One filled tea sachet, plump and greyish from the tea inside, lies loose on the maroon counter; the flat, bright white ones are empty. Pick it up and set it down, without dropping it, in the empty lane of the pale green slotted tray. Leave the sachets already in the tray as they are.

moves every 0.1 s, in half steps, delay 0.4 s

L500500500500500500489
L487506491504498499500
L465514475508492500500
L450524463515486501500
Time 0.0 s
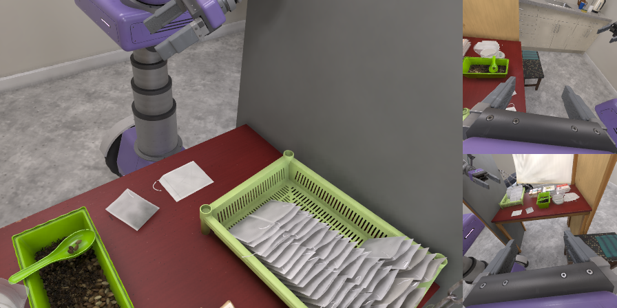C542 R333573447564542436429502430094e338501525 L466570404419550470464496593094e487474442

L444532454522480499500
L449536453526476498500
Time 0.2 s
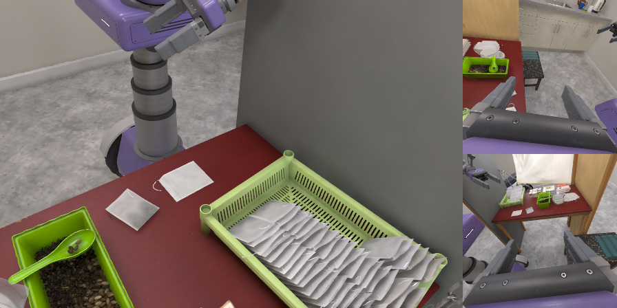C542 R334573447564542436429502430094e338501525 L465571403419551471463495593094e486474442

L461536456526474498500
L471534458526472496500
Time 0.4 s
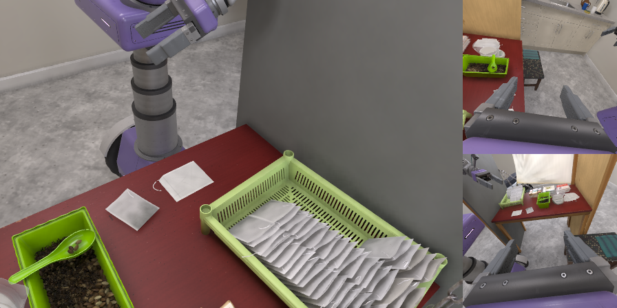C542 R333573447564542436429502430094e338501525 L460573399420552469459490590083e486474440

L478534460525472494500
L483534465525472492500
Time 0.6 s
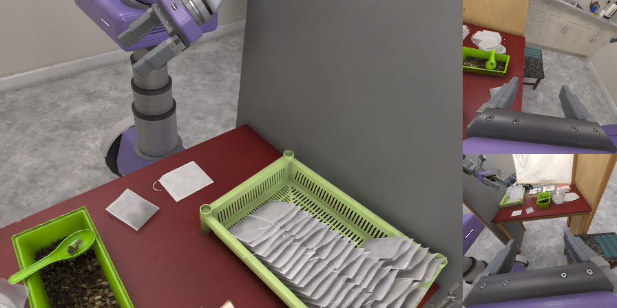C542 R333573447564542436429502430094e338501525 L453578393424557467449479583083e484475438

L488536466522472490500
L492536467522472490500
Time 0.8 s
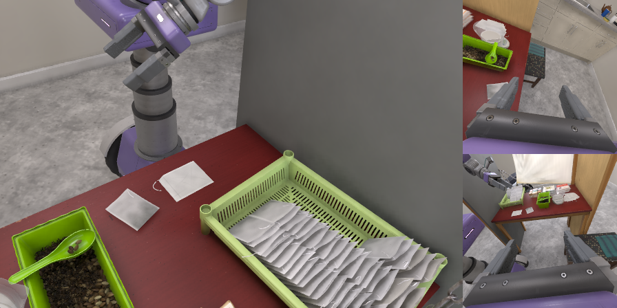C542 R333573447564542436429502430094e338501525 L450582388429562466440472575083e484476436

L496536468522472489500
L501534469519472487500
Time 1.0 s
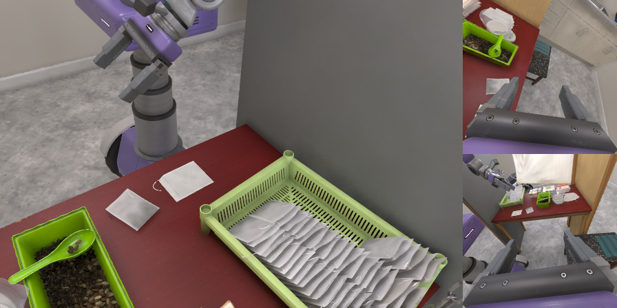C542 R333573447564542436429502430094e338501525 L448585385433566465433468567083e483477434

L502534473519472487500
L504534474519470485500
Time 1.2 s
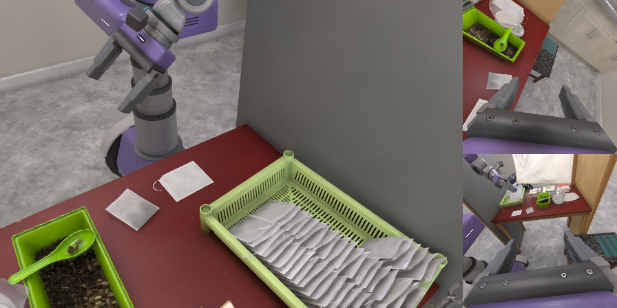C542 R333573447564542436429502430094e338501525 L447590381441572464424465554083e482478432

L506536476517470484500
L508534475514470482500
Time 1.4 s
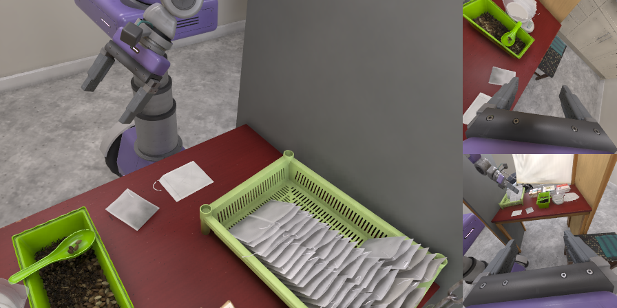C542 R333573447564542436429502430094e338501525 L447594377449578464417465543083e481480430

L510534475512470483500
L511532479512470481500
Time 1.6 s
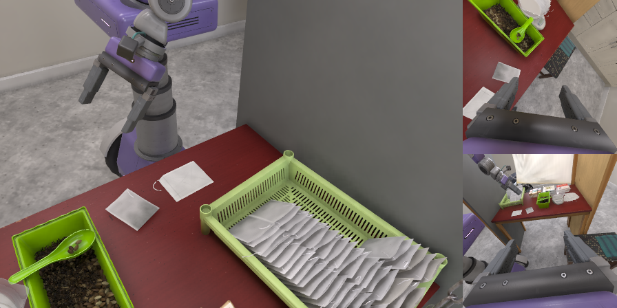C542 R333573447564542436429502430094e338501525 L447597375455582464412467533083e479481427

L510532483510470481500
L510530483508470482500
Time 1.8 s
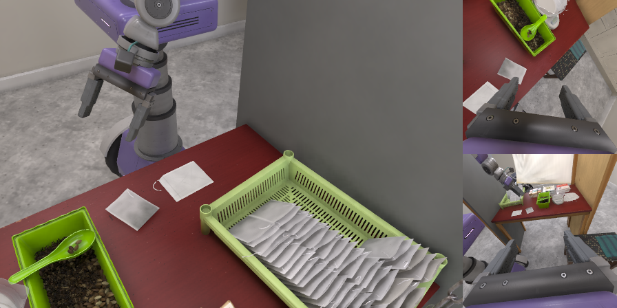C542 R333573447564542436429502430094e338501525 L448601373465587464407471521083e478483425

L512528481505470480500
L512526483502470481500
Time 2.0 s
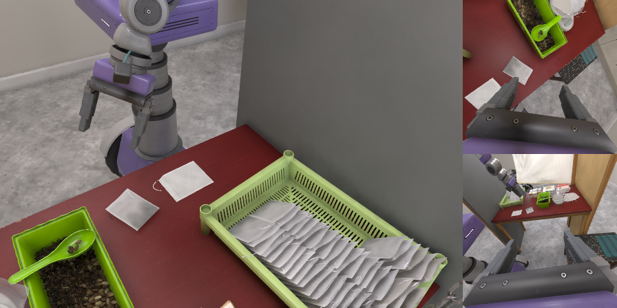C542 R334573447564542436429502430094e338501525 L450605370476590465403477509083e474484422

L511524485499468480500
L509524486499468480500
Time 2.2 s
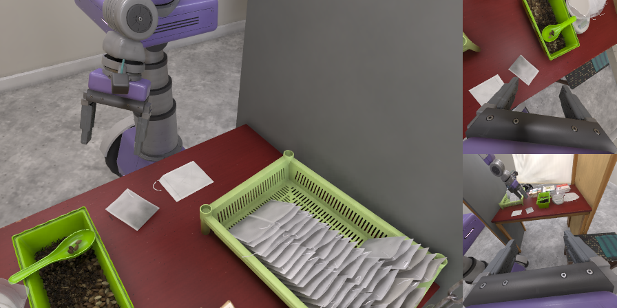C542 R333573447564542436429502430094e338501525 L450609369486593466401484497083e464485418

L507522488495468481500
L508522490493468481500
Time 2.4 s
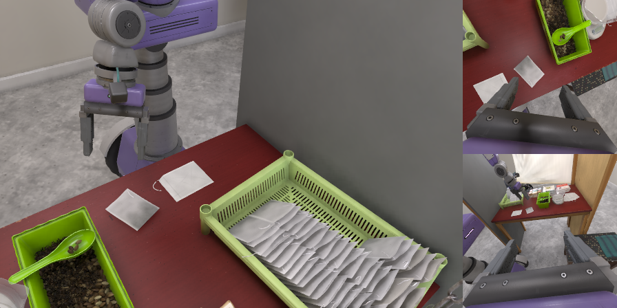C542 R334573447564542436429502430094e338501525 L452612367496594466401491485083e453488416

L504520491492468483500
L503520495490466484500
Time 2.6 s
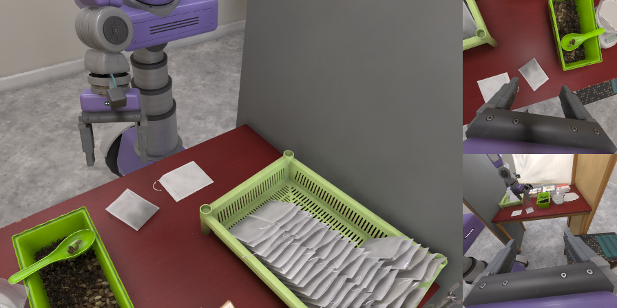C542 R333573447564542436429502430094e338501525 L453614365508594466404498473083e441491415

L501518498488466484500
L500516498487468487500e434550516
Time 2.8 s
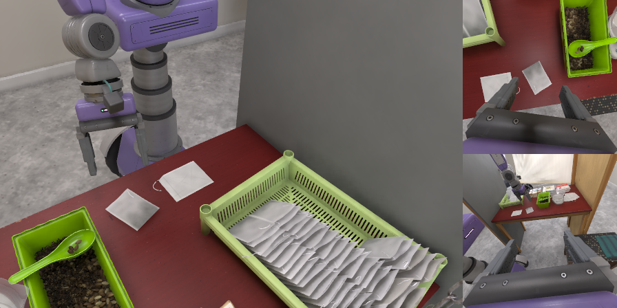C542 R333573447564542436429502430094e338501525 L454617364519592466408504462083e430496416

L500516500487468487500
L500516498483464488500
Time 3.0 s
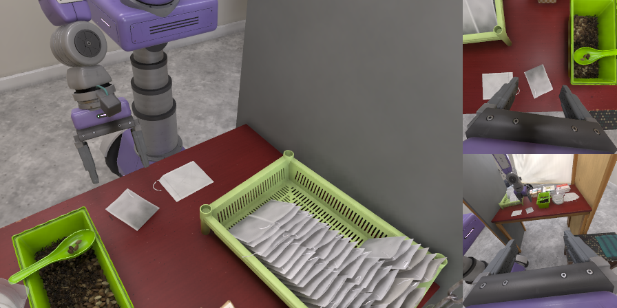C542 R333573447564542436429502430094e338501525 L454619363531589465416509447083e420502417

L494514501481466490500e460542514
L493512504482470492500e472534511
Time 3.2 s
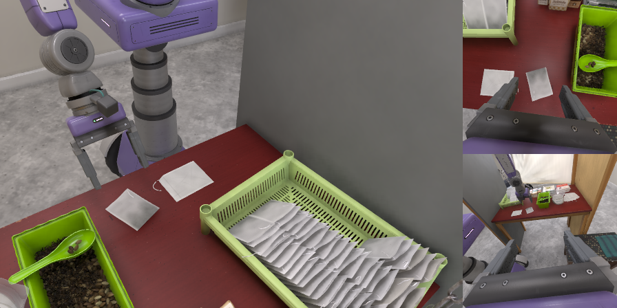C542 R333573447564542436429502430094e338501525 L454620363536586465420510440083e413507419

L493510506483474496500e478528510
L495508505485478497500e485522506
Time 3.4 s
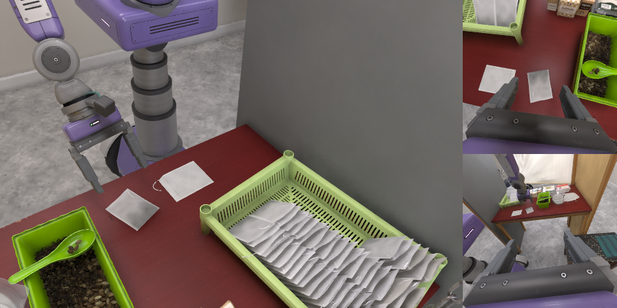C542 R333573447564542436429502430094e338501525 L454623363547581466432508427083e407512421

L497504503491484498500
L499502502496492499500
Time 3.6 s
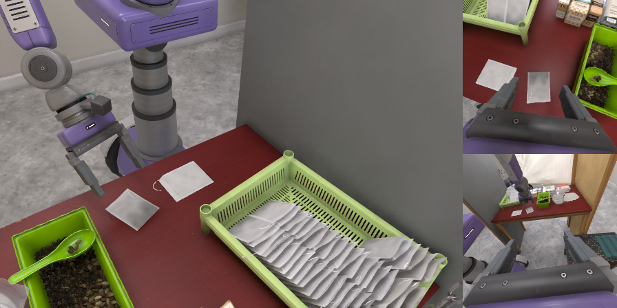C542 R333573447564542436429502430094e338501525 L453624363552578465439506421083e404516422

L500502502
hold
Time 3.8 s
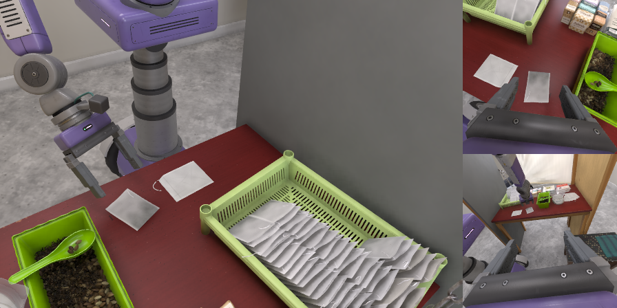C542 R333573447564542436429502430094e338501525 L453624364556575466446502416083e402519423

hold
L511518493
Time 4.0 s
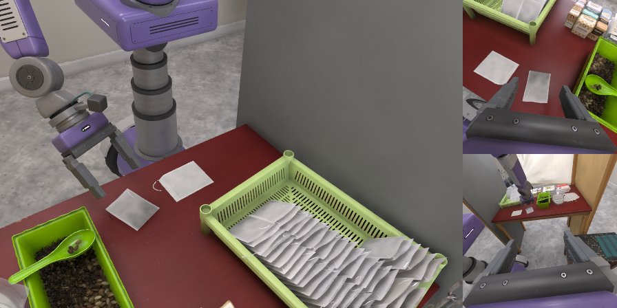C542 R333573447564542436429502430094e338501525 L452625364557575466449500414083e401519423

L521538487
L527550483
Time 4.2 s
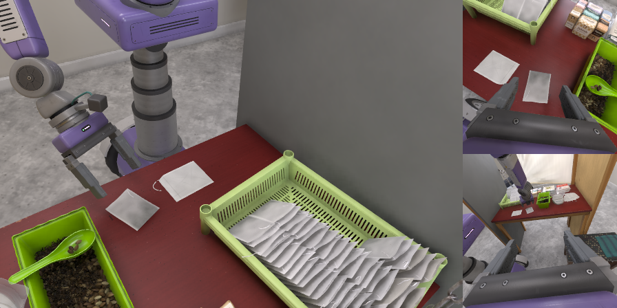C542 R333573447564542436429502430094e338501525 L452625364557575466449500414083e401519423

L523554484
L518546489
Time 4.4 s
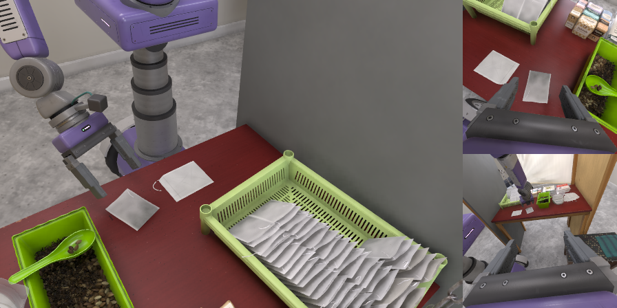C542 R333573447564542436429502430094e338501525 L454627363558574466449500414083e401521422

L511536493
L503526497
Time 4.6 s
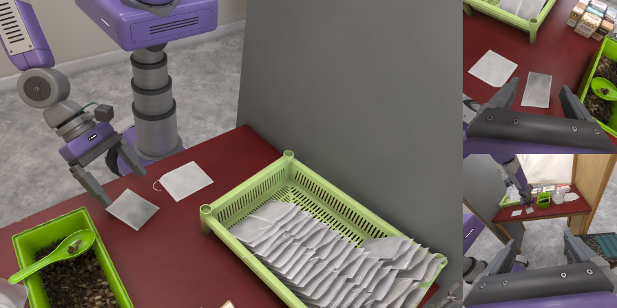C542 R333573447564542436429502430094e338501525 L456632362558575466449500414083e402526419

L502518500
hold
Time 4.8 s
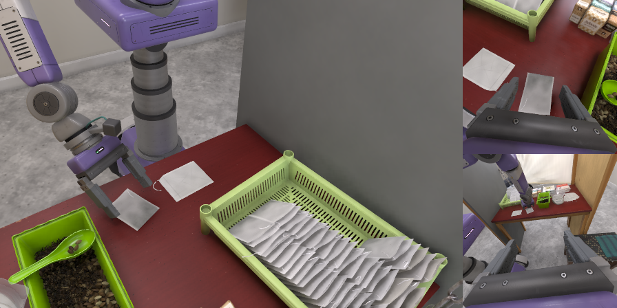C542 R333573447564542436429502430094e338501525 L458637361558575466449500414083e403532418

L500502500
L500500500500500500460
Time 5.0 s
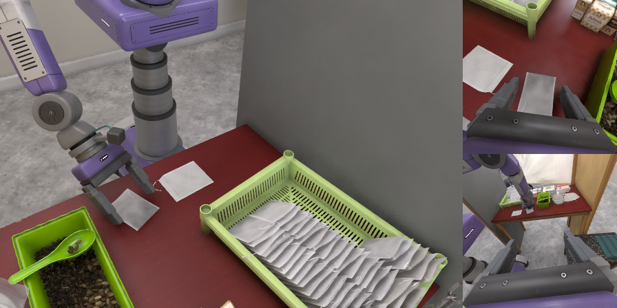C542 R333573447564542436429502430094e338501525 L459641360557575466449500414083e404535417

L500500500500500500460
L500502500500500500460
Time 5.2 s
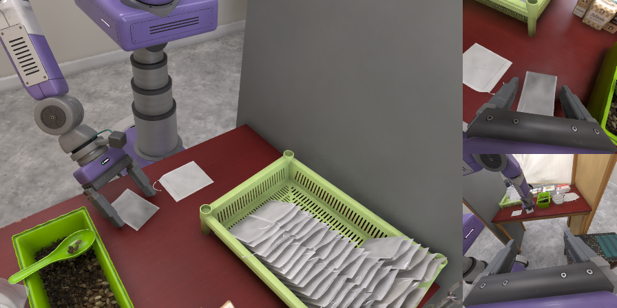C542 R333573447564542436429502430094e338501525 L459641360557575466449500414083e404536417

hold
L500500500500500500460
L500500500500500500490
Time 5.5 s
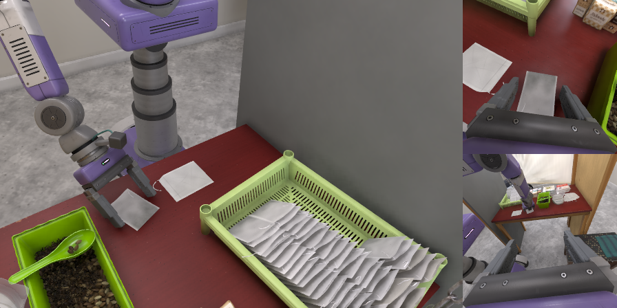C542 R333573447564542436429502430094e338501525 L459642360557575466449500414076e404536417

L500500500500500500490
L500500500500500500490
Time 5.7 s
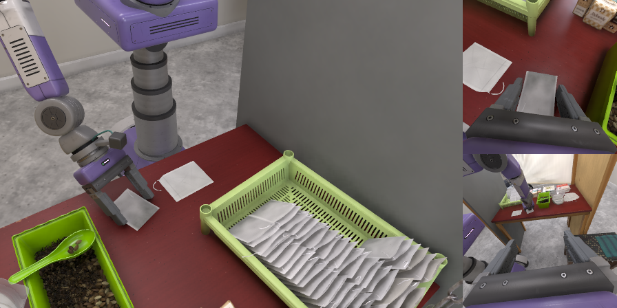C542 R333573447564542436429502430094e338501525 L459642360557575466449500414054e404536417

L500500500500500500490
L500500500500500500490
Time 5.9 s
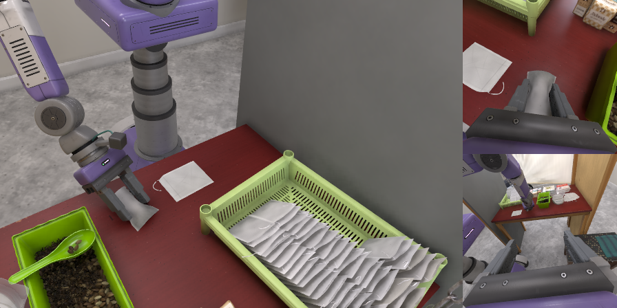C542 R333573447564542436429502430094e338501525 L459642360557575466449500414040e404536417

L500500500500500500490
L500500500500500500490
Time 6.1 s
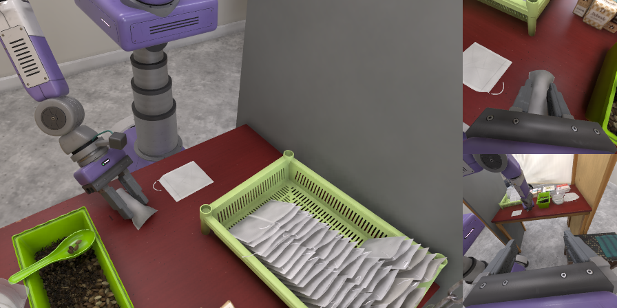C542 R333573447564542436429502430094e338501525 L459642360557575466449500414044e404536417

L500500500500500500490
L500500500500500500490
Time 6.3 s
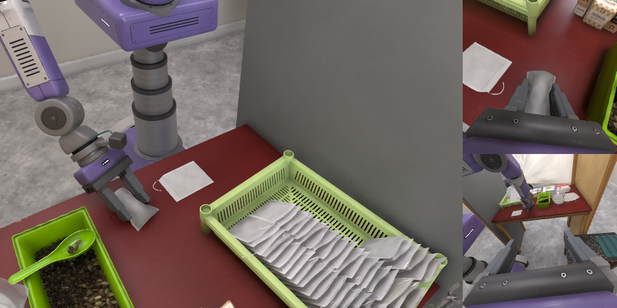C542 R333573447564542436429502430094e338501525 L459642360557575466449500414029e404536417

L500500500500500500490
L500500500500500500490
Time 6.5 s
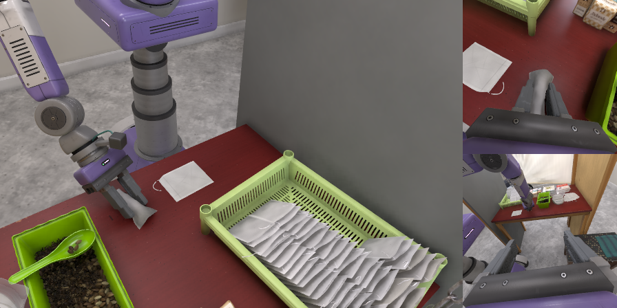C542 R333573447564542436429502430094e338501525 L459642360557575466449500414033e404536417

L500500500500500500490
L500500500500500500490
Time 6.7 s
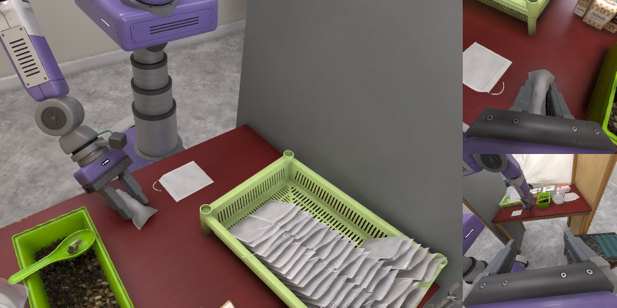C542 R333573447564542436429502430094e338501525 L459642360557575466449500414031e404536417

hold
hold
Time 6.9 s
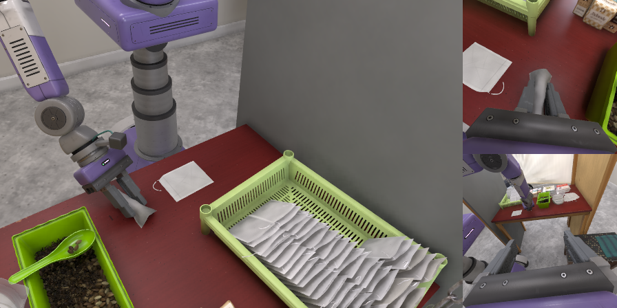C542 R333573447564542436429502430094e338501525 L459642360557575466449500414020e404536417

hold
hold
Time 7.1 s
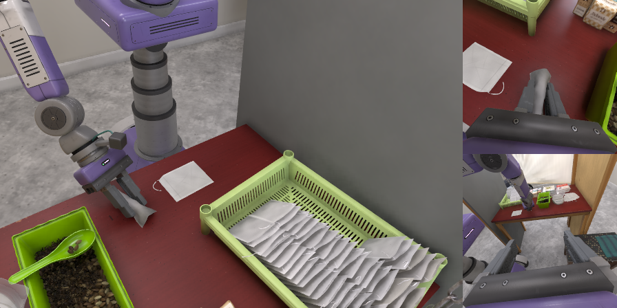C542 R333573447564542436429502430094e338501525 L459642360557575466449500414023e404536417

hold
hold
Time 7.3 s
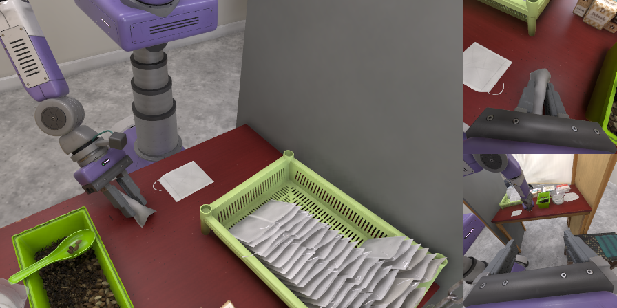C542 R333573447564542436429502430094e338501525 L459642360557575466449500414010e404536417

hold
L500480500500500500504
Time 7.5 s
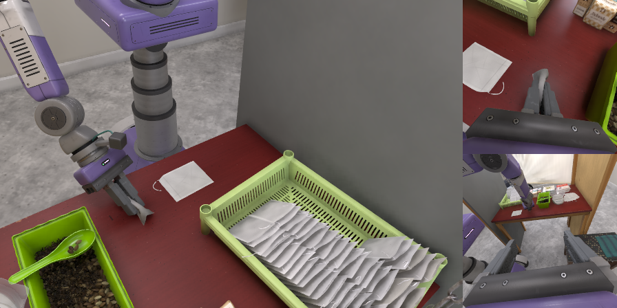C542 R333573447564542436429502430094e338501525 L459642360557575466449500414010e404536417

L500456500
L500432500500502500500
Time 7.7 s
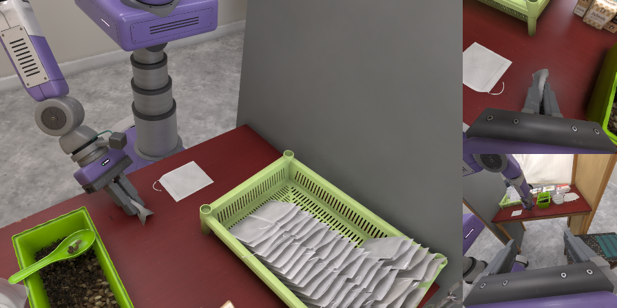C542 R333573447564542436429502430094e338501525 L459642360557575466449500414010e404536417

L506416501500502500500
L518408500500506500496
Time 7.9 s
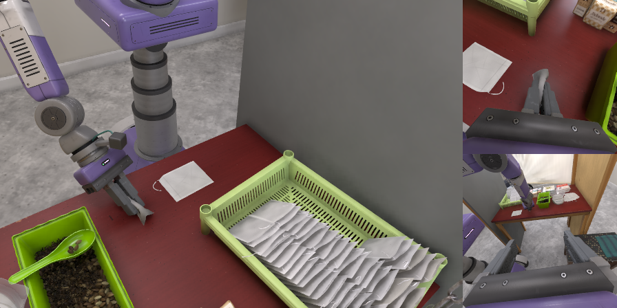C542 R333573447564542436429502430094e338501525 L459639360557575466449500414010e404535417

L534412498500508502500
L545434499502506501500
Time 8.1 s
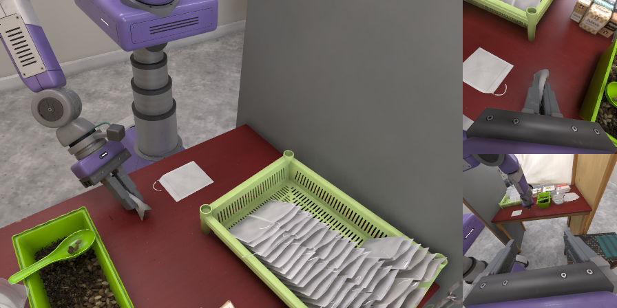C542 R333573447564542436429502430094e338501525 L459630360557575466448500415014e404528418

L548456501502504500500
L531480501500502500500
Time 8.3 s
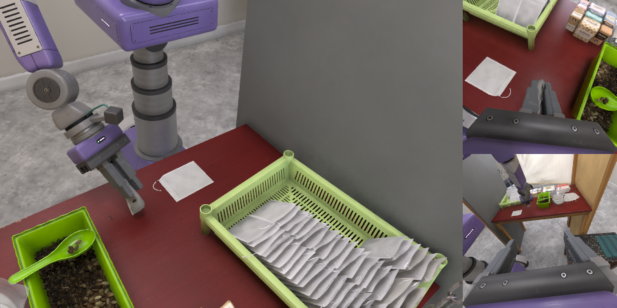C542 R333573447564542436429502430094e338501525 L461622360556575464447500415014e405519420

L508494500
hold
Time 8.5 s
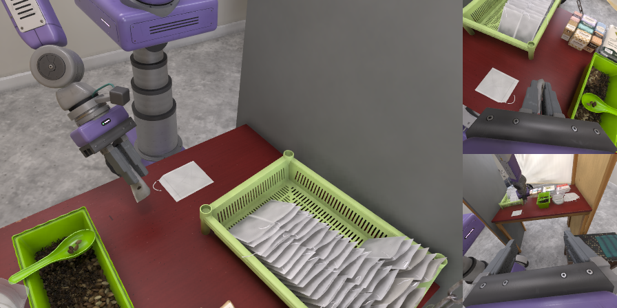C542 R333573447564542436429502430094e338501525 L466615360555575464444500417010e408512420

hold
L500500498500500500504
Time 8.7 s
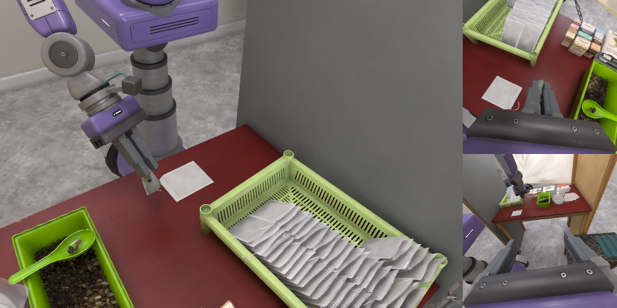C542 R334573447564542436429502430094e338501525 L470612360554576463444500417010e409510420

hold
hold
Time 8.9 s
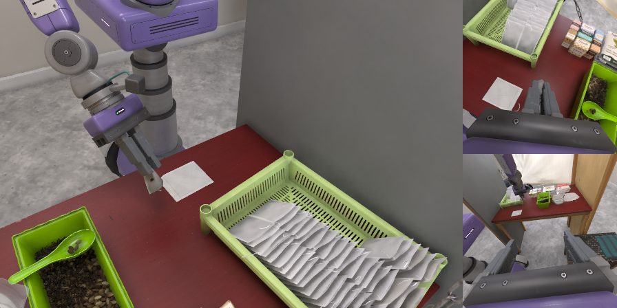C542 R333573447564542436429502430094e338501525 L469612360554576463444500417010e409510420

hold
L500502500500500500497
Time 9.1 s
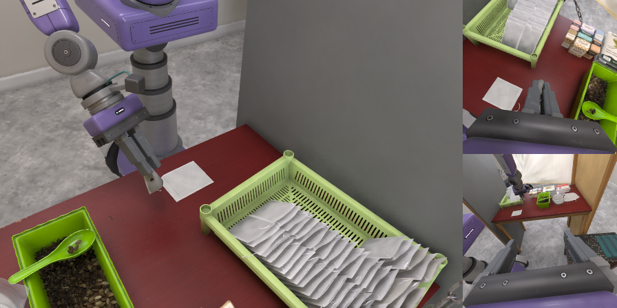C542 R334573447564542436429502430094e338501525 L469612360554576463444500417010e409510420

hold
L500500500
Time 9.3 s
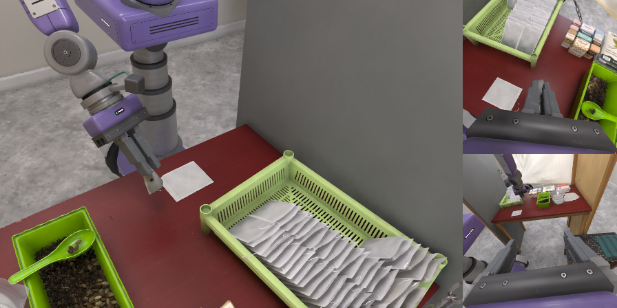C542 R333573447564542436429502430094e338501525 L469612360554576463444500417014e410510420

hold
hold
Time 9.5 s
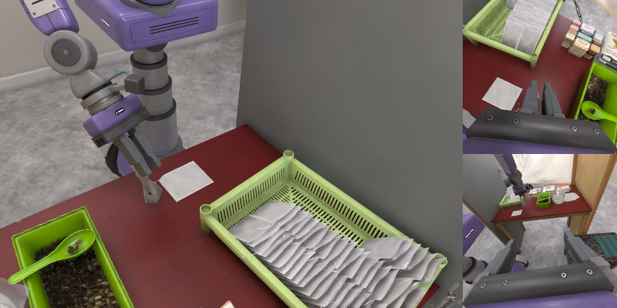C542 R333573447564542436429502430094e338501525 L469612360554576463444500417014e409510420

L529494501500502500500
L562488499500504500500
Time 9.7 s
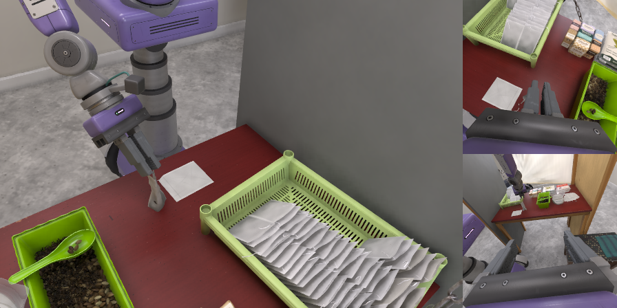C542 R333573447564542436429502430094e338501525 L469612360554576463444500417011e409510420

L582492501500506502500
L595496502502508501500
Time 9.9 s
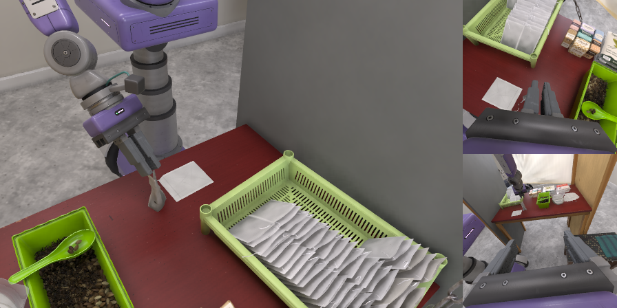C542 R333573447564542436429502430094e338501525 L469612360554576463444500417011e409510420

L599498501502510501500
L599500501500508502500
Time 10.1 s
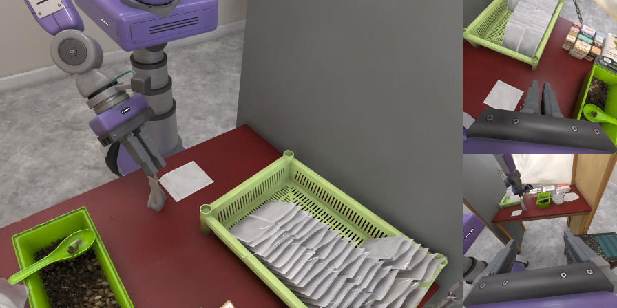C542 R333573447564542436429502430094e338501525 L476611360554575462442500418011e410511419

L599500501500508502500
L599500501500508502500
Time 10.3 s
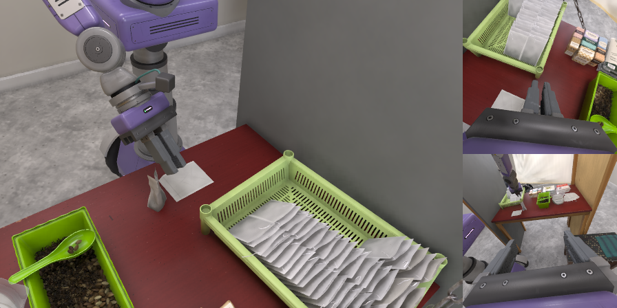C542 R333573447564542436429502430094e338501525 L489610360552576461439501421011e413514415

L599500501500508500500
L599500501500508500500
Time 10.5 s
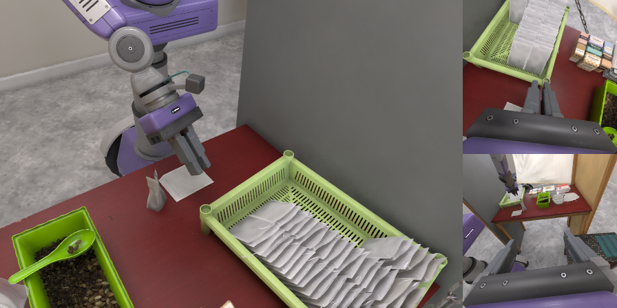C542 R333573447564542436429502430094e338501525 L500610360550577460437500422011e416519411

L599500501500508502500
L599500501500508502500
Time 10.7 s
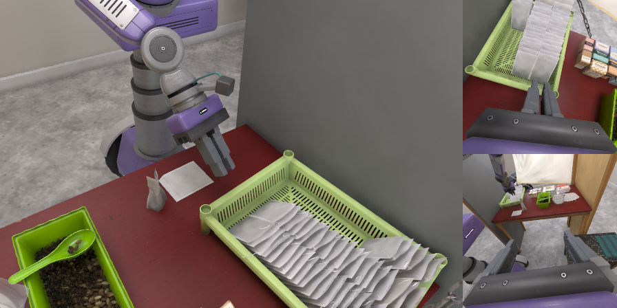C542 R333573447564542436429502430094e338501525 L511610360548577459434500424011e423523406

L599502501502508501500
L595508500502508501500e586530483
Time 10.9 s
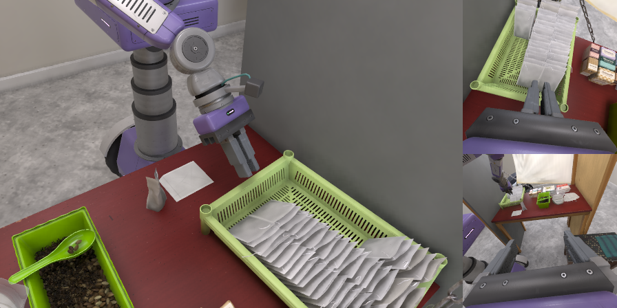C542 R333573447564542436429502430094e338501525 L520610360547577458433500426011e430526402

L581522501500506502500
L564540501500504500500
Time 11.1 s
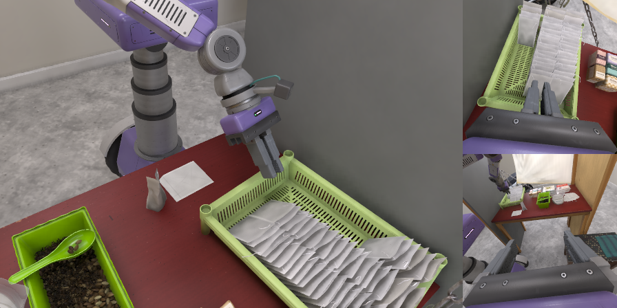C542 R333573447564542436429502430094e338501525 L533611360545578456430500429011e440528399

L539556499
L516564500
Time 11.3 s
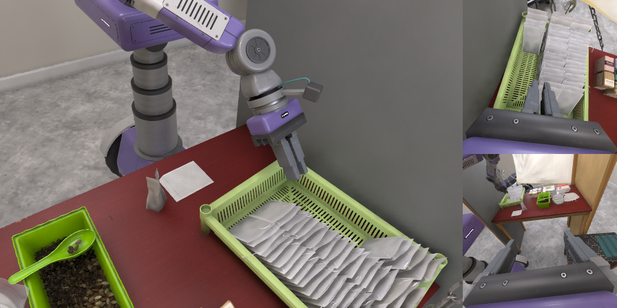C542 R333573447564542436429502430094e338501525 L544612360543579456428500431011e450531397

L504566501e515556501
L502566501e505556503
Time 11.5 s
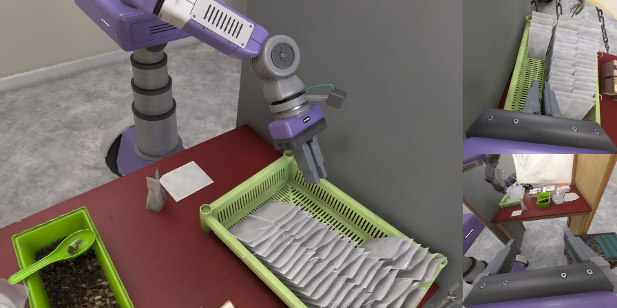C542 R334573447564542436429502430094e338501525 L550617360542579455427500432011e458536396

L500558500e509548504
L498546500e509536504
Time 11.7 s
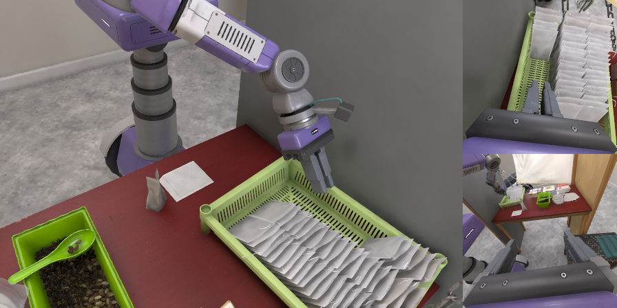C542 R333573447564542436429502430094e338501525 L551624360542579455427500432011e461541396

L498532500e505526503
L499524502500500500525e505522503
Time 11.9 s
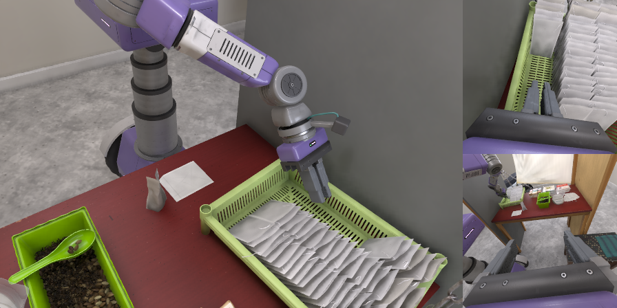C542 R333573447564542436429502430094e338501525 L551630360542579455427500432011e462548396

L500510498
hold
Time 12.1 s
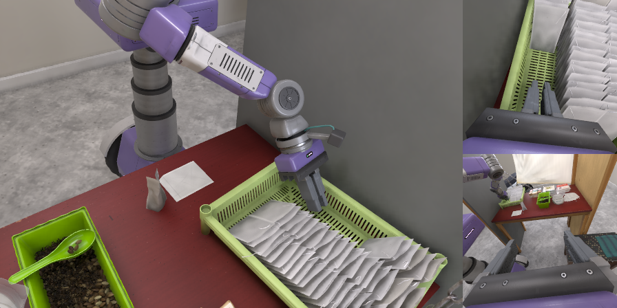C542 R334573447564542436429502430094e338501525 L551635360542579455427500432011e463551397

hold
hold
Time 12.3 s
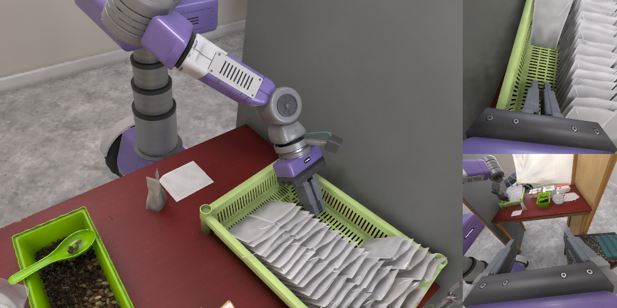C542 R333573447564542436429502430094e338501525 L551638360542579455427500432011e463554397

L500500500
hold
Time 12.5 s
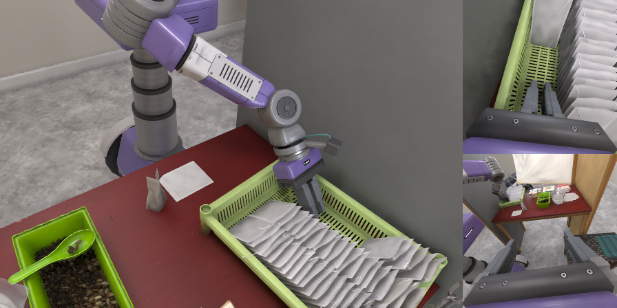C542 R334573447564542436429502430094e338501525 L551639360542579455427500432035e463554397

hold
L497472503
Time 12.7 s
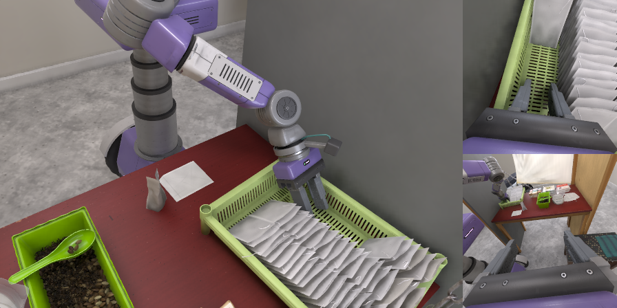C542 R333573447564542436429502430094e338501525 L551639360542579455427500432036e463554397

L495440505
L493418506e480438493
L490408509500500500536e476434494
L478408510500500500500e465428500
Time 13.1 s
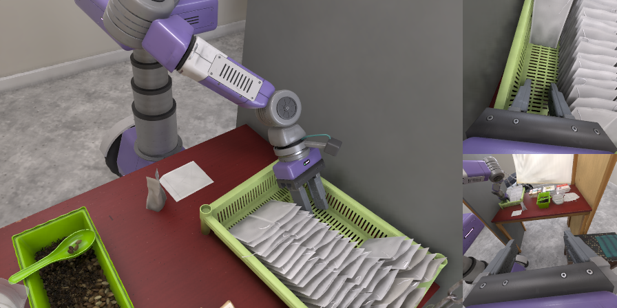C542 R333573447564542436429502430094e338501525 L551638360542579455427500432036e462552397

L461414507497500497500
L434448510495498495500
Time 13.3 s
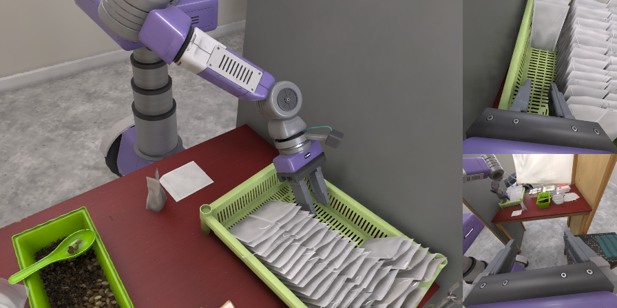C542 R333573447564542436429501430094e338502525 L550627361542579455427500432036e460545396

L415470506492498494500
L405490507494498493500e398494521
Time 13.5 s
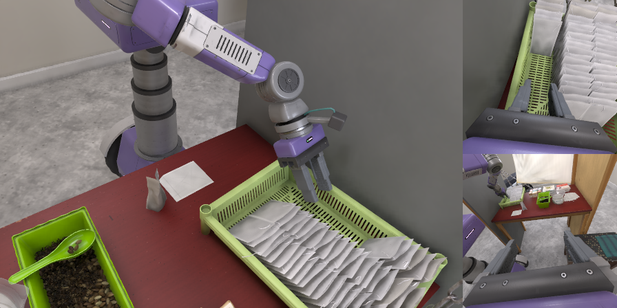C542 R333573447564542436429502430094e338501525 L549619362542579455427500432036e457537396

L403496507494498491500e392508528
L401498506492498492500e392510537
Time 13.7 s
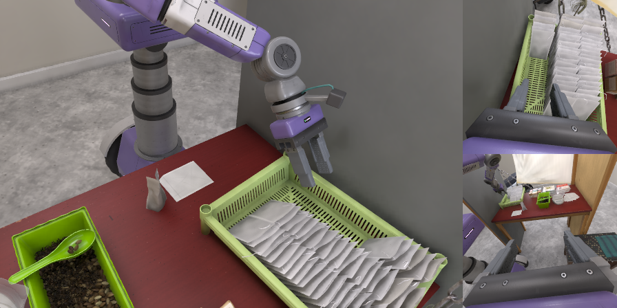C542 R333573447564542436429502430094e338501525 L541610363544577453427500431066e449531397

L402500505492496494500e397508543
L403502507494496493500e400512553
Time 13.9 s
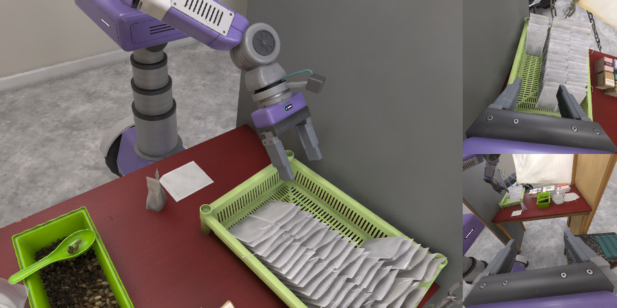C542 R333573447564542436429502430094e338501525 L531609364546574452428500431072e438530399

L403504507494498491500e395528567
L402504505492498492500e396542579
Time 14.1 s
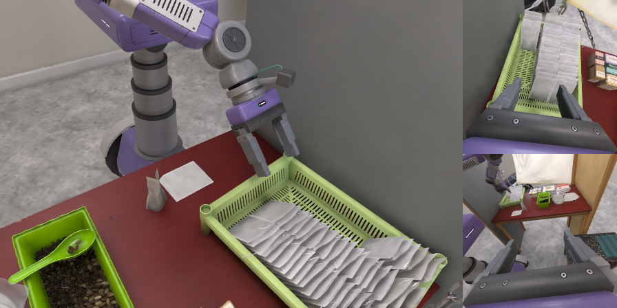C542 R334573447564542436429502430094e338501525 L522608365548572450428500431072e425531403

L402504505492498494500e402550590
L403508507492498494500e414548597
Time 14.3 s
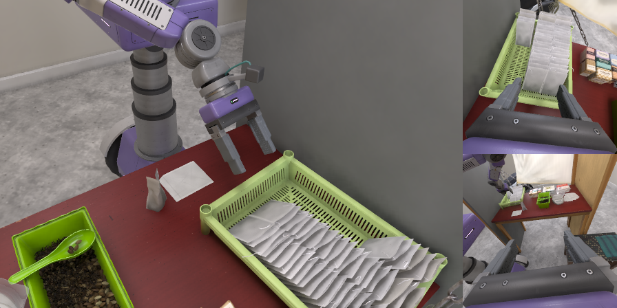C542 R333573447564542436429502430094e338501525 L509608366551569449429500429072e414532409

L403512507494498493500e427542600
L407514506494496493500e444526592
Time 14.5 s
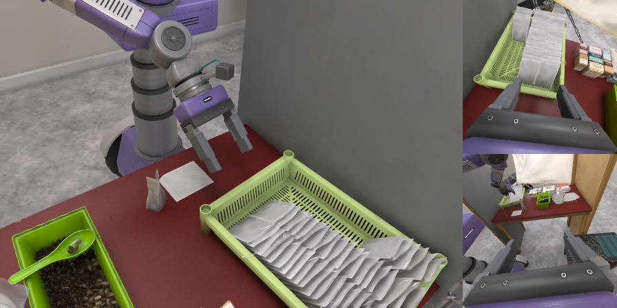C542 R333573447564542436429502430094e338502525 L498609366554565447430500429072e402537418

L415516504492498494500e459506576
L433516504495498495500e477496549
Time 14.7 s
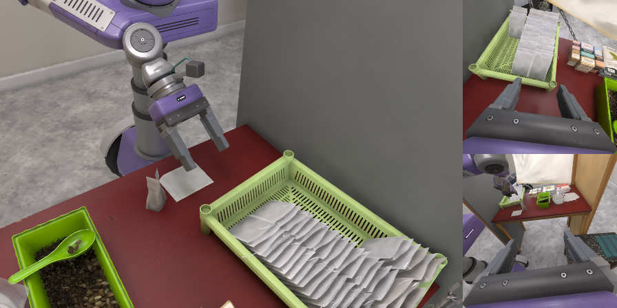C542 R333573447564542436429502430094e338501525 L490609367555563446430500428072e392542429

L453512503497498497500e488492528
L476508502e495492512
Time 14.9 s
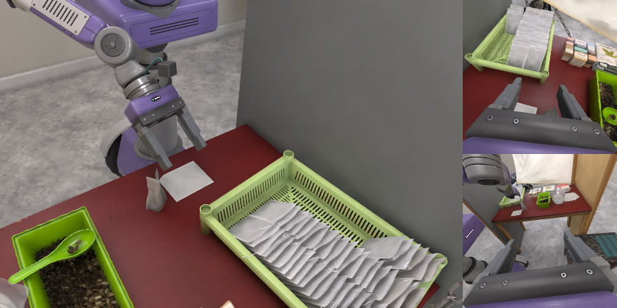C542 R333573447564542436429502430094e338501525 L476611368558560445431500427072e386545440

Le499496502
hold
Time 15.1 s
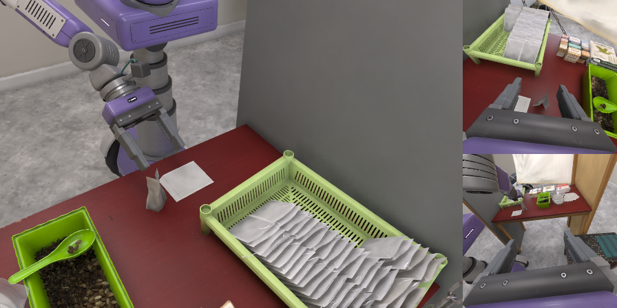C542 R333573447564542436429502430094e338501525 L468612369560557444432500427072e383545446

hold
hold
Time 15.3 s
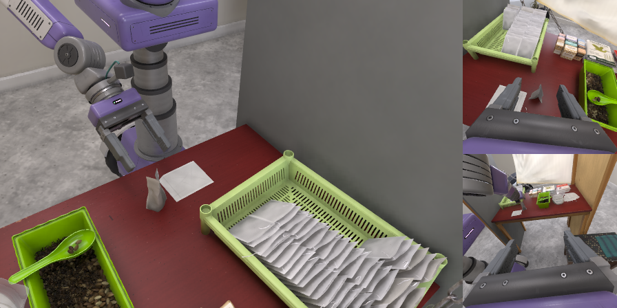C542 R333573447564542436429502430094e338502525 L466613369561556444432500427072e382544447

hold
L507528494
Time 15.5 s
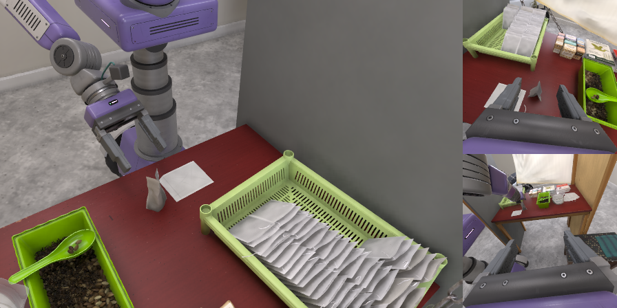C542 R333573447564542436429502430094e338501525 L465613369561556444432500427072e382544447

L514556488
L517572486
L519576483
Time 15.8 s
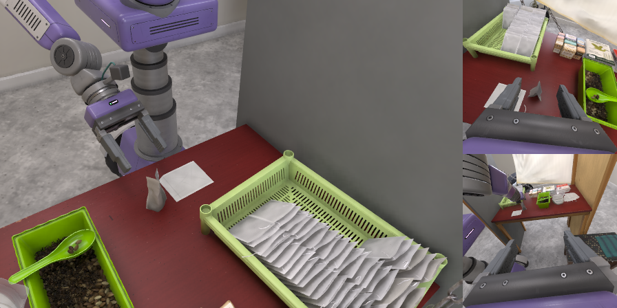C542 R333573447564542436429502430094e338501525 L465613369561556444432500427072e382544447

L520568483
L521556485
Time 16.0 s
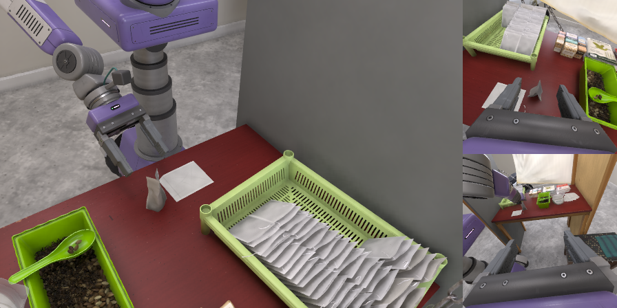C542 R333573447564542436429502430094e338501525 L467622367561556444432500427072e384550445

L515538486
L510522489
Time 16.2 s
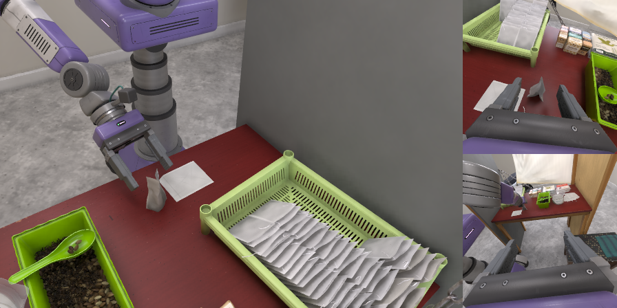C542 R333573447564542436429502430094e338501525 L469630365561556444432500427072e386558444

hold
L500502500
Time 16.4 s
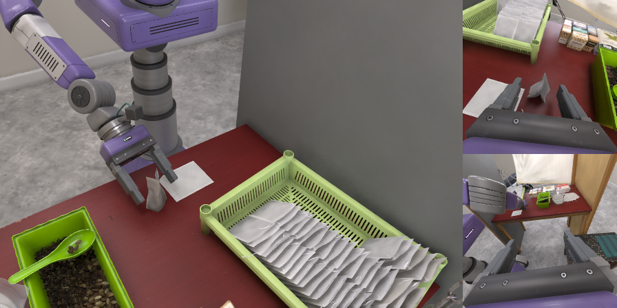C542 R333573447564542436429502430094e338501525 L471634364561556444432500426072e388564442

L500500500500500500497
L500502500500500500496
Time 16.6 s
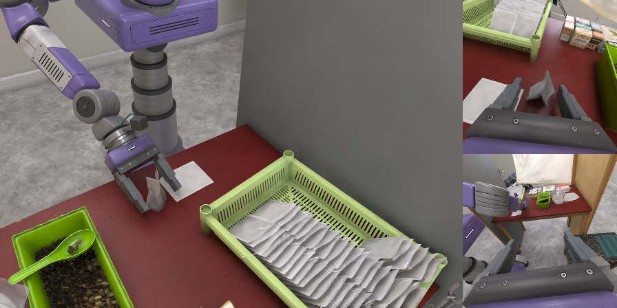C542 R333573447564542436429502430094e338501525 L473637362561556444432500427072e390567440

hold
hold
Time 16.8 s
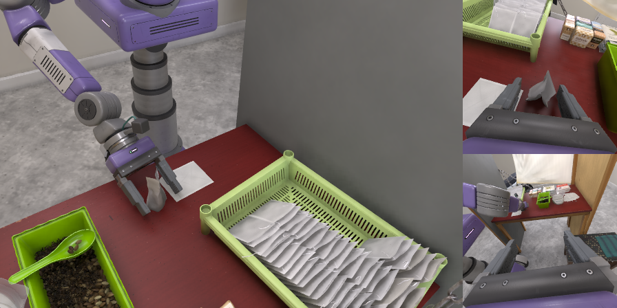C542 R333573447564542436429502430094e338501525 L473637362561556444432500427072e390567440

hold
L500500500500500500497
hold
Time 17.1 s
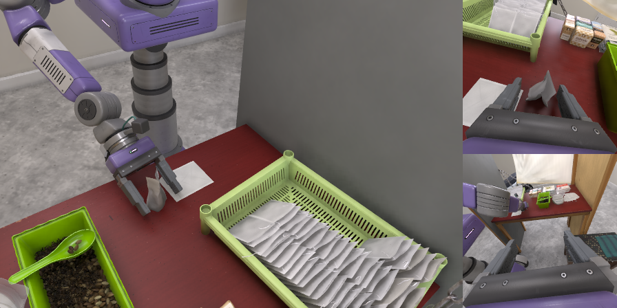C542 R333573447564542436429502430094e338501525 L473638362561556444432500427072e390567440

L500500500500500500497
hold
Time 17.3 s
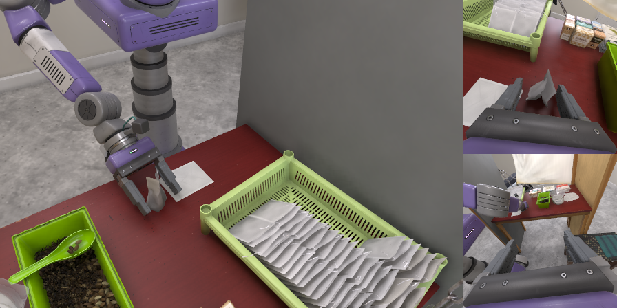C542 R333573447564542436429502430094e338501525 L472638362561556444432500427068e390567440

L500500500500500500497
hold
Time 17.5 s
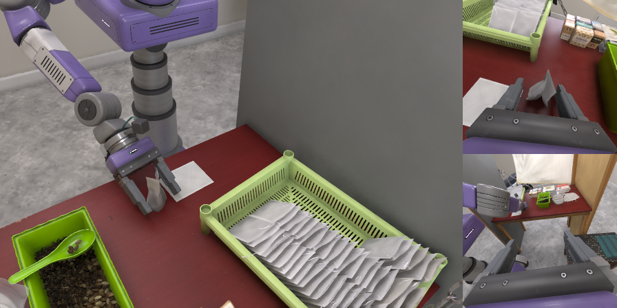C542 R333573447564542436429502430094e338501525 L472638362561556444432500427065e390567440

L500500500500500500497
hold
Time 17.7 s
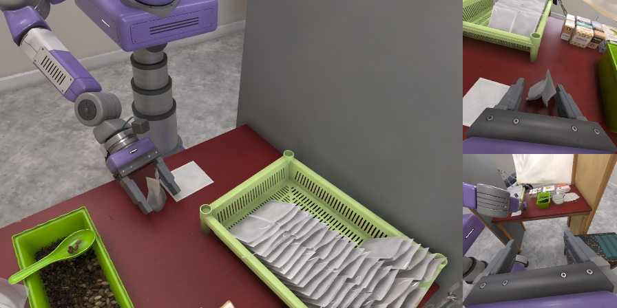C542 R333573447564542436429502430094e338501525 L472638362561556444432500427062e390567440

L500500500500500500497
hold
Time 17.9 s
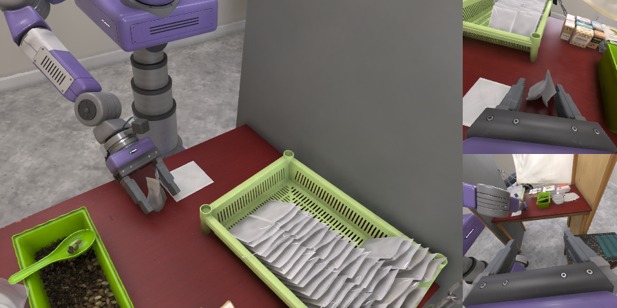C542 R333573447564542436429502430094e338501525 L472638362561556444432500427059e390567440

L500500500500500500497
hold
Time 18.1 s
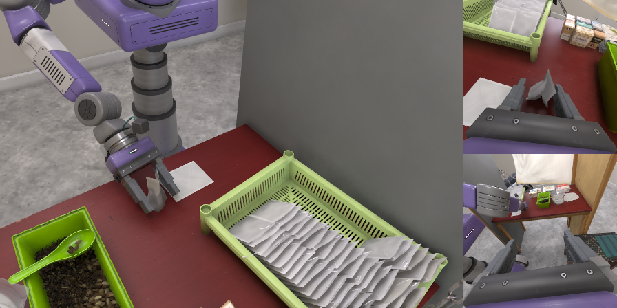C542 R333573447564542436429502430094e338501525 L472638362561556444432500427056e390567440

L500500500500500500497
hold
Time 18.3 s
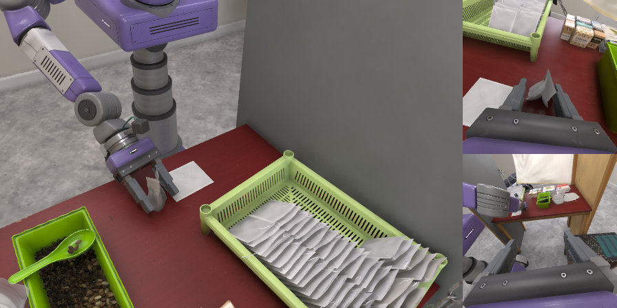C542 R333573447564542436429502430094e338501525 L472638362561556444432500427053e390567440

L500500500500500500497
hold
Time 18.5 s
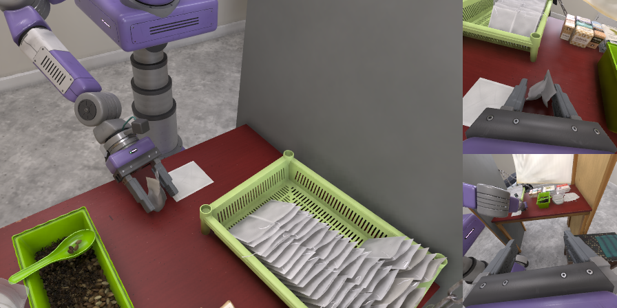C542 R333573447564542436429502430094e338501525 L472638362561556444432500427050e390567440

L500500500500500500497
hold
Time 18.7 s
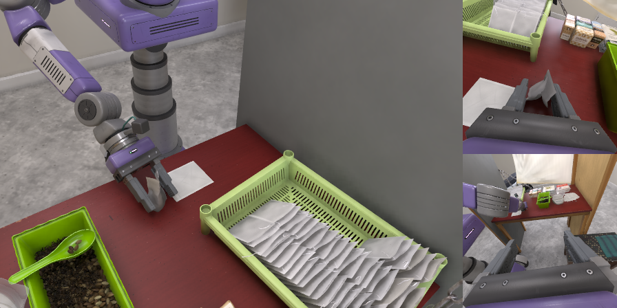C542 R333573447564542436429502430094e338501525 L472638362561556444432500427047e390567440

L500500500500500500497
hold
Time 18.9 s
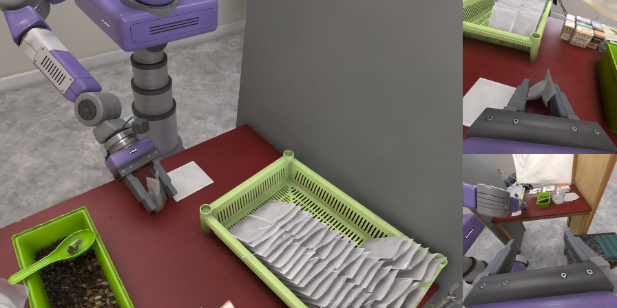C542 R333573447564542436429502430094e338501525 L472638362561556444432500427044e390567440

L500500500500500500497
hold
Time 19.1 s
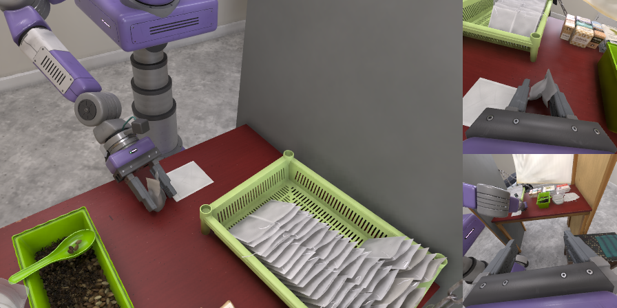C542 R333573447564542436429502430094e338501525 L472638362561556444432500427041e390567440

L500500500500500500497
hold
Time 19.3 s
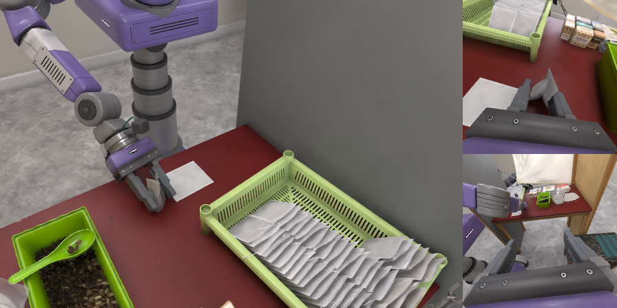C542 R333573447564542436429502430094e338501525 L472638362561556444432500427038e390567440

L500500500500500500497
hold
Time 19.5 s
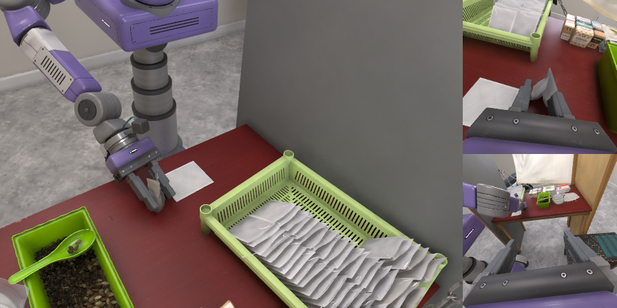C542 R333573447564542436429502430094e338501525 L472638362561556444432500427035e390567440

L500500500500500500497
hold
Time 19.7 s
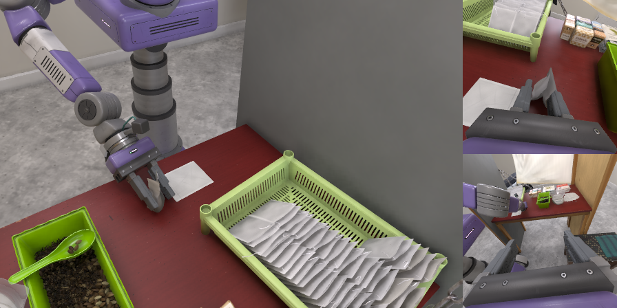C542 R333573447564542436429502430094e338501525 L472638362561556444432500427032e390567440

L500500500500500500497
hold
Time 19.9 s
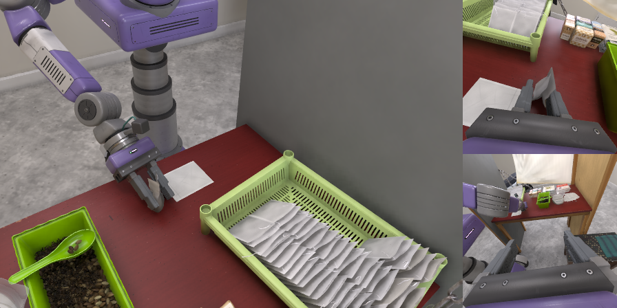C542 R333573447564542436429502430094e338501525 L472638362561556444432500427029e390567440

L500500500500500500497
hold
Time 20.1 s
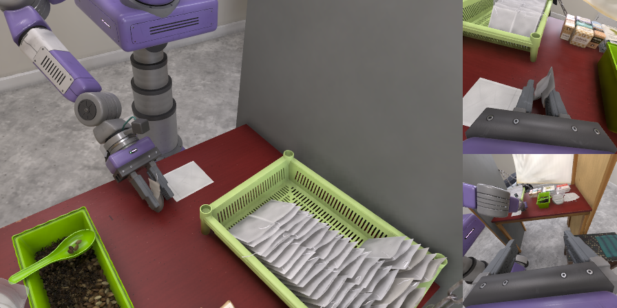C542 R333573447564542436429502430094e338501525 L472638362561556444432500427026e390567440

L500500500500500500497
hold
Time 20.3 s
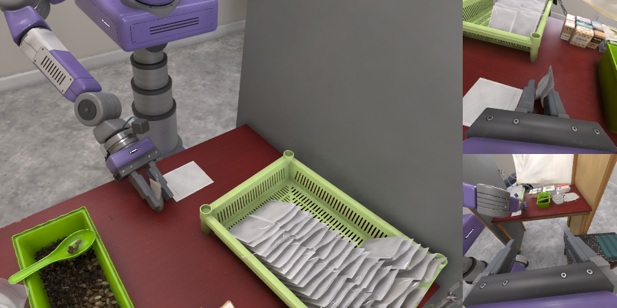C542 R333573447564542436429502430094e338501525 L472638362561556444432500427023e390567440

L500500500500500500497
hold
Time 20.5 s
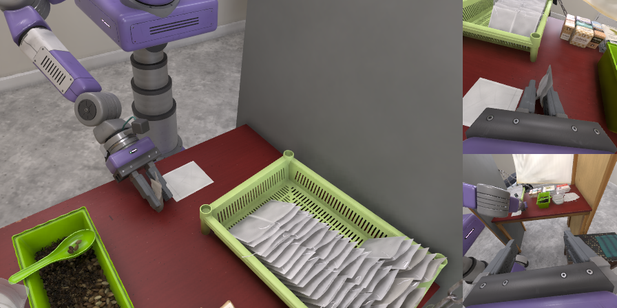C542 R333573447564542436429502430094e338501525 L472638362561556444432500427020e390567440

L500500500500500500497
hold
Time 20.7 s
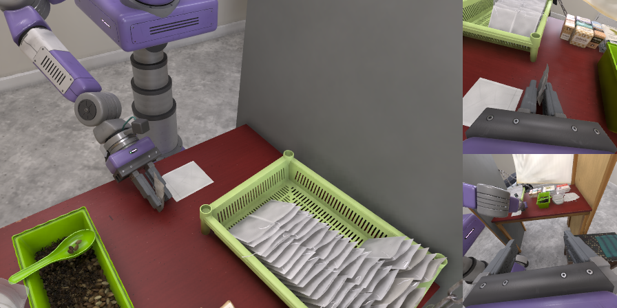C542 R333573447564542436429502430094e338501525 L472638362561556444432500427017e390567440

L500500500500500500497
hold
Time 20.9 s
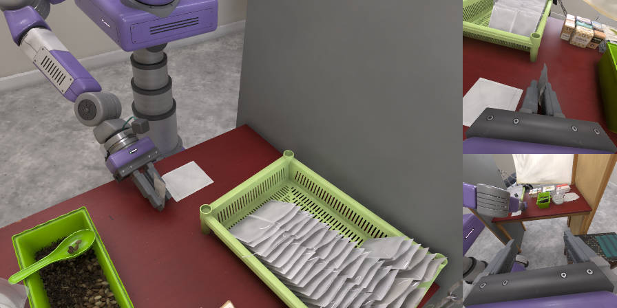C542 R333573447564542436429502430094e338501525 L472638362561556444432500427014e390567440

L500500500500500500497
hold
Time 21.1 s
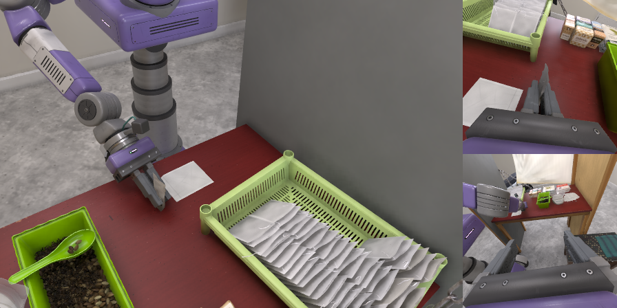C542 R333573447564542436429502430094e338501525 L472638362561556444432500427011e390567440

hold
L500500500500500500508
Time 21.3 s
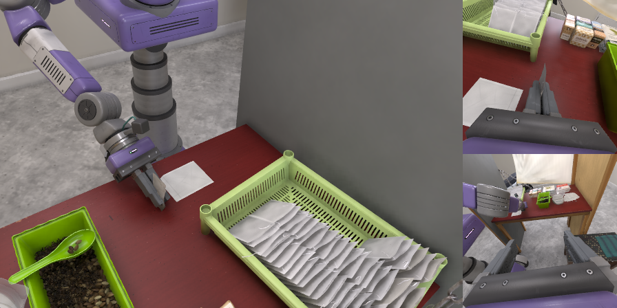C542 R333573447564542436429502430094e338501525 L472638362561556444432500427007e390567440

hold
hold
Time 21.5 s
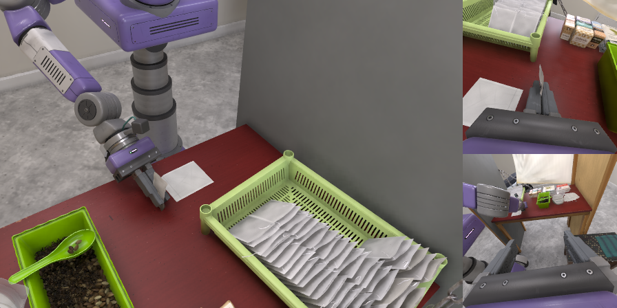C542 R333573447564542436429502430094e338501525 L472638362561556444432500427006e390567440

hold
hold
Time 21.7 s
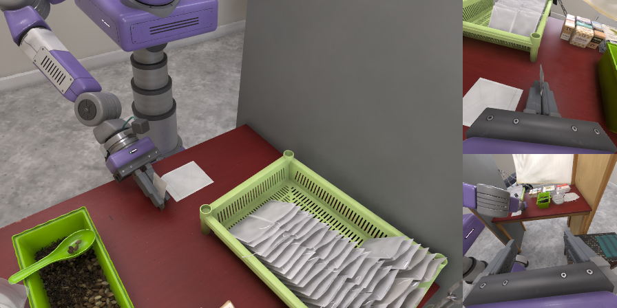C542 R333573447564542436429502430094e338501525 L472638362561556444432500427006e390567440

hold
L500478500
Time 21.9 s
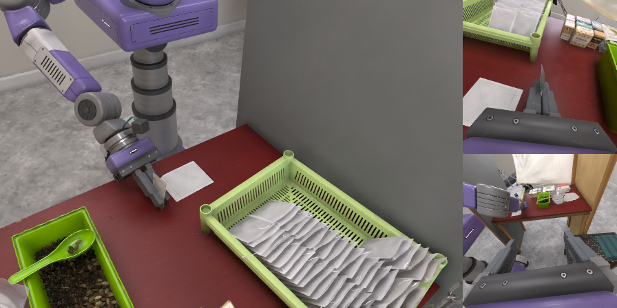C542 R333573447564542436429502430094e338501525 L472638362561556444432500427006e390567440

L500454500
L500430500
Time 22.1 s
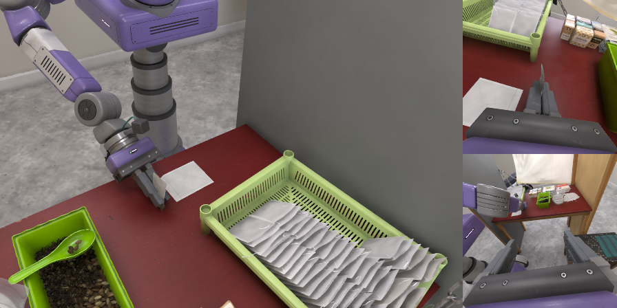C542 R333573447564542436429502430094e338501525 L472638362561556444432500427006e390567440

L504414501502500501500
L511420502508502508500
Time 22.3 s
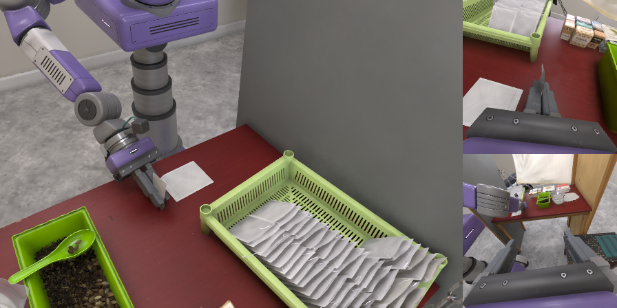C542 R333573447564542436429502430094e338501525 L473637362561556444432500427006e390566440

L516438500511502512500
L515468501508500508500
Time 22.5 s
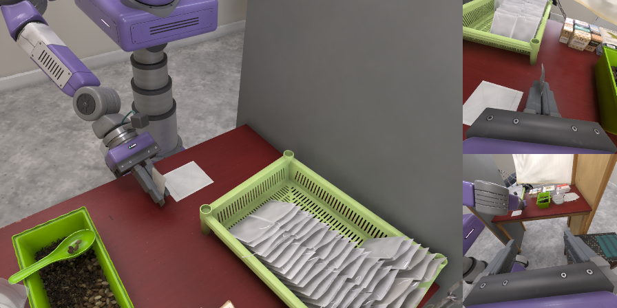C542 R333573447564542436429502430094e338501525 L473628362561556444432500427006e388560440

hold
L500500500
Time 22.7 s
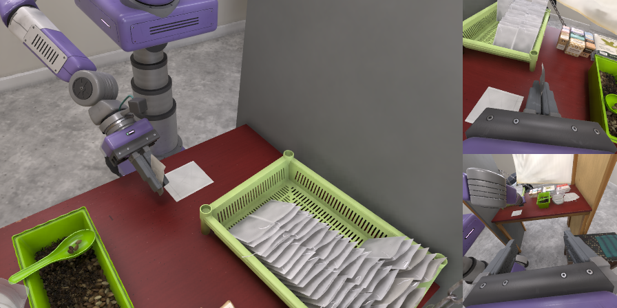C542 R333573447564542436429502430094e338501525 L473621363559558444432500427006e387551438

hold
hold
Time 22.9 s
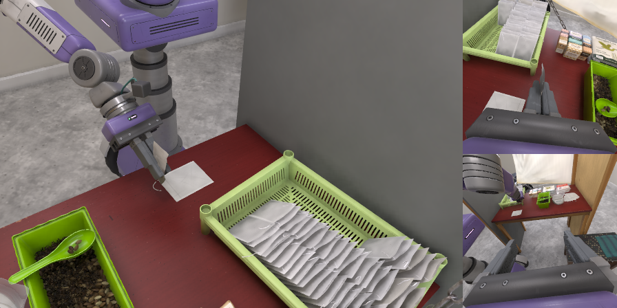C542 R334573447564542436429502430094e338501525 L475615363556563447431500427006e389543434

L521482501508500506500
L548466503513502513500
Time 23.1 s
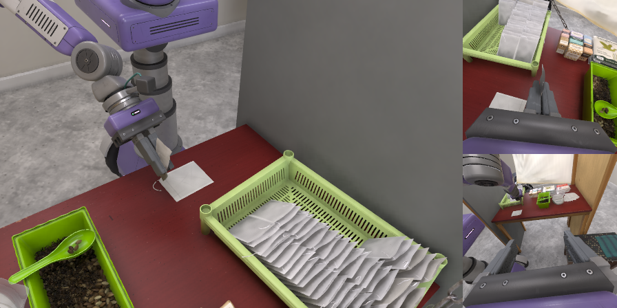C542 R333573447564542436429502430094e338501525 L475615363556563447431500427006e389543434

L575472504519502520500
L592486505522502521500
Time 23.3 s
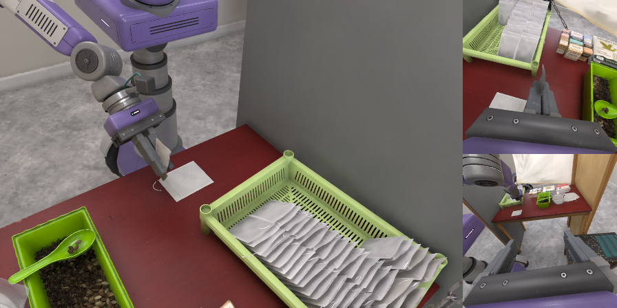C542 R333573447564542436429502430094e338501525 L476615363556564447431500427006e389543434

L598496505522502523500e612450411
L598502505522502523500e623464421
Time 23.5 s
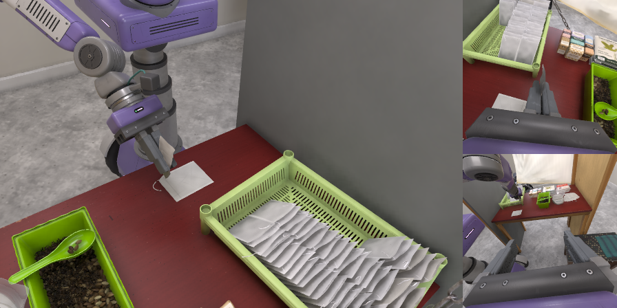C542 R333573447564542436429502430094e338501525 L480611363553569450431501428006e393536428

L600504505522502521500e626470434
L600504505522502521500e627484447
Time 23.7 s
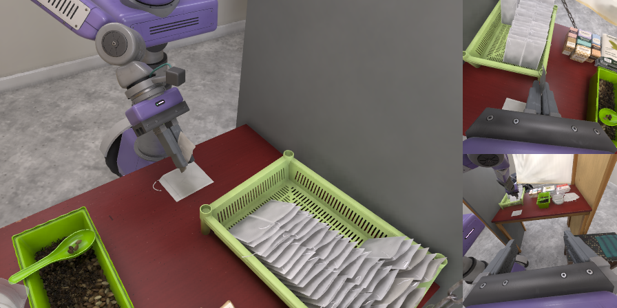C542 R333573447564542436429502430094e338501525 L493609363545579457430501428006e404529418

L598502507522502523500e625498457
L598502507522504523500e623516466
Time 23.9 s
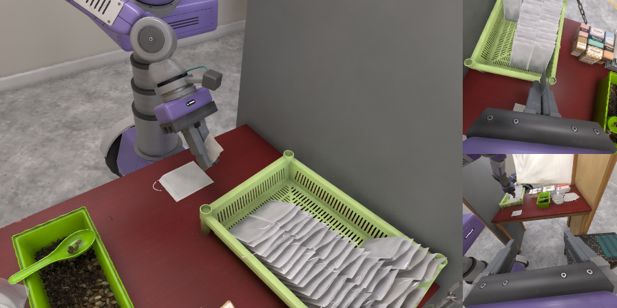C542 R333573447564542436429502430094e338501525 L504610364537586464430501429006e417524409

L598502507522504521500
L596506507522502521500
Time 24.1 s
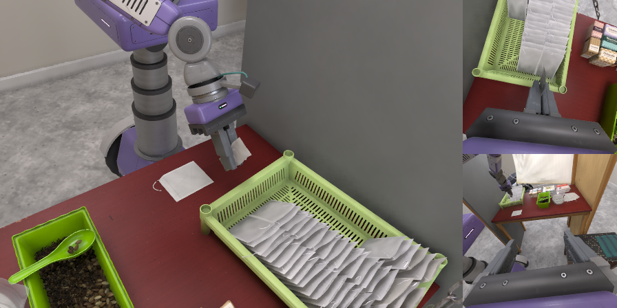C542 R333573447564542436429502430094e338501525 L512610364531590470429501430006e431523403

L588516507521502520500
L576532506519502518500
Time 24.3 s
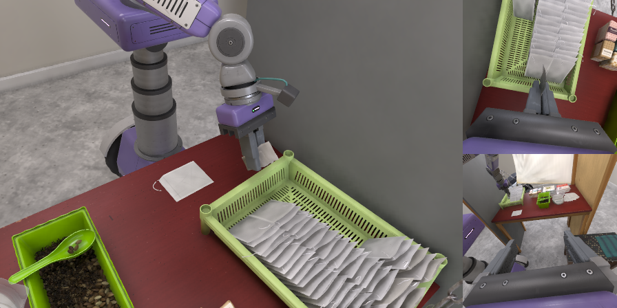C542 R333573447564542436429502430094e338501525 L526610365520596479428500431006e445524399

L548550505511500512500
L525562500503500505500e541556507
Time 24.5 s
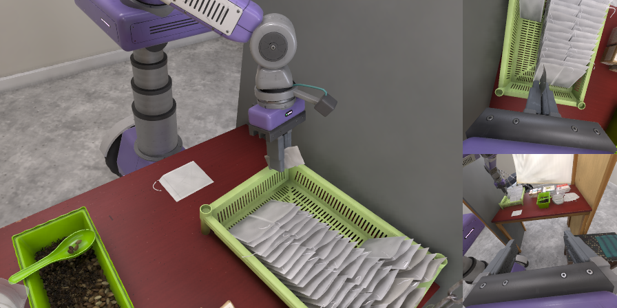C542 R333573447564542436429502430094e338501525 L534611366514598486427500431006e459528397

L508568498
L501570498
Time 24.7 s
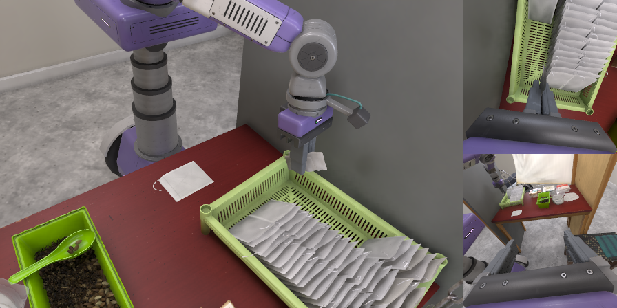C542 R334573447564542436429502430094e338501525 L542614366507600493427501432006e472534398

L500562498
L500550500
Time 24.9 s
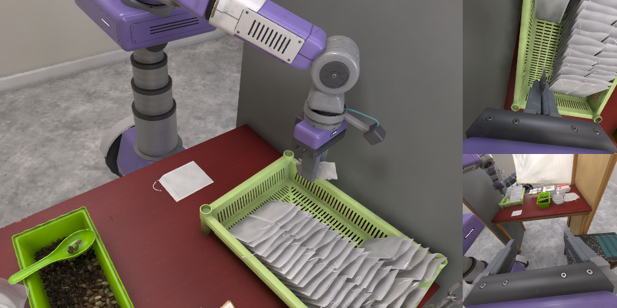C542 R334573447564542436429502430094e338501525 L546621367504600496427500432006e478540399

L500536500
L500524500500500500535
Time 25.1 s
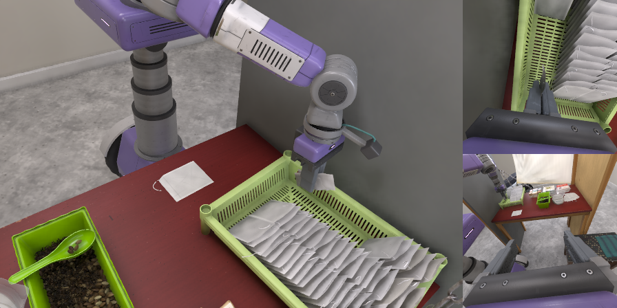C542 R333573447564542436429502430094e338501525 L546631367504600495427500432006e479545399

L500512500
hold
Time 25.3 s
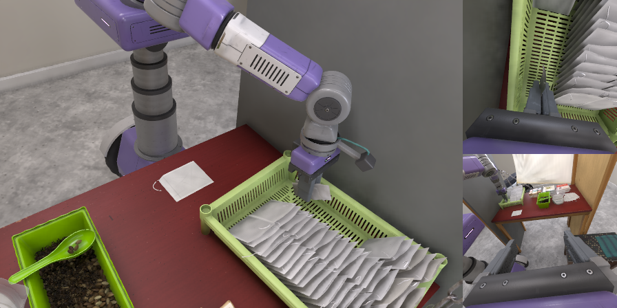C542 R334573447564542436429502430094e338501525 L546636367504600495427500432006e480548400

hold
hold
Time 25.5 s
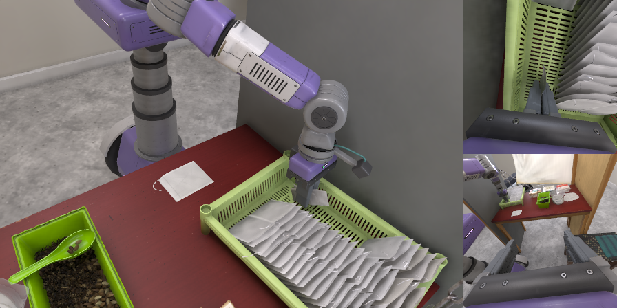C542 R333573447564542436429502430094e338501525 L546638367504600495427500432006e481550400

hold
hold
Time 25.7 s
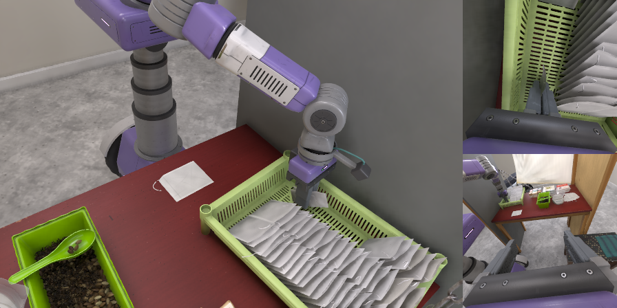C542 R333573447564542436429502430094e338501525 L546638367504600495427500432013e481551400

hold
hold
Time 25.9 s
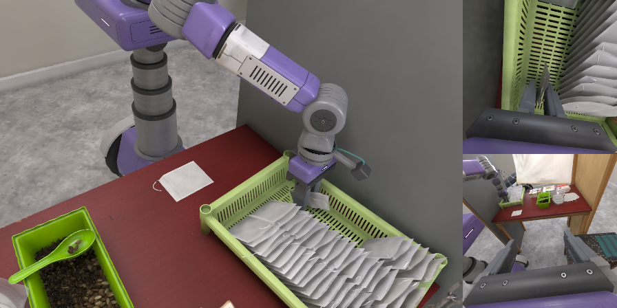C542 R333573447564542436429502430094e338501525 L546638367504600495427500432035e481551400

hold
hold
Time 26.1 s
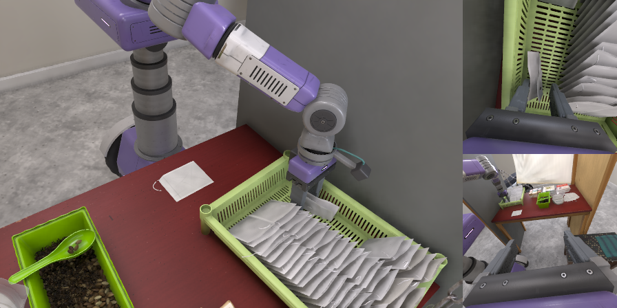C542 R333573447564542436429502430094e338501525 L546638367504600495427500432041e481551400

hold
hold
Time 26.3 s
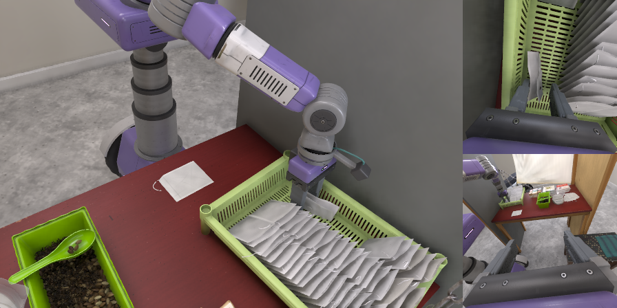C542 R333573447564542436429502430094e338501525 L546638367504600495427500432041e481551400

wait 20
L500468500
L500434500500500498500
L498412500497500497500e469446489
L492406502495500495540
L479412505485500487540
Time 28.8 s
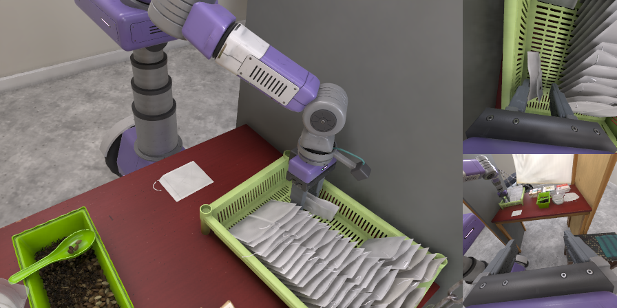C542 R334573447564542436429502430094e338501525 L546636367504600495427500432041e481549400

L465422508476500479540
L452434516475500475540e400420504
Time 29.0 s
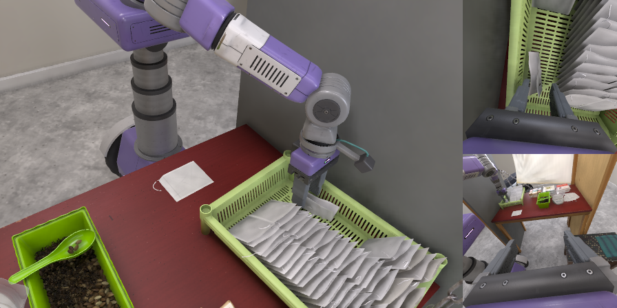C542 R333573447564542436429502430094e338501525 L546626367506600494427500432041e477542399

L449444519475500475540e406430512
L457458517481500480533e424446516
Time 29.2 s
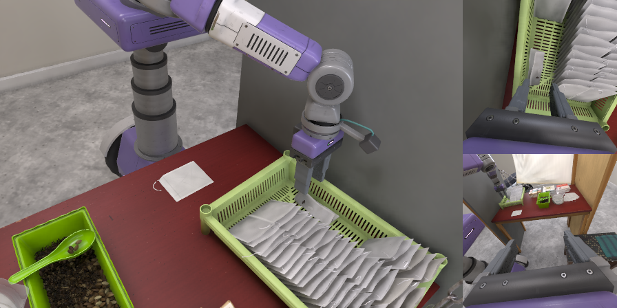C542 R334573447564542436429502430094e338501525 L544616367510599488427499432041e471533397

L468470514487500487500
L483486508494500493500
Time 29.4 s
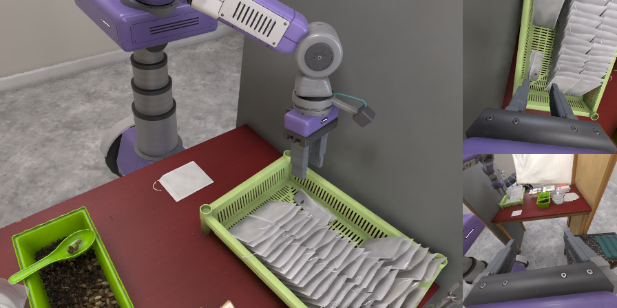C542 R333573447564542436429502430094e338501525 L538608368519596478427499432061e460524398

hold
hold
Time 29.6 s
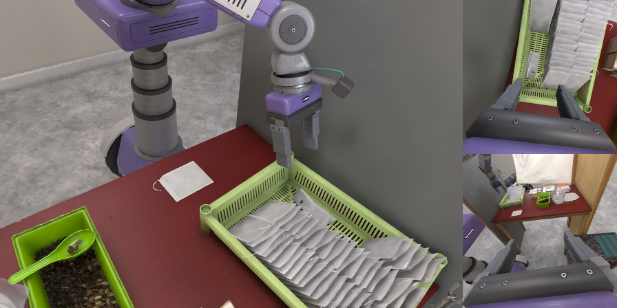C542 R333573447564542436429502430094e338501525 L534604370525593472427499432081e451517400

hold
hold
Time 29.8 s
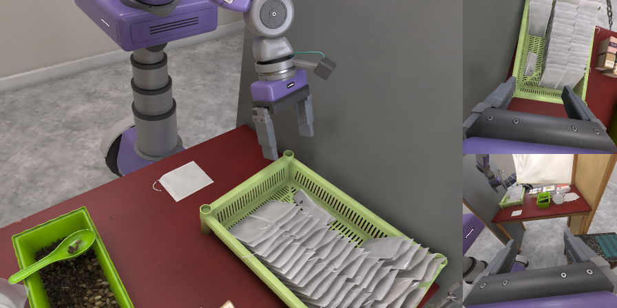C542 R333573447564542436429502430094e338501525 L531601371530590468427500432094e447515401

hold
L500500500
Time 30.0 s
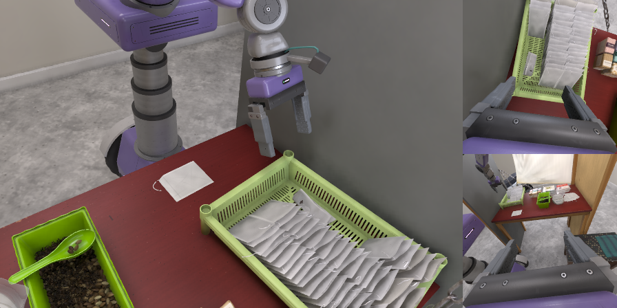C542 R333573447564542436429502430094e338501525 L531601371530590468427500432094e447515401

hold
hold
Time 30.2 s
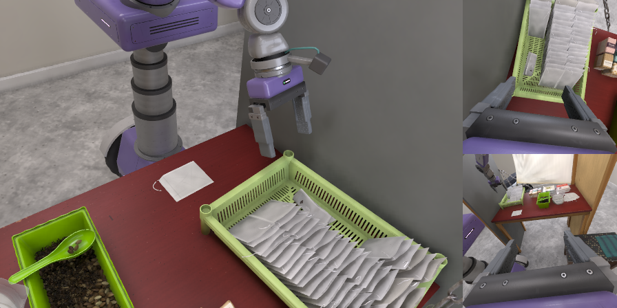C542 R333573447564542436429502430094e338501525 L531601371530590468427500432094e447515401

hold
hold
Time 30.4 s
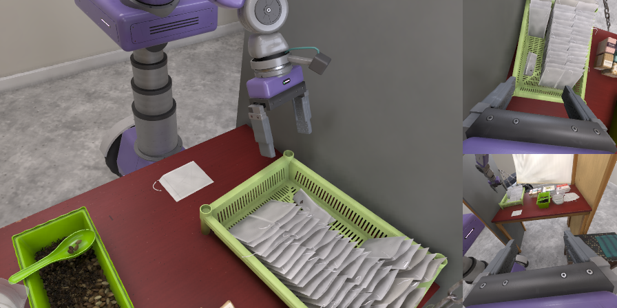C542 R333573447564542436429502430094e338501525 L531601371530590468427500432094e447515401

hold
hold
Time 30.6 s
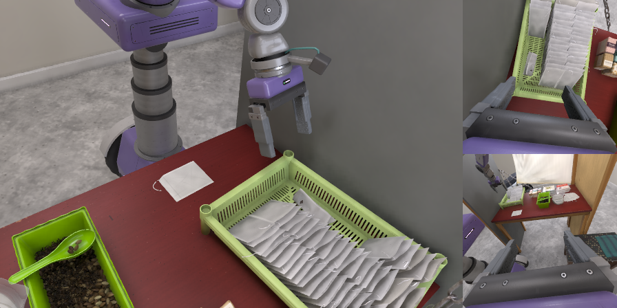C542 R333573447564542436429502430094e338501525 L531601371530590468427500432094e447515401

hold
hold
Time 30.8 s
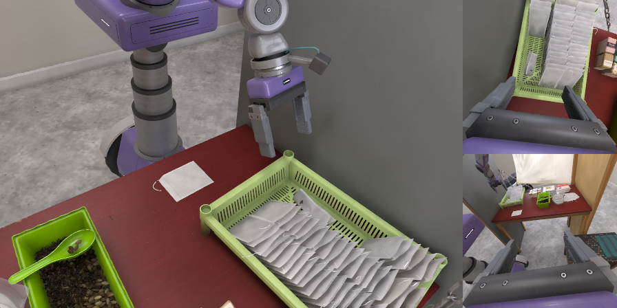C542 R333573447564542436429502430094e338501525 L531601371530590468427500432094e447515401

hold
hold
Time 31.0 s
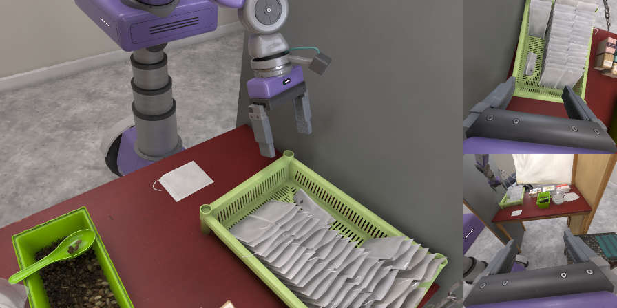C542 R333573447564542436429502430094e338501525 L531601371530590468427500432094e447515401

hold
hold
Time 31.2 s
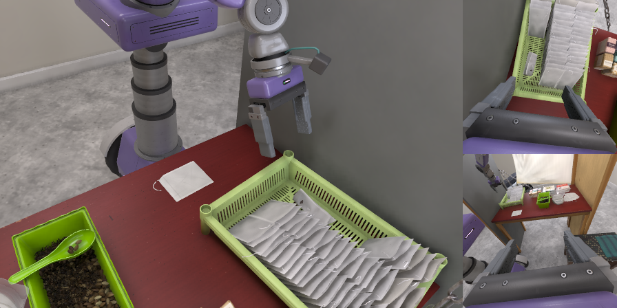C542 R333573447564542436429502430094e338501525 L531601371530590468427500432094e447515401

hold
hold
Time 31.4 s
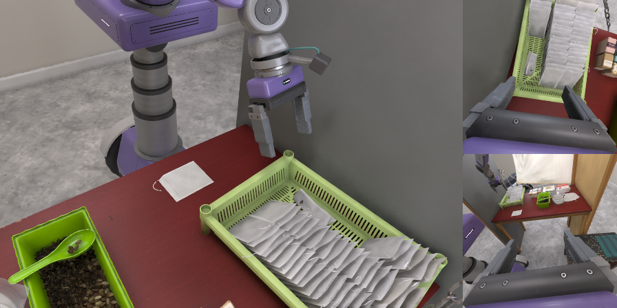C542 R333573447564542436429502430094e338501525 L531601371530590468427500432094e447515401

hold
hold
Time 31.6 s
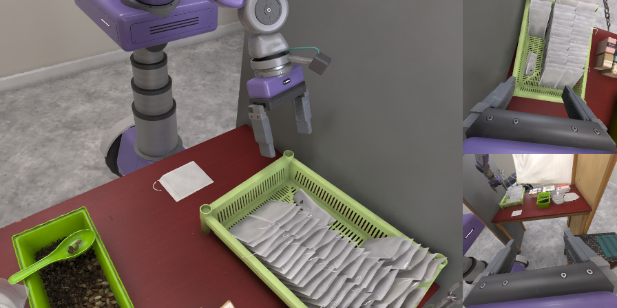C542 R333573447564542436429502430094e338501525 L531601371530590468427500432094e447515401

done
